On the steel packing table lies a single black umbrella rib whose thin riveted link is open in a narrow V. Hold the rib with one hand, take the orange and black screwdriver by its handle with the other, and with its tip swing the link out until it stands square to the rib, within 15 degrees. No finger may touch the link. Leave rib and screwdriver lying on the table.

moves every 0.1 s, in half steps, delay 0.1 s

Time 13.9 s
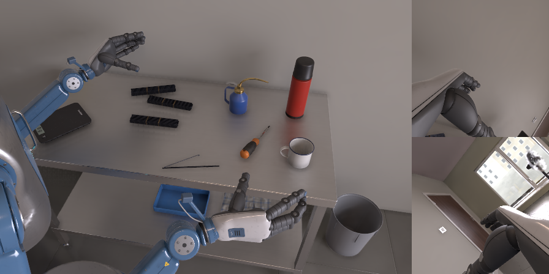C544 R543685393556505582582483445136t521485675i530648677m506649678r482650673l460647646e406733295 L433670550600500497497533406136t521515675i530352677m506351678r482350673l460353646e293724458

R499498498 L499498498
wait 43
Ri499500500m500495500
Ri496500500m500466495r500478501l501493503
Ri494500500m501428470r501439488l503462509
Ri493500499m502427443r503413448l509419487
Rm503455440r503435426l509418448
Rm502484464r502473439l505452435
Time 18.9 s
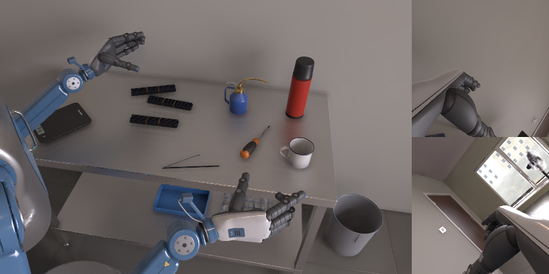C544 R543685393556505582582483445107t521484675i524647677m507578647r483584657l464602654e406733295 L433670550600500497497533406136t521515675i530352677m506351678r482350673l460353646e293724458

Rr501497472l501490458
Rm500498492l501502482
Rm500499494r501500497l501502495
Rr500500498l501501496
Rl500501498
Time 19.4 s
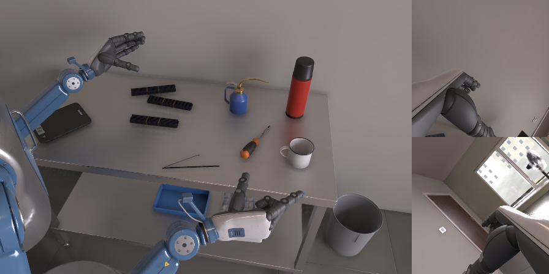C544 R543685393556505582582483445097t521484675i522643678m508562607r486557595l470555587e406733295 L433670550600500497497533406136t521515675i530352677m506351678r482350673l460353646e293724458

Li501500500m501500500r500518502l500505503
Li503500500m502500500r500555491l503538510
Li503500500m503500500r502586454l509579491
Lr504570429l510584449
Lr502531438l505549434
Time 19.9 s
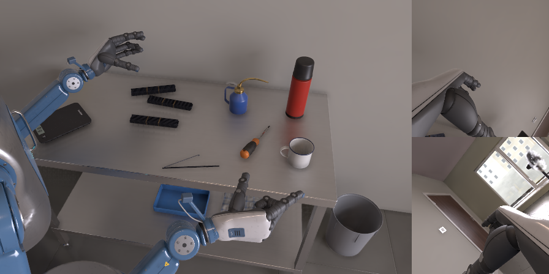C544 R543685393556505582582483445097t521484675i522643678m509562606r486557594l469556585e406733295 L433670550600500497497533406136t521515675i532352677m508351678r483411660l464397655e293724458

Lr501506471l501510454
Li501500500r501501493l501499484
Lr501500497l501500497
Lr500500497l501500497
Ri500501500 Li500502501r500499495l500499496
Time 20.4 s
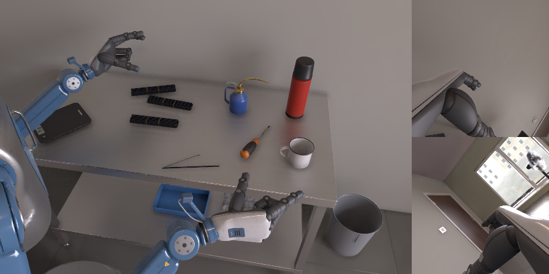C544 R543685393556505582582483445097t521484675i522643678m509562606r486557594l469556585e406733295 L433670550600500497497533406136t521516675i534352677m509351678r486444599l470446589e293724458

R498500501500496500500t500503501i500498500 L504500493504502501500t500496501i500507501m500504500
R499504502498488499500t500507501i500495500 L515504486510504506500t500493502i500510501m500507500
R498510507497480497500t500510501i500491500 L529510478515508510500t500491501i500511500m500510500
R499514511495474497500t500511501i500491500 L544512469522510513500t500490500i500510499m500511500
R498516515493468496500t500510500i500490500 L551516465527512515500t500489500i500510500m500511500
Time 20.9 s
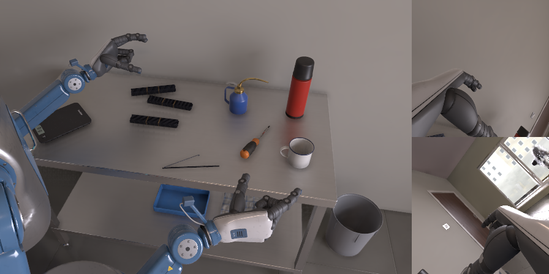C544 R543686395550505587586481452086t522492677i522637678m509562606r486557594l469556585e410731288 L436672547600504494493539408127t522509677i534363678m509358678r486443594l470445585e290722463

R498516517493464496500t500510500i500490500 L554520462529514517500t500490500i500510500m500511500
R496518518493462496500t500511500i500489500 L555522460529516517500t500490500i500510500m500510500
R496518518491460496500t500511500i500489500 L557520458530516519500t500489500i500510500m500511500
R496518518491460496500t500511500i500489500 L557520459530514519500t500489500i500510500m500511500
R498516517491460496500t500510500i500490494 L557520459530514519500t500489500i500511500m500511500
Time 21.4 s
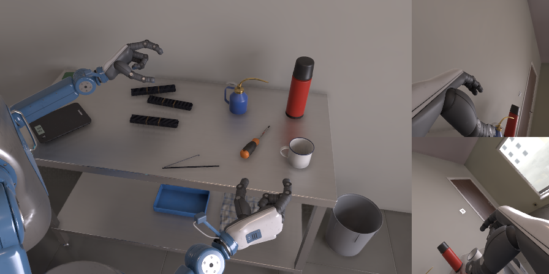C544 R540691401520509597595476482061t522508677i522620678m509562606r486557594l469556585e431716264 L451678537597522486475559423093t522492677i534379678m509375678r486443594l470445585e287712482

R499516519490462494500t500509498i500490487 L557520458530516519500t500490500i500511500m500511500
R499514521488462495500t500509493i501490482 L557518458530516519500t500490500i500511500m500511500
R498514521488462493500t500510486i502491485 L559520459530516519500t500490500i500505500m500511500
R497514519486464494500t501508485i502491491 L559520459530516519500t500490500i500505500m500505500
R498512517483466492500t499503492i501491497 L555518460529514517500t500497500m500504500
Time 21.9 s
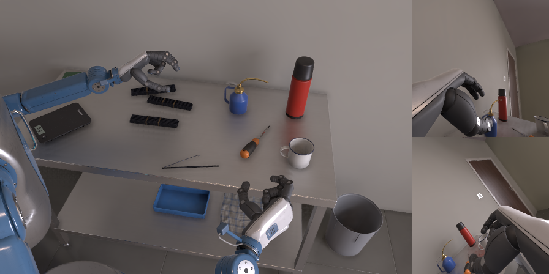C544 R538696407487516598594471518035t522525670i523602660m509562606r486557594l469556585e459694251 L467686526589542482455571446060t522476677i534395678m509393678r486443594l470445585e293702500

R498508515481470491500t501504491e591412500 L550516462527512515500t500497500
R497506513481474491500t501506494i500495500e579424508 L546514463525512514500i500501500m500502500r500500499l500500499
R495506514481476491500t502509495i500496500e572428514 L542514466523512515500t499500500
R497504513482478488500t501510498e569430517 L543514468523512515500t500499500i500499500
R497504513482478488500t501508500e562436521 L543514468522512513500t500499500i500499500
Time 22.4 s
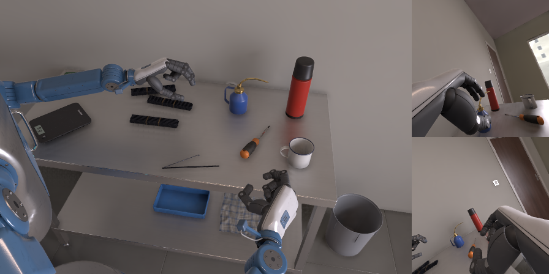C544 R536700412463531588583469546021t523535655i524592657m509561605r486557594l469556585e480674251 L481692516580559485440574470051t521471677i534398678m509398678r486443594l470445584e305695514

R497504511480478489500t500503500 L541514468522512513500t500498500i500499500l501500500
R497502513480480487500t500501500 L541512468522512513500i500501500r500500501
R497504513480480487500t500499500 L544512465523512515500
R494504516480478487500t501500499i501496499m500500499r500500499l501500499 L548514462525512514500
R495502518479476485500i500499500m500501500r500501500l501500500 L552516461525514516500
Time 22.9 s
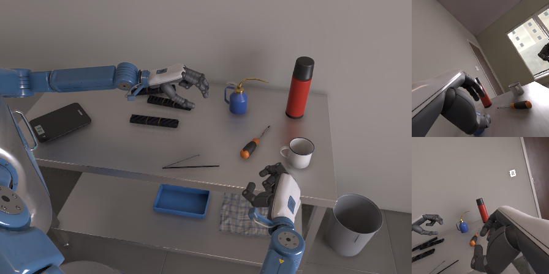C544 R535703415451548573569470566013t524541655i524591657m509561605r486557594l469556585e494660257 L493698508570571491429570492050t521469677i534398678m509398678r486443594l470445584e319687524

R496504522477474485500t500502499i500498499 L554518456527514515500
R496504522475474484500t500502500i500501500m500500501 L558518455529514517500
R494504522475474484500 L560520453529516517500
R492504523477474484500 L559518451529516517500
R492506523477472484500 L559520451530516519500
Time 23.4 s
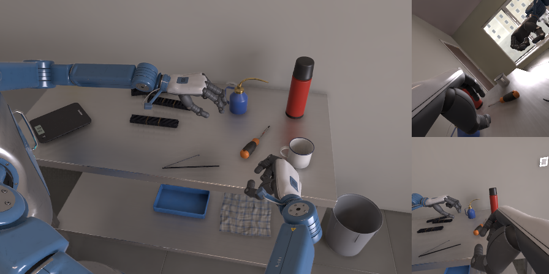C544 R533706420444567549547478585011t525543654i525590656m509562605r486557594l470556585e505652268 L508705498558582504419556518049t521469677i534398678m509398678r486443594l470445584e341681530

R490506525477472484500 L559520451530514519500
R490506525475474484500 L560520453529514517500
R490506524477476484500 L559522451529516517500
R491504521481478484500 L559520451529516517500
R490502517485482490500 L556518454529514515500e605470475
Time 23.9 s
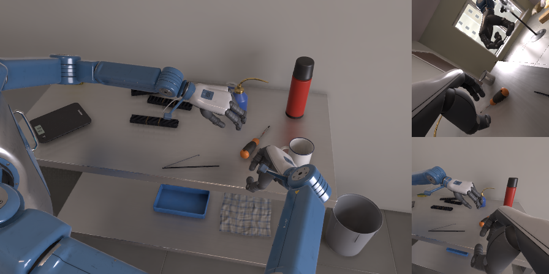C544 R532710424446582519523492597011t525543654i525590657m509561606r486557594l470556585e514647284 L523712487545587520416533542049t521469677i534398678m509398678r486443594l470445584e368675529

R493500512488486493500 L547518458525512514500
R493498506492490494500 L535512468520510511500
R495498504 L525508477514508506500
L515504486509504504500
L506500492
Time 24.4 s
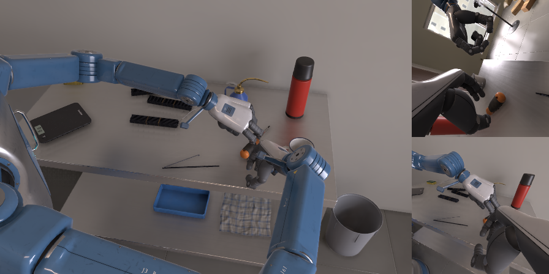C544 R531711426450586505511500599011t525543654i525590657m509561606r486557594l470556585e517644293 L535717479537586535418512556049t521469677i534398678m509398678r486443594l470445584e389669523

hold
hold
hold
hold
hold
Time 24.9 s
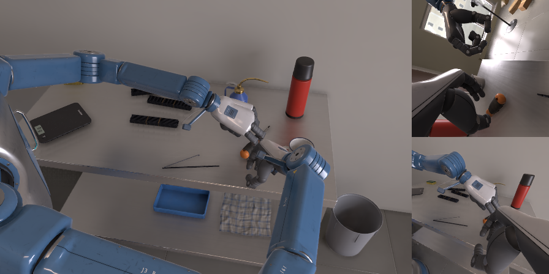C544 R531711427450587505511500599011t525543654i525590657m509561606r486557594l470556585e517645293 L536718478536586536418511556049t521469677i534398678m509398678r486443594l470445584e391669522

R494496500 L496496499
hold
hold
hold
hold
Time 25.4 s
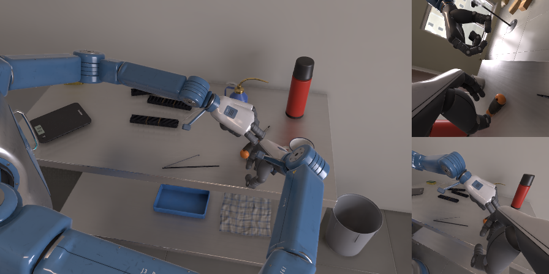C544 R530711426450587506511500599011t525543654i525590657m509561606r486557594l470556585e517644292 L536718478536586536418511556049t521469677i534398678m509398678r486443594l470445584e391669522

hold
hold
hold
hold
hold
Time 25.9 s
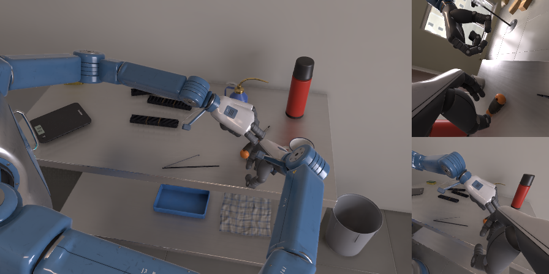C544 R530711426450586506511500599011t525543654i525590657m509561606r486557594l470556585e517644292 L536718478536586536418511556049t521469677i534398678m509398678r486443594l470445584e391669522

hold
hold
L505514495500502500500
L511532489498502499500
L512548491498502499500
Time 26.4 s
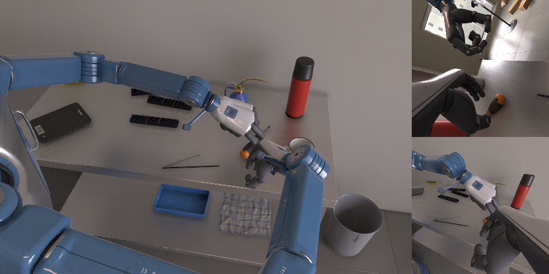C544 R530711426450587506511500599011t525543654i525590657m509561606r486557594l470556585e517644292 L537719478537586536418511557049t521469677i534398678m509398678r486443594l470445584e391670521

L508550500
L503542503
L499526504
L499510502
hold
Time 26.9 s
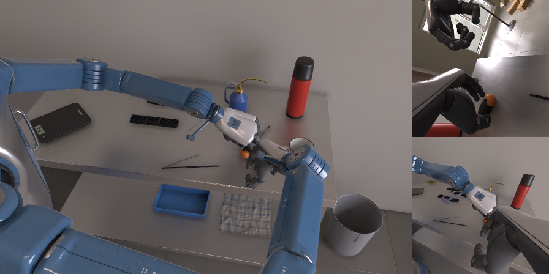C544 R530711426450586506511500599011t525543654i525590657m509561606r486557594l470556585e517644292 L539730477537586535419512557049t521469677i534398678m509398678r486443594l470445584e392675518

hold
hold
hold
hold
hold
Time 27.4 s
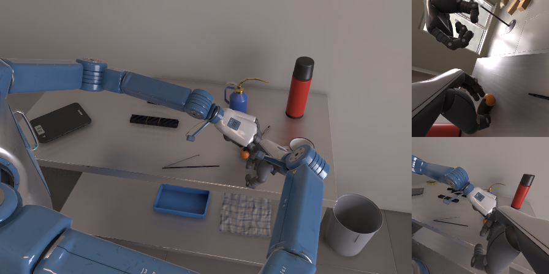C544 R530711426450586506511500599011t525543654i525590657m509561606r486557594l470556585e517644292 L539731477537586535419512557049t521469677i534398678m509398678r486443594l470445584e392675518

hold
hold
hold
hold
hold
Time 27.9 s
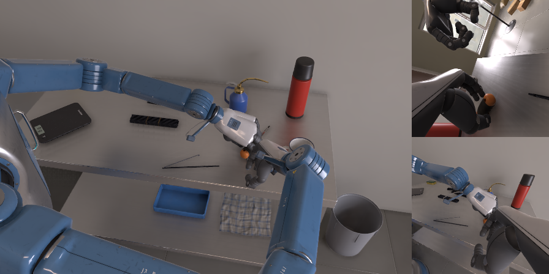C544 R530711426450586506511500599011t525543654i525590657m509561606r486557594l470556585e517644292 L539731477537586535419512557049t521469677i534398678m509398678r486443594l470445584e392675518

hold
hold
hold
hold
hold
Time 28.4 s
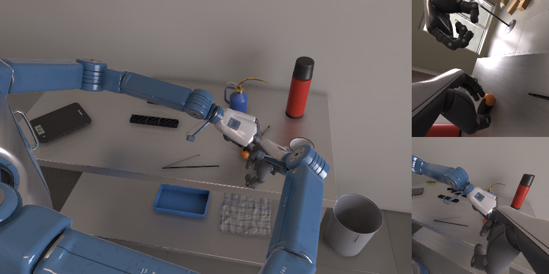C544 R530711426450586506511500599011t525543654i525590657m509561606r486557594l470556585e517644292 L539731477537586535419512557049t521469677i534398678m509398678r486443594l470445584e392675518

hold
hold
hold
hold
hold
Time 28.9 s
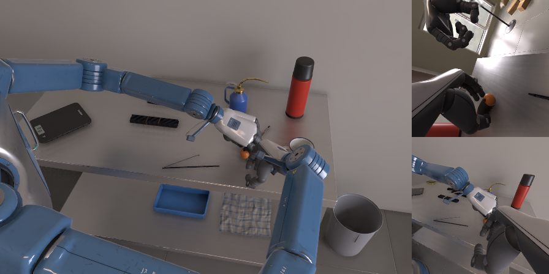C544 R530711426450586506511500599011t525543654i525590657m509561606r486557594l470556585e517644292 L539731477537586535419512557049t521469677i534398678m509398678r486443594l470445584e392675518

hold
hold
hold
L496502501
L496504501
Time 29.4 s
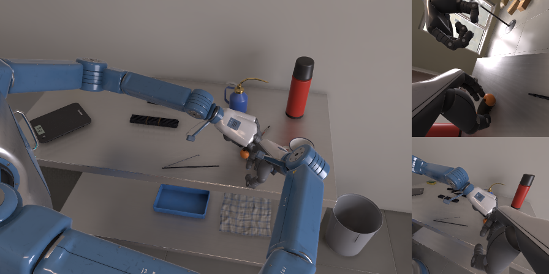C544 R530711426450586506511500599011t525543654i525590657m509561606r486557594l470556585e517644292 L539731477537586535419512557049t521469677i534398678m509398678r486443594l470445584e392675518

L496506501
L498506499
L498508499
L498496501
hold
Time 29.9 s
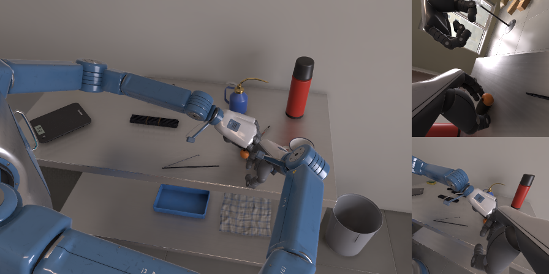C544 R530711426450587506511500599011t525543654i525590657m509561606r486557594l470556585e517644292 L539732477537586535419512557050t520469677i534398678m509398678r486443594l470445584e392676517

hold
L496498501
hold
hold
hold
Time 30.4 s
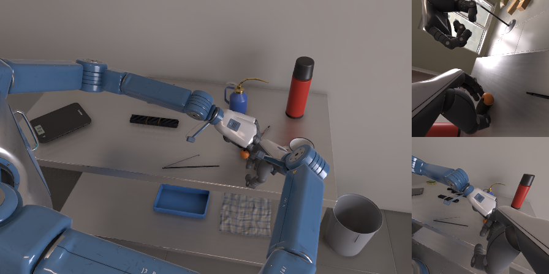C544 R530711426450586506511500599011t525543654i525590657m509561606r486557594l470556585e517644292 L539732477537586535419512557049t521469677i534398678m509398678r486443594l470445584e392676517

hold
hold
hold
hold
L498498499t500497500i500502500m500502500
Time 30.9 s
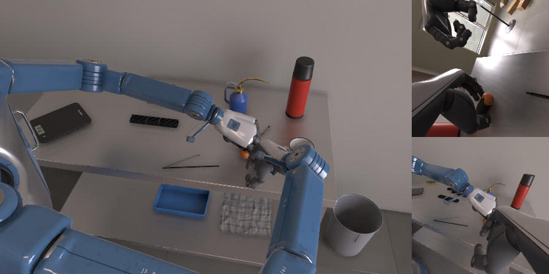C544 R530711426450586506511500599011t525543654i525590657m509561606r486557594l470556585e517644292 L539732477537586535419512557049t521469677i534398678m509398678r486443594l470445584e392676517

Lt500494500i500505500m500505500
hold
Lt500495500i500505500m500505500
Lt500495500i500505500m500505500
Lt500495500i500505500m500505500
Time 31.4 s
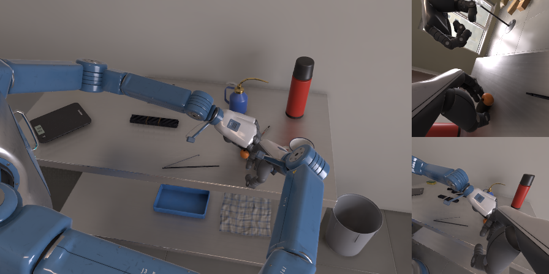C544 R530711426450586506511500599011t525543654i525590657m509561606r486557594l470556585e517644292 L539732477537586535419512557038t521463677i534404678m508403678r486443594l470445584e392676517

Lt500495500i500505500m500505500
Lt500500499i500500499m500505500
Lt500499500i500501500m501500500
Lt501486497i499506499m500504498r500500498l500499499
Lt503474493i498512497m500509496r500500496l500500496
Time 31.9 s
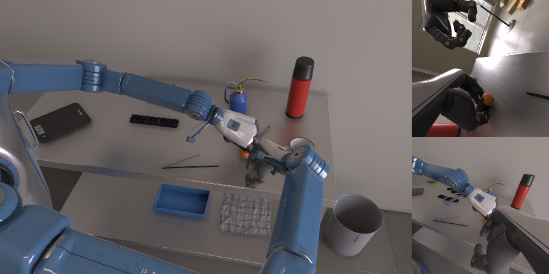C544 R530711426450586506511500599011t525543654i525590657m509561606r486557594l470556585e517644292 L539732477537586535419512557032t521461677i534407678m509409678r486443594l470445584e392676517

Lt503469489i498516495m499514494r500500496l501500496
L496494501t503471490r500500496l501499496
L496482501t503471490i498517495m499515494r500500496l501499496
L498466499r500500496
L493444498498500501500r500499496l500499497
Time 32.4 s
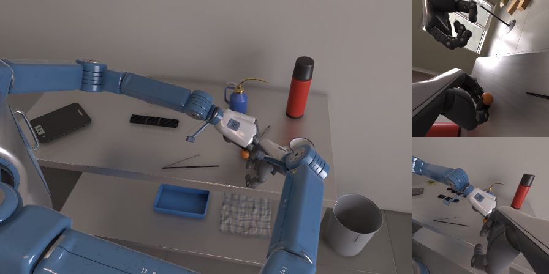C544 R530711426450586506511500599011t525543654i525590657m509561606r486557594l470556585e517644292 L539731477537586535419512557027t521457676i534408678m509408678r486443588l470443579e392675518

L483430492495498504500r499499496l500499497
L462424483484494509500
L441430475475490513500t504471491r499499496l500499497
L428442470469488515500
R495498504 L425452467467488515500e470490521
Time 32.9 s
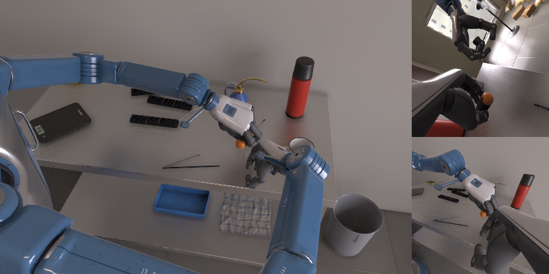C544 R530711426450586506511500599011t525543654i525590657m509561606r486557594l470556585e517644292 L532715473532591526416514553027t521457676i534408678m509408678r486442583l470442574e389670523

R486504516 L424458465465488518500r500498498l500499499
R475514532 L425458467465488518500
R463522547 L423460467465488518500
R456526560 L423460467465488518500r500498499
R450530568 L423460467466488520500
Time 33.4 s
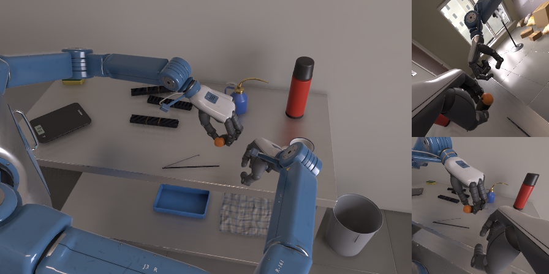C544 R526714432450586505511500599011t525543654i525590657m509561606r486557594l470556585e518646297 L512704462518598500409517538027t521457676i534408678m509409678r486440580l469441572e379669528

R445534573 L425460467466488520500
R443534573 L425460467467488517500
R447534571501502498500 L423462467467488517500e462500512
R453528563 L425466469467488517500e458500513
R460522552e506494554 L431470469469490517500
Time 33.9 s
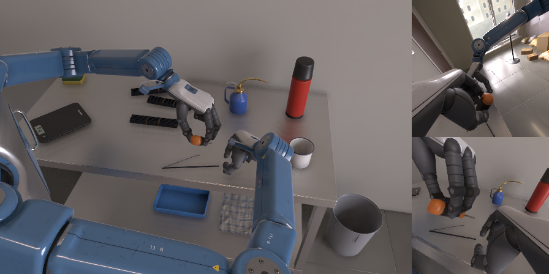C544 R513723451450586505511501599011t525543654i525590657m509561606r486557594l470556585e519651312 L491694452506596472404512523027t521457676i534408678m509409678r486439579l469441572e367670532

R471516539e510474545 L445490473475492513500
R482510526e508478535 L460510482482494511500
R491506511e503492520 L478522489489498507500
L493522498
L499514498
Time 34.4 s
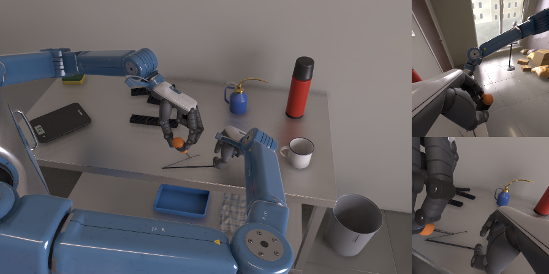C544 R506728461450587505511500599011t525543654i525590657m509561606r486557594l470556585e521648321 L478693445499589454401507515027t521457676i534408678m509409678r486439579l469441572e357672533

hold
hold
hold
hold
hold
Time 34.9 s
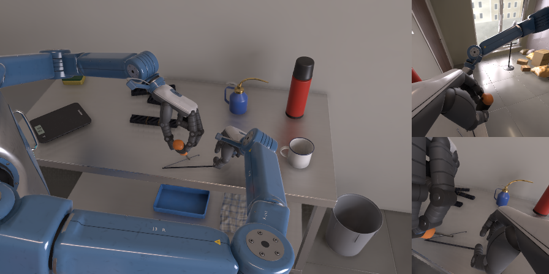C544 R506728461450587506512500599011t525543654i525590657m509561606r486557594l470556585e521647321 L479695445499589454401506515027t521457676i534408678m509409678r486439579l469441572e357673533

R498498499
hold
hold
hold
Lt505471491
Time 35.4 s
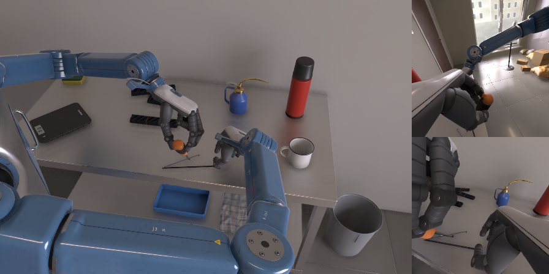C544 R506728460450587506512500599011t525543654i525590657m509561606r486557594l470556585e521647321 L479695445499589454401506515027t521457676i534408678m509409678r486439579l469441572e357673533

hold
R496502499
R489512499
R482526496500498500500
R481534497
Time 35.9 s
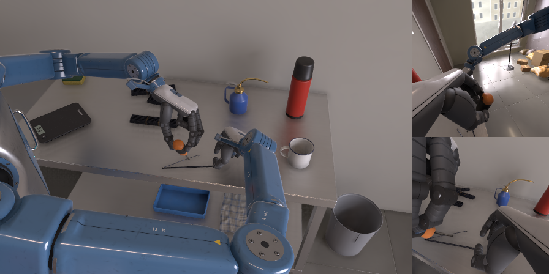C544 R505729460450587506512500599011t525543654i525590657m509561606r486557594l470556585e521648321 L479695445499589454401506515027t521458676i534408678m509409678r486439579l469441572e357673533

R482536496
R487528497
R493516498
R496504501
hold
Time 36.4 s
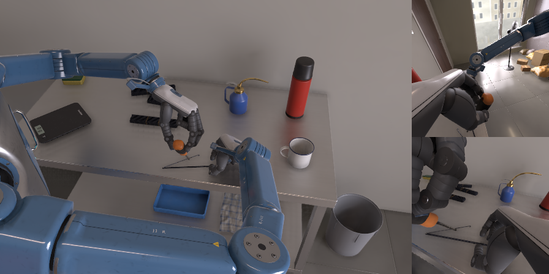C544 R502737460450587505511500599011t525543654i525590657m509561606r486557594l470556585e520652322 L479695445499589454401506515027t521458676i534408678m509409678r486439579l469441572e357673533

hold
hold
hold
hold
hold
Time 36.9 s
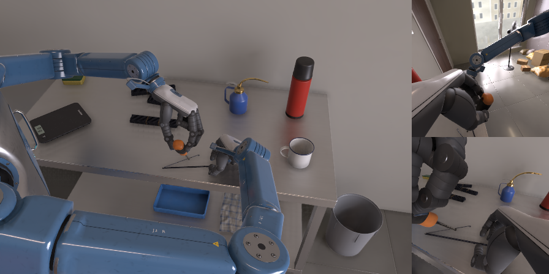C544 R502737460450587505511500599011t525543654i525590657m509561606r486557594l470556585e520652322 L479695445499589454401506515027t521458676i534408678m509409678r486439579l469441572e357673533

hold
hold
hold
hold
hold
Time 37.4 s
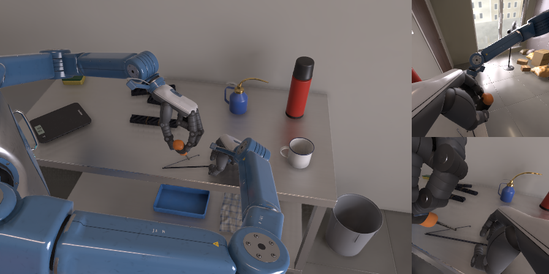C544 R502737460450587505511500599011t525543654i525590657m509561606r486557594l470556585e520652322 L479695445499589454401506515027t521458676i534408678m509409678r486439579l469441572e357673533

hold
hold
hold
hold
hold
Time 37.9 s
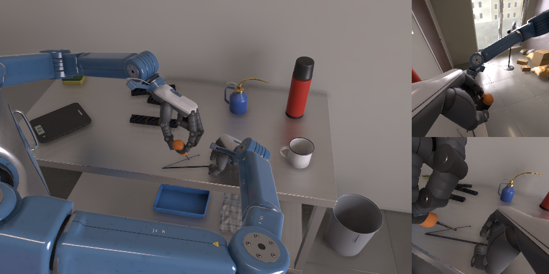C544 R502737460450587505511500599011t525543654i525590657m509561606r486557594l470556585e520652322 L479695445499589454401506515027t521458676i534408678m509409678r486439579l469441572e357673533

hold
hold
hold
hold
hold
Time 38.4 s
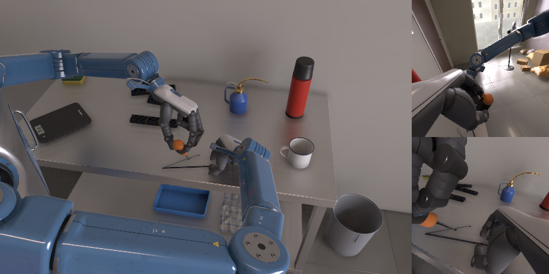C544 R502737460450587505511500599011t525543654i525590657m509561606r486557594l470556585e520652322 L479695445499589454401506515027t521458676i534408678m509409678r486439579l469441572e357673533

hold
hold
R498500499
R499504498
R499506498
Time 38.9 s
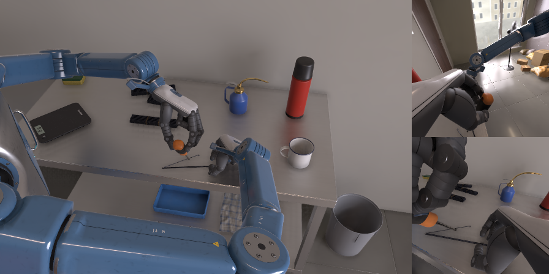C544 R502737460450587505511500599011t525543654i525590657m509561606r486557594l470556585e520652322 L479695445499589454401506515027t521458676i534408678m509409678r486439579l469441572e357673533

R498506499
R498506499
R498508499
R498508499
R499508498
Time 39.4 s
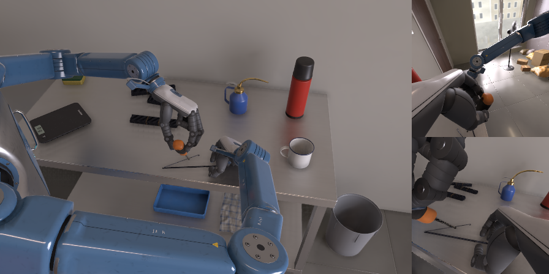C544 R502740460450587505511500599011t525543654i525590657m509561606r486557594l470556585e519654322 L479695445499589454401506515027t521458676i534408678m509409678r486439579l469441572e357673533

R498498499 Lt504472491i497518494
hold
R499498498i499500500
hold
R499498498
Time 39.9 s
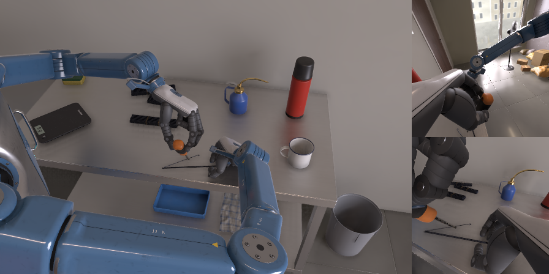C544 R501740460450587505511500599011t525543654i525590656m509561606r486557594l470556585e519654322 L479695445499589454401506515027t521458676i533408678m509409678r486439579l469441572e357673533

hold
hold
Ri500500501
hold
Rt499504500i500496500
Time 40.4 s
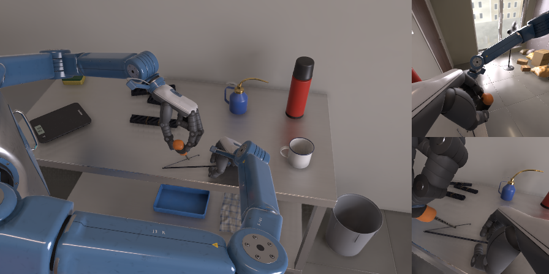C544 R502740460450587505511500599011t525543654i525590656m509561606r486557594l470556585e519654322 L479695445499589454401506515027t521458676i533408678m509409678r486439579l469441572e357673533

Ri501495500
Rt500504500
Rt500503500i500495500
Ri500495500
Rt500502500i500495500
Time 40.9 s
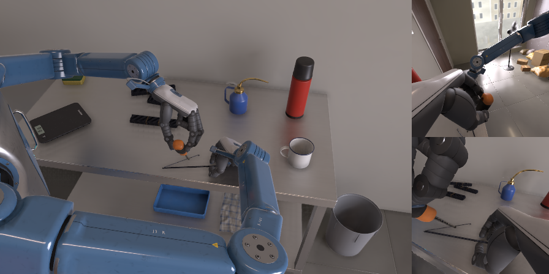C544 R502740460450587505511500599004t525548654i526585657m509561605r486557594l470556585e519654322 L479695445499589454401506515027t521458676i533408678m509409678r486439579l469441572e357673533

Rt500503500i501495500
Rt500503500i501495500
Rt500504500i501495500
Rt499504501i500495500
hold
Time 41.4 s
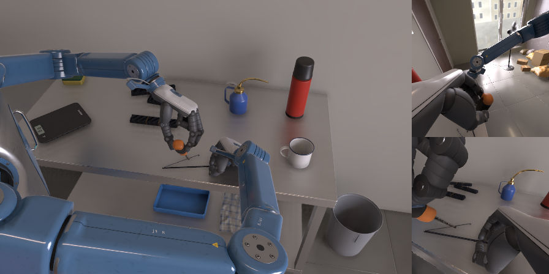C544 R502740460450587505511500599000t525552654i527578657m509561605r486557594l470556585e519654322 L479695445499589454401506515027t521458676i533408678m509409678r486439579l469441572e357673533

Rt500504500
Rt500504500
Rt500501500
Rt500504498i501494497m500501499r500500499l500500499
Rt501510494i503488493m500500496r500500496l500500496
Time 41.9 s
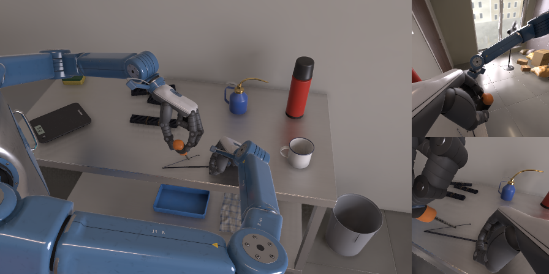C544 R502740460450587505511500599000t525556655i526576658m509561605r486557594l470556585e519654322 L479695445499589454401506515027t521458676i533408678m509409678r486439579l469441572e357673533

Rt502517490i504482488m500500495l501500496
Rt502516491i503483489m500500495r500500496l501501496
Rt501513493i501486491m500500495r500500496l501501496
Rt502514493i503485491m500500496r500500496
Rt501513493i500486491m500500496r500501496l500501497
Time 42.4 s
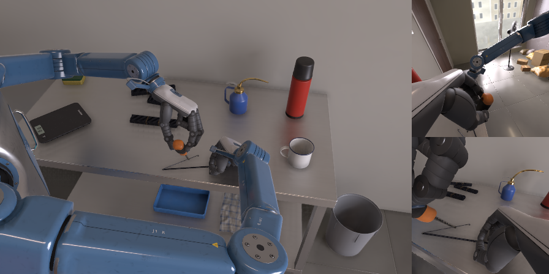C544 R501740460450587505511500599000t525556655i529575658m509562599r486557588l470557580e519654322 L479695445499589454401506515027t521458676i533408678m509409678r486439579l469441572e357673533

Rt502510495i498489493m500500496r500501496l500501497
Rt503512494i502486491m500500496r500501496l500501497
Rt502510495i497489492m500500496r500501496l500501497
Rt503512494i502486491m500501496l500501497
Rt504514493i503485490r499502498
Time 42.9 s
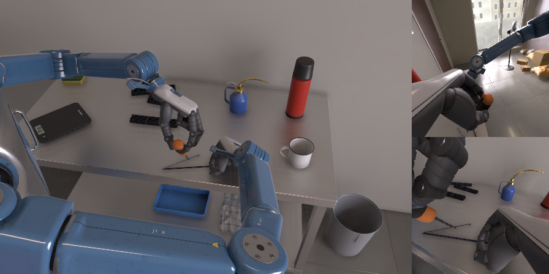C544 R501740460450587505511500599000t523556654i526575658m509562592r486558582l469558575e519654322 L479695445499589454401506515027t521458676i533408678m509409678r486439579l469441572e357673533

Rt504516492i504484489m500502498r499502498
Rt504517491i504482488
Rt503515492i502483489r500502499
Rt504517491i504482488
hold
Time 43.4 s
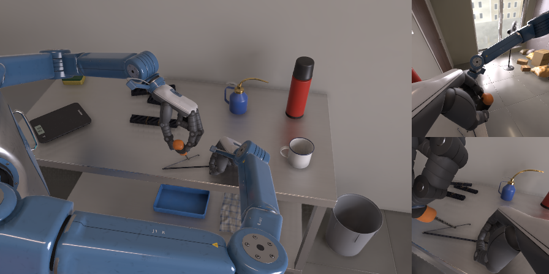C544 R501740460450587505511500599000t524556654i527575658m509564589r486560580l469559572e519654322 L479695445499589454401506515027t521458676i533408678m509409678r486439579l469441572e357673533

Rt504515492i503483488
Rt504517491i503482487
hold
Ri504482487
Rt503514494i502485490r499500499l500500499
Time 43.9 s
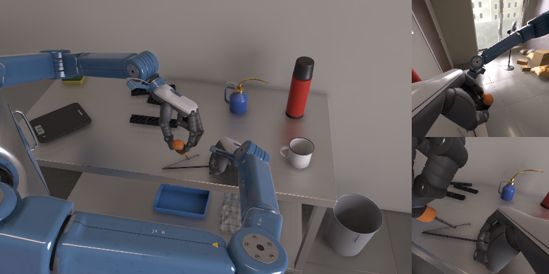C544 R502740460450587505511500599000t524556654i528575658m509564589r486561580l469559572e519654322 L479695445499589454401506515027t521458676i533408678m509409678r486439579l469441572e357673533

Rt502510495i501488492m500501499l500501499
Rt504512494i503487491
Rt504514493i503485490l501500500
Rt505516493i504483489m500499501
Rt503515493
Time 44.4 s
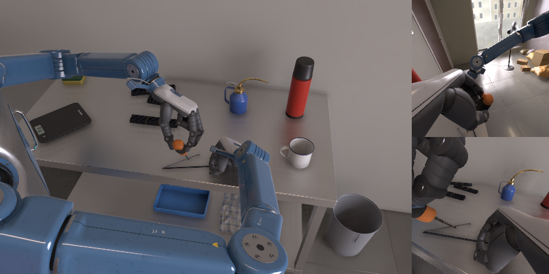C544 R502740460450587505511500599000t525556654i528574658m509565588r485561579l468560572e519654322 L479695445499589454401506515027t521458676i533408678m509409678r486439579l469441572e357673533

Rt503512495i502486491
Rt504514493i504485490
Rt504516492i504484489
Rt504517491i504482488
hold
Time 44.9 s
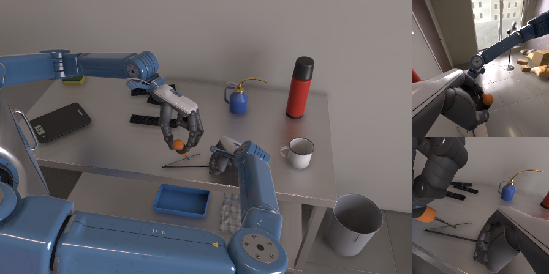C544 R502740460450587505511500599000t524556655i526574658m509564589r485561579l469560572e519654322 L479695445499589454401506515027t521458676i533408678m509409678r486439579l469441572e357673533

hold
hold
hold
hold
hold
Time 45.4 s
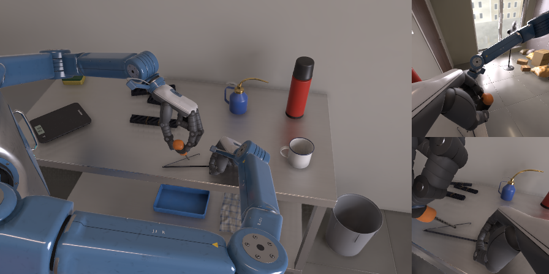C544 R502740460450587505511500599000t524556655i527574658m509564589r485561579l469560572e519654322 L479695445499589454401506515027t521458676i533408678m509409678r486439579l469441572e357673533

hold
hold
hold
hold
hold
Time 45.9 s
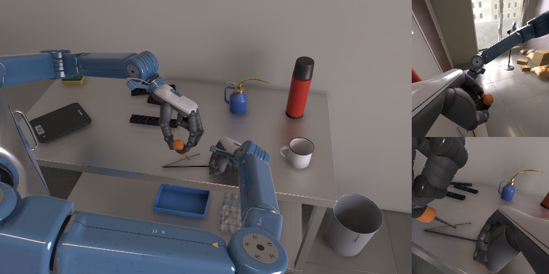C544 R502740460450587505511500599000t524556655i527574658m509564589r485561579l469560572e519654322 L479695445499589454401506515027t521458676i533408678m509409678r486439579l469441572e357673533

hold
Lt503472491
hold
hold
hold
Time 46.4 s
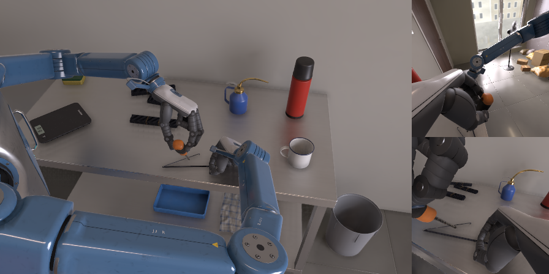C544 R502740460450587505511500599000t524556655i527574658m509564589r485561579l469560572e519654322 L479695445499589454401506515027t521458676i533408678m509409678r486439579l469441572e357673533

hold
hold
hold
hold
hold
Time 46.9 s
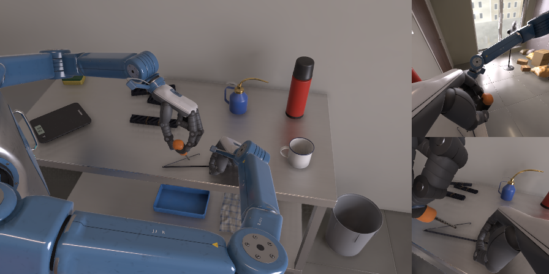C544 R502740460450587505511500599000t524556655i527574658m509564589r485561579l469560572e519654322 L479695445499589454401506515027t521458676i533408678m509409678r486439579l469441572e357673533

hold
hold
hold
hold
hold
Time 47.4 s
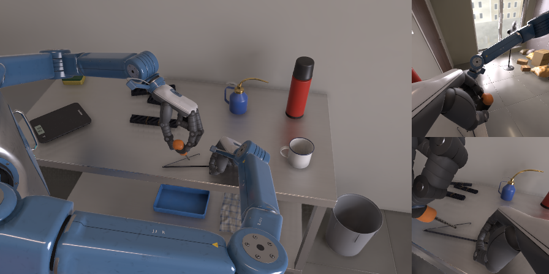C544 R502740460450587505511500599000t524556655i527574658m509564589r485561579l469560572e519654322 L479695445499589454401506515027t521458676i533408678m509409678r486439579l469441572e357673533

hold
hold
hold
hold
hold
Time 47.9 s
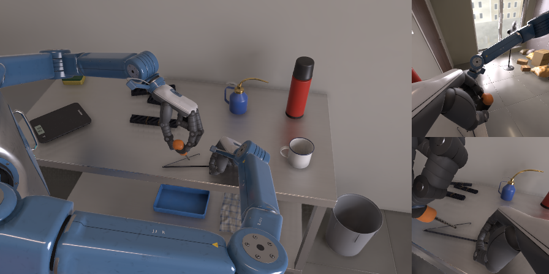C544 R502740460450587505511500599000t524556655i527574658m509564589r485561579l469560572e519654322 L479695445499589454401506515027t521458676i533408678m509409678r486439579l469441572e357673533

hold
hold
hold
hold
hold
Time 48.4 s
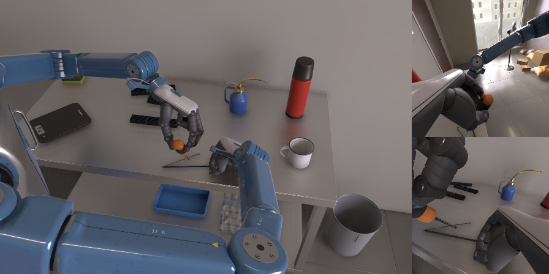C544 R502740460450587505511500599000t524556655i527574658m509564589r485561579l469560572e519654322 L479695445499589454401506515027t521458676i533408678m509409678r486439579l469441572e357673533

hold
hold
hold
hold
hold
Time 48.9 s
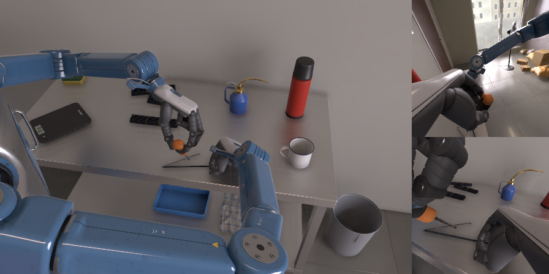C544 R502740460450587505511500599000t524556655i527574658m509564589r485561579l469560572e519654322 L479695445499589454401506515027t521458676i533408678m509409678r486439579l469441572e357673533

Ri504482487
hold
hold
hold
hold
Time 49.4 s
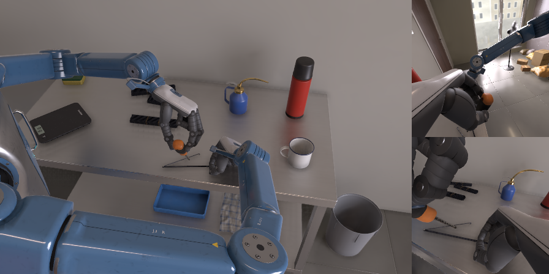C544 R502740460450587505511500599000t524556655i526574658m509564589r485561579l469560572e519654322 L479695445499589454401506515027t521458676i533408678m509409678r486439579l469441572e357673533

hold
hold
hold
hold
hold
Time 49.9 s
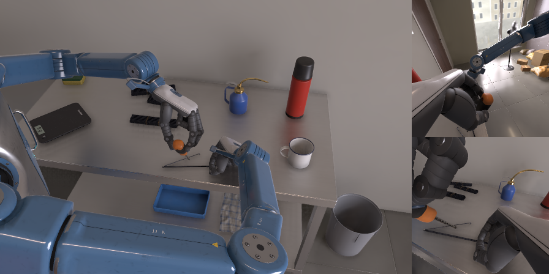C544 R502740460450587505511500599000t524556655i526574658m509564589r485561579l469560572e519654322 L479695445499589454401506515027t521458676i533408678m509409678r486439579l469441572e357673533

hold
hold
hold
hold
hold
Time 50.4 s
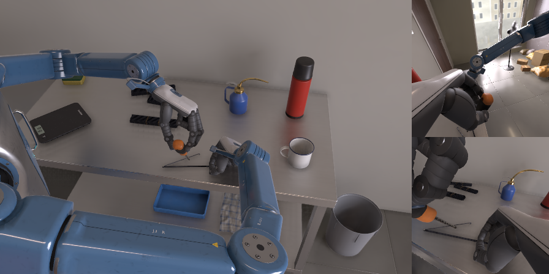C544 R502740460450587505511500599000t524556655i526574658m509564589r485561579l469560572e519654322 L479695445499589454401506515027t521458676i533408678m509409678r486439579l469441572e357673533

hold
hold
hold
Lt504473492i498518494
hold
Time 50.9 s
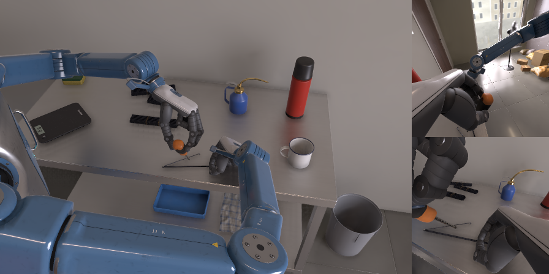C544 R502740460450587505511500599000t524556655i526574658m509564589r485561579l469560572e519654322 L479695445499589454401506515027t521458676i533408678m509409678r486439579l469441572e357673533

hold
hold
hold
hold
hold
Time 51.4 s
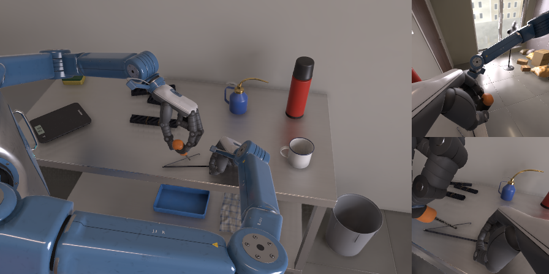C544 R502740460450587505511500599000t524556655i526574658m509564589r485561579l469560572e519654322 L479695445499589454401506515027t521458677i534409678m509409678r486439579l469441572e357673533

hold
hold
hold
hold
hold
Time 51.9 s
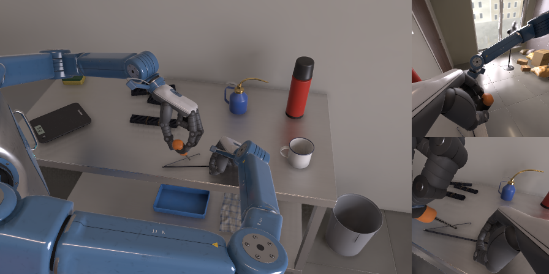C544 R502740460450587505511500599000t524556655i526574658m509564589r485561579l469560572e519654322 L479695445499589454401506515027t521458677i534409678m509409678r486439579l469441572e357673533

hold
Rt505517492
hold
hold
hold
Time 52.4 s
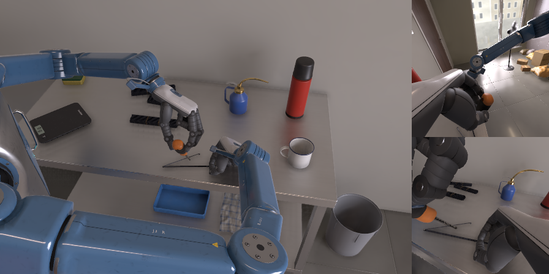C544 R502740460450587505511500599000t524556655i526574658m509564589r485561579l469560572e519654322 L479695445499589454401506515027t521458677i534409678m509409678r486439579l469441572e357673533

hold
hold
hold
hold
hold
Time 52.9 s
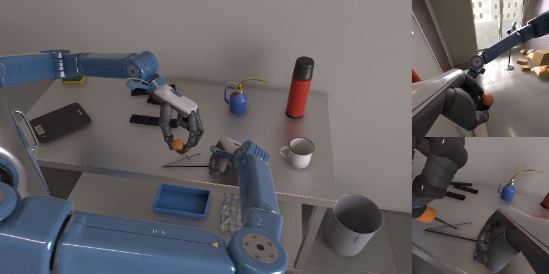C544 R502740460450587505511500599000t524556655i526574658m509564589r485561579l469560572e519654322 L479695445499589454401506515027t521458677i534409678m509409678r486439579l469441572e357673533

hold
hold
Lt505472492m499513495
hold
hold
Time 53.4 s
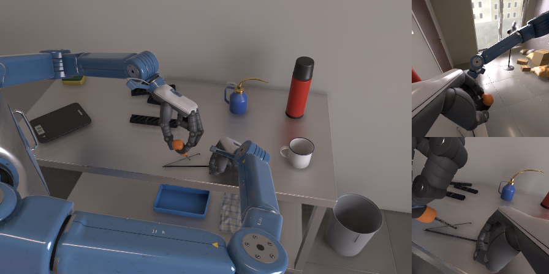C544 R502740460450587505511500599000t524556655i526574658m509564589r485561579l469560572e519654322 L479695445499589454401506515027t521458677i534409678m509410678r486439579l469441572e357673533

hold
hold
hold
hold
hold
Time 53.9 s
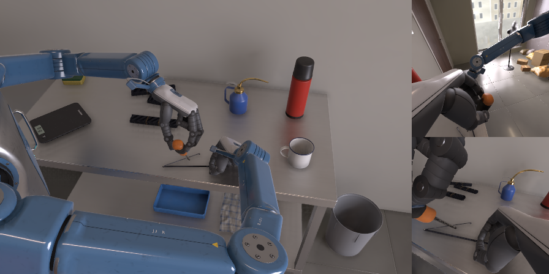C544 R502740460450587505511500599000t524556655i526574658m509564589r485561579l469560572e519654322 L479695445499589454401506515027t521459677i534409678m508410677r486439579l469441572e357673533

hold
hold
hold
hold
hold
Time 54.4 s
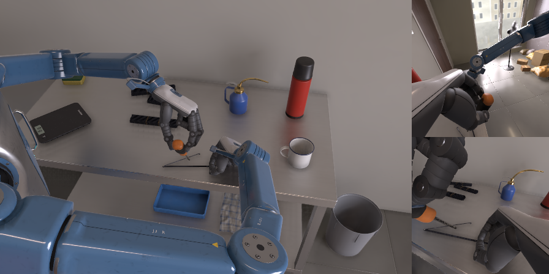C544 R502740460450587505511500599000t524556655i526574658m509564589r485561579l469560572e519654322 L479695445499589454401506515027t521459677i534409678m508410677r486439579l469441572e357673533

hold
hold
hold
hold
hold
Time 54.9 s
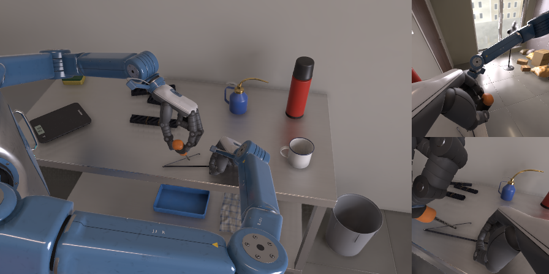C544 R502740460450587505511500599000t524556655i526574658m509564589r485561579l469560572e519654322 L479695445499589454401506515027t521459677i534409678m508410677r486439579l469441572e357673533

hold
L498502499
L498508499
L498514499
L498516499
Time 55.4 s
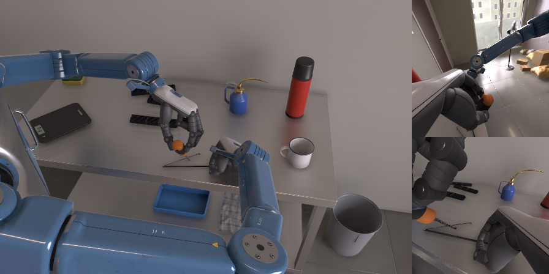C544 R502740460450587505511500599000t524556655i526574658m509564589r485561579l469560572e519654322 L478696445499589454401506515027t521459677i534409678m508410677r486439579l469441572e356673533

L498514499
Ri504481486 L498512499499500498500
L499510498
L498506501t504471491m500512495
L495502505
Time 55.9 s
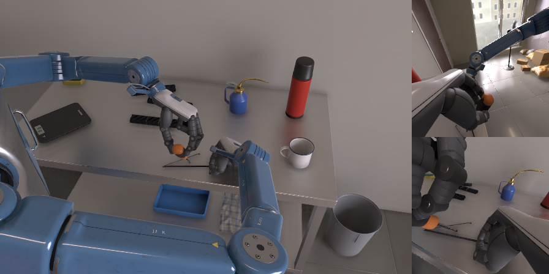C544 R502740460450587505511500599000t525556655i527574658m509564589r485561579l469560572e519654322 L479700445499588453401507515027t521459677i534409678m508410677r486439579l469441572e355675532

L492500515
L488500524
L482500534
L474498540
L466498542
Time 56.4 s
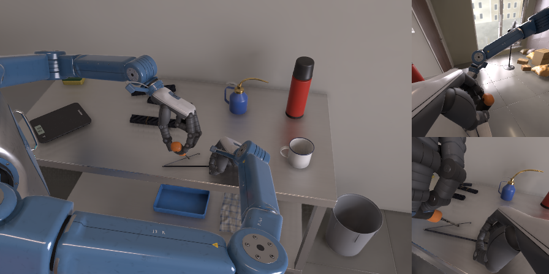C544 R502740460450587505511500599000t525556655i527574658m509564589r485561579l469560572e519654322 L476700450499589454401507515027t521459677i534409678m509410677r486439579l469441572e350674533

L461498540
L458500534
L454500529
L452498523
L456498514
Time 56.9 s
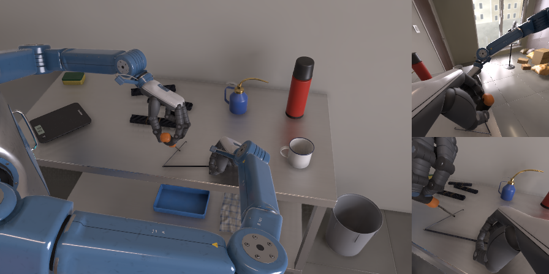C544 R502740460450587505511500599000t525556655i527574658m509564589r485561579l469560572e519654322 L466700461500589454401508515027t521459677i534409678m509410677r486439579l469441572e336669537

L463498508
Rt504514493i503482487 L472500504
Rt504512495i502485489 L480500501
Rt504511495m500501499
R499498498t502507497i501490493
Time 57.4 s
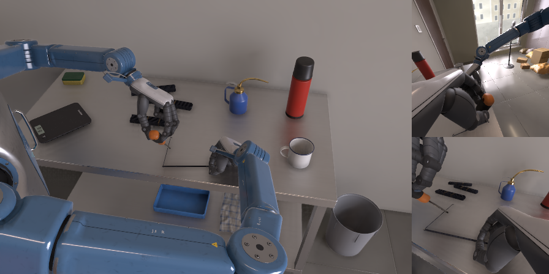C544 R501740460450587505511500599000t525556655i528574658m509564589r485561579l469560572e519654322 L457700463500589454401508515027t521459677i534409678m509410677r486439579l469441572e326665538

L499498498
hold
Rm500499501
hold
hold
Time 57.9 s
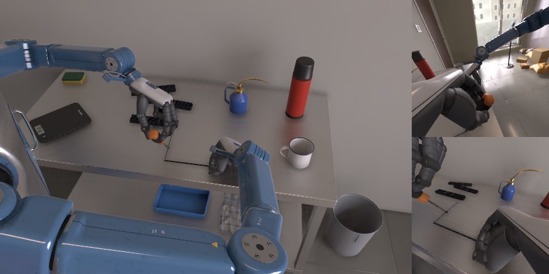C544 R501740460450587505511500599000t526555656i527574657m509564588r485561579l469560572e519654322 L457700464499589454401507515027t521459677i534410678m509410677r486439579l469441572e326665538

hold
hold
hold
hold
hold
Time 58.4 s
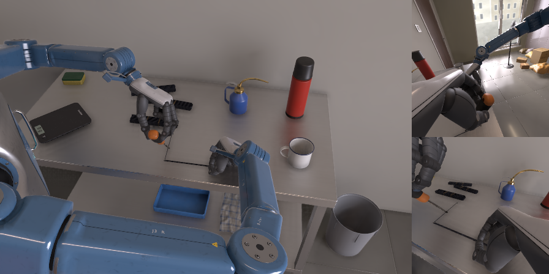C544 R501740460450587505511500599000t526555656i527574657m509564589r485561579l469560572e519654322 L457700464499589454401507515027t521459677i534410678m509410677r486439579l469441572e326665538

hold
hold
hold
hold
Rt501504498i501496497
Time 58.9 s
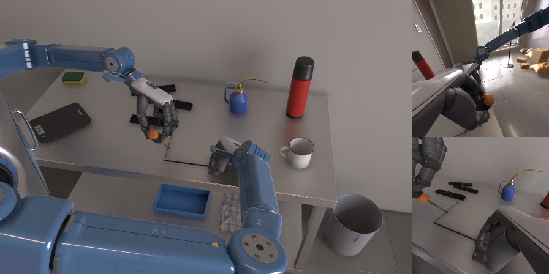C544 R502740460450587505511500599000t526555656i527574657m509564589r485561579l469560572e519654322 L457700464499589454401507515027t521459677i534409678m509410677r486439579l469441572e326665538

Rt500501500i500499500l500500501
Rt500499500i500501500l500500501
Rl501500500
Rt500498500i500502500l501500500
Rt500497500 Lm499511496
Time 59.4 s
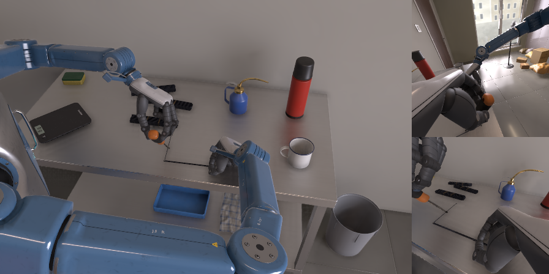C544 R502740460450587505511500599000t526554655i527575657m509564589r485561579l468560572e519654322 L457700463499589454401507515027t521459677i534409678m509410677r486439579l469441572e326665538

Rt500493500i499505500m500500501r500500501
Rt499490500i499510500m500499507r500499502l500500504
Rt498487500i498512499m500497510r501497509l501497507
Rt498489500m500498511r500498506l502497509
Rt498491501m500500508r500498509l501498505
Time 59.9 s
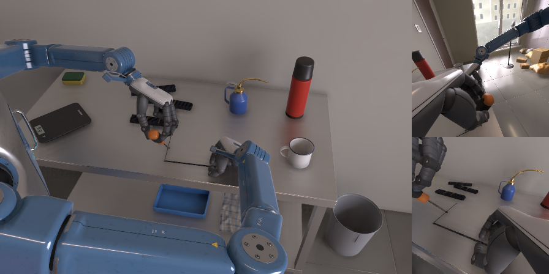C544 R502740460450587505511500599008t526545655i526585657m509562595r486560583l468559576e519654322 L457700463499589454401507515027t521459677i534409678m508410677r486439579l469441572e326665538

Rt498495499m500501506r500499507
Rt499498499r500498505l500500502
Rt499500499r500500503
Rt500502500l501500502 L503494495
Rt500502501r500500501l501499502 L508488490
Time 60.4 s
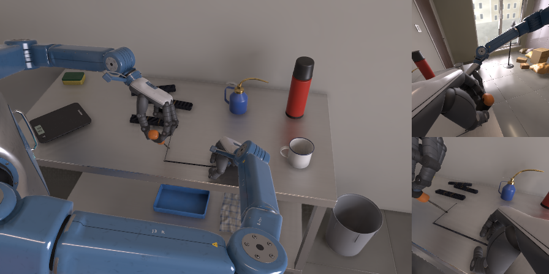C544 R502740460450587505511500599017t524537654i525589656m509562605r486557593l469556582e519654322 L457700463499589454401507515027t521459677i534409678m508410677r486439579l469441572e326665538

Rt501507501l501499502 L510472483
Rt500505500i500497499r500500499l501499501 L511450478
Rt501508498i501492497m500500496r500500496l501501497 L523452485507502496500
Rt501511496i502488495m500500495l501501496 L547478504520508490500
R499490498i501491497r500500496 L563508520530512488500e570502499
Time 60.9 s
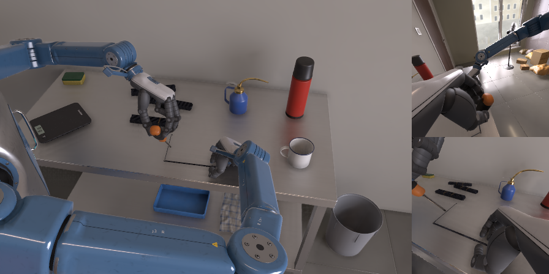C544 R502740460450587505511500599009t524544654i525586655m509562604r486557593l470556583e519654322 L460692460500589455402508516027t521459677i534409678m508410677r486439579l469441572e332665538

R499478498t500497502i499507503m500500503r500500503l500500503 L570526529531512485500
R504460491m500500503r500500503l500499503 L571532532533510485500
R510446476m499500503r500500503 L569536533533510483500
R525438456t499498501m499500503r500500501l500499501 L571536531533512483500
R540438435 L574536528535512482500
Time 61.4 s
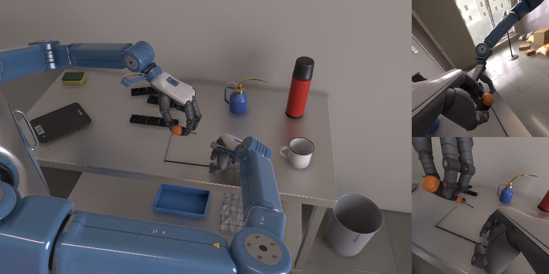C544 R503733458451587505511500599008t525545654i525588656m509562603r486557593l470556584e520650319 L479699469508598481405513529027t521459677i534409678m508410677r486439579l469441572e349667537

R549442420 L582534519533510483500
R550442416 L591534508531510485500
R552442417 L598532500529510486500
R550442418499498502500 L597532498529510484500
R545446423 L597530498529508484500
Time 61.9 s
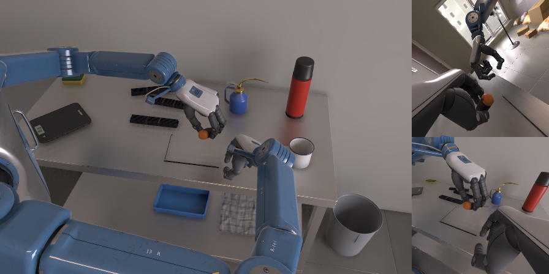C544 R515718439451587506511499599009t524545655i525589657m508561605r486557594l469555584e520642300 L503709475519598507411514543027t521459677i534409678m508410677r486439579l469441572e367670532

R538454434 L595530499527508484500e575510465
R531462448 L595532499527510484500
R523472463 L596534501529510484500
R513482478 L583540500525508485500
R504492491 L556554499517506487500
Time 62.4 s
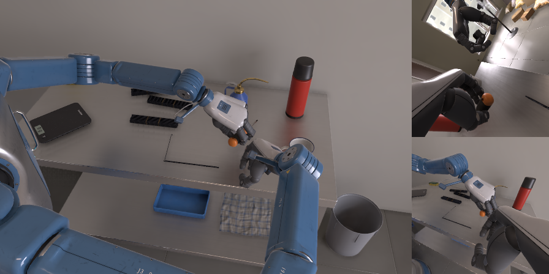C544 R526707423451587506511499599009t524545655i525589657m508561605r486557594l469555584e517637287 L530717476531591528416512554027t521459677i534409678m508410677r486439579l469441572e387673522

L527560501510504491500
R496496501 L507556502
L498540501
L494526502
L496512499
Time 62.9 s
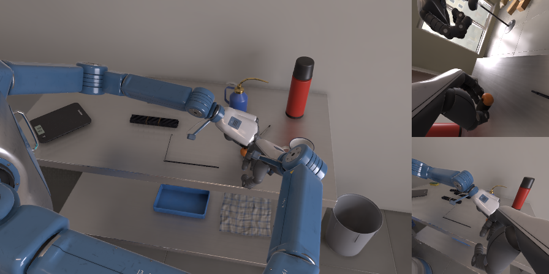C544 R527706422450587505510500599009t524545655i525589657m508561605r486557594l469555584e517637287 L539731477536587535419511557027t521459677i534409678m508410677r486439579l469441572e392679516

hold
hold
hold
hold
hold
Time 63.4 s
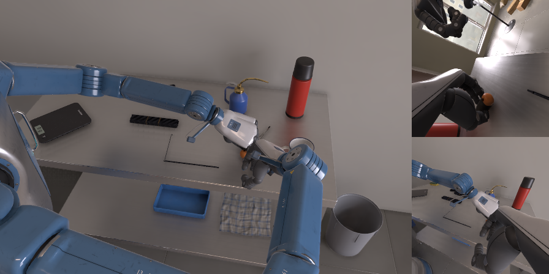C544 R527706422450587505510500599009t524545655i525589657m508561605r486557594l469555584e517637287 L539732477537586535419511557027t521459677i534409678m508410677r486439579l469441572e391680515

hold
Lt503477494i498513496m500508498
Lt501492498i499504499m500503499
Lt500501500i500499500m500499500
hold
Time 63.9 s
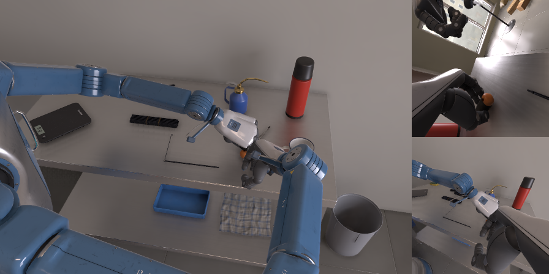C544 R527706422450587505510500599009t524545655i525589657m508561605r486557594l469555584e517637287 L539732477537586535419512557028t521459677i534409678m509410678r486439579l469441572e391680515

Lt500501500i500499500m500499500
hold
Lt500502500i500497500m500497500
Lt501507500i500493500m500493500r500502503l501502503
Li500492500m500492500r500502505l501503504
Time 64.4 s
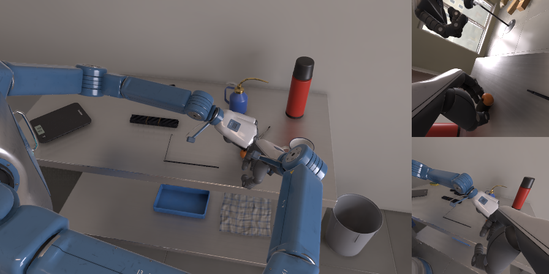C544 R527706422450587505510500599009t524545655i525589657m508561605r486557594l469555584e517637287 L539732477536586535419511557033t521462677i534407678m509407678r486439579l469441572e391680515

Li500496500m500496500r500505507l501503508
Lt501502499i499500500r500502508
Li500502500r500500506
Lt501502499i500499500m500499500r500499505l500500502
L498492501t501506500i500495500m500495500r500500503l500500502
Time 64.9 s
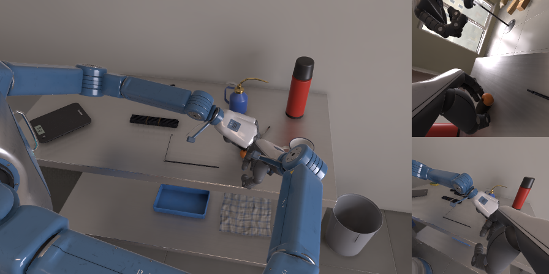C544 R527706422450587505510500599009t524545655i525589657m508561605r486557594l469555584e517637287 L539732477536586535419511557045t521467676i533401678m509401678r486443589l469444581e391680515

L498484501t501510500i500491500m500492500r500500503l500500503
L496468501m500493500
L496454499t500503500l501500502
L490434494
L484424488t499499501e509466516
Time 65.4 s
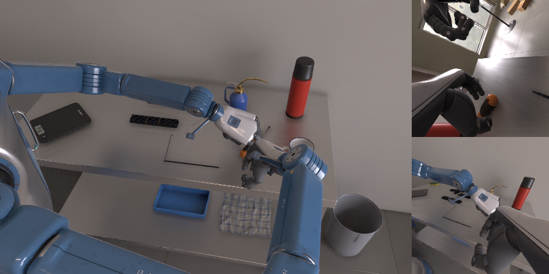C544 R527706422450586505510500599009t524545655i525589657m508561605r486557594l469555584e517637287 L539727477537586535419512557063t522477676i534392678m509393678r486442593l469444584e391678517

L484426486
L486436487
L487452489
L490462492
L493482498
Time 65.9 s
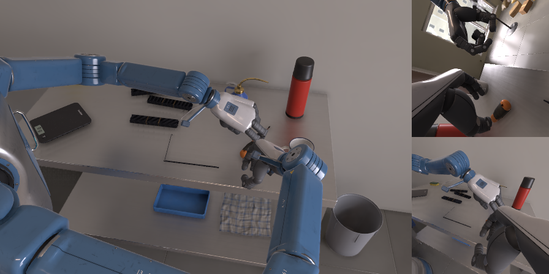C544 R527706422450586505510500599009t524545655i525589657m508561605r486557594l469555584e517637287 L536710473537586535419512557062t521476677i534392678m509392678r486442593l470444585e392671520

L496492499
hold
hold
hold
hold
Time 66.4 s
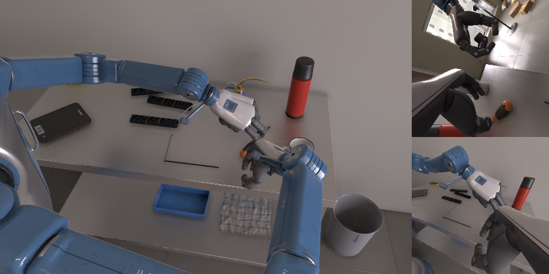C544 R527706422450586505510500599009t524545655i525589657m508561605r486557594l469555584e517637287 L535708473536586535419511557062t521476677i534392678m509392678r486442593l470444585e392670521

hold
hold
hold
hold
hold
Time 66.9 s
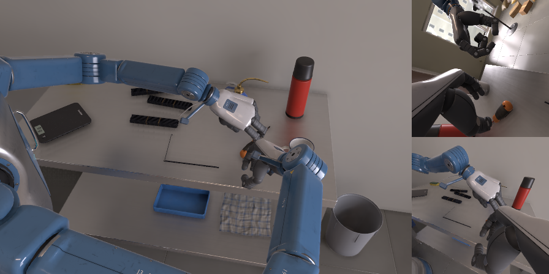C544 R527706422450587505510500599009t524545655i525589657m508561605r486557594l469555584e517637287 L535708473536586535419511557062t521476677i534392678m509392678r486442593l470444585e392670521

hold
hold
hold
hold
hold
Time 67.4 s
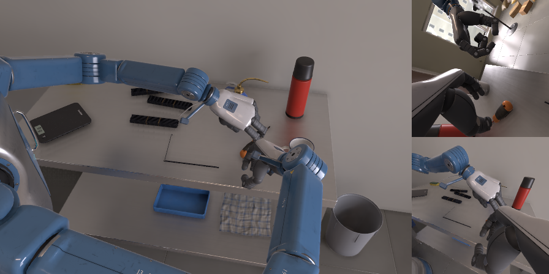C544 R527706422450587505510500599009t524545655i525589657m508561605r486557594l469555584e517637287 L535708473536586535419511557062t521476677i534392678m509392678r486442593l470444585e392670521

hold
hold
hold
hold
hold
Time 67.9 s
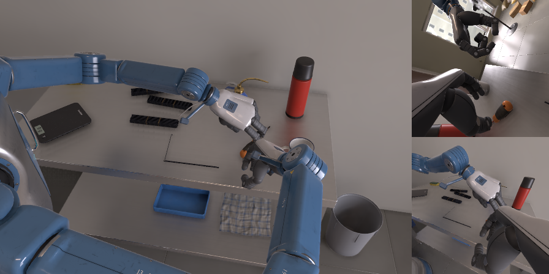C544 R527706422450587505510500599009t524545655i525589657m508561605r486557594l469555584e517637287 L535708473536586535419511557062t521476677i534392678m509392678r486442593l470444585e392670521

hold
hold
hold
hold
hold
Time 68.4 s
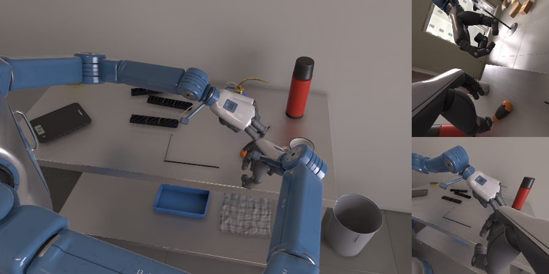C544 R527706422450587505510500599009t524545655i525589657m508561605r486557594l469555584e517637287 L535708473536586535419511557062t521476677i534392678m509392678r486442593l470444585e392670521

done
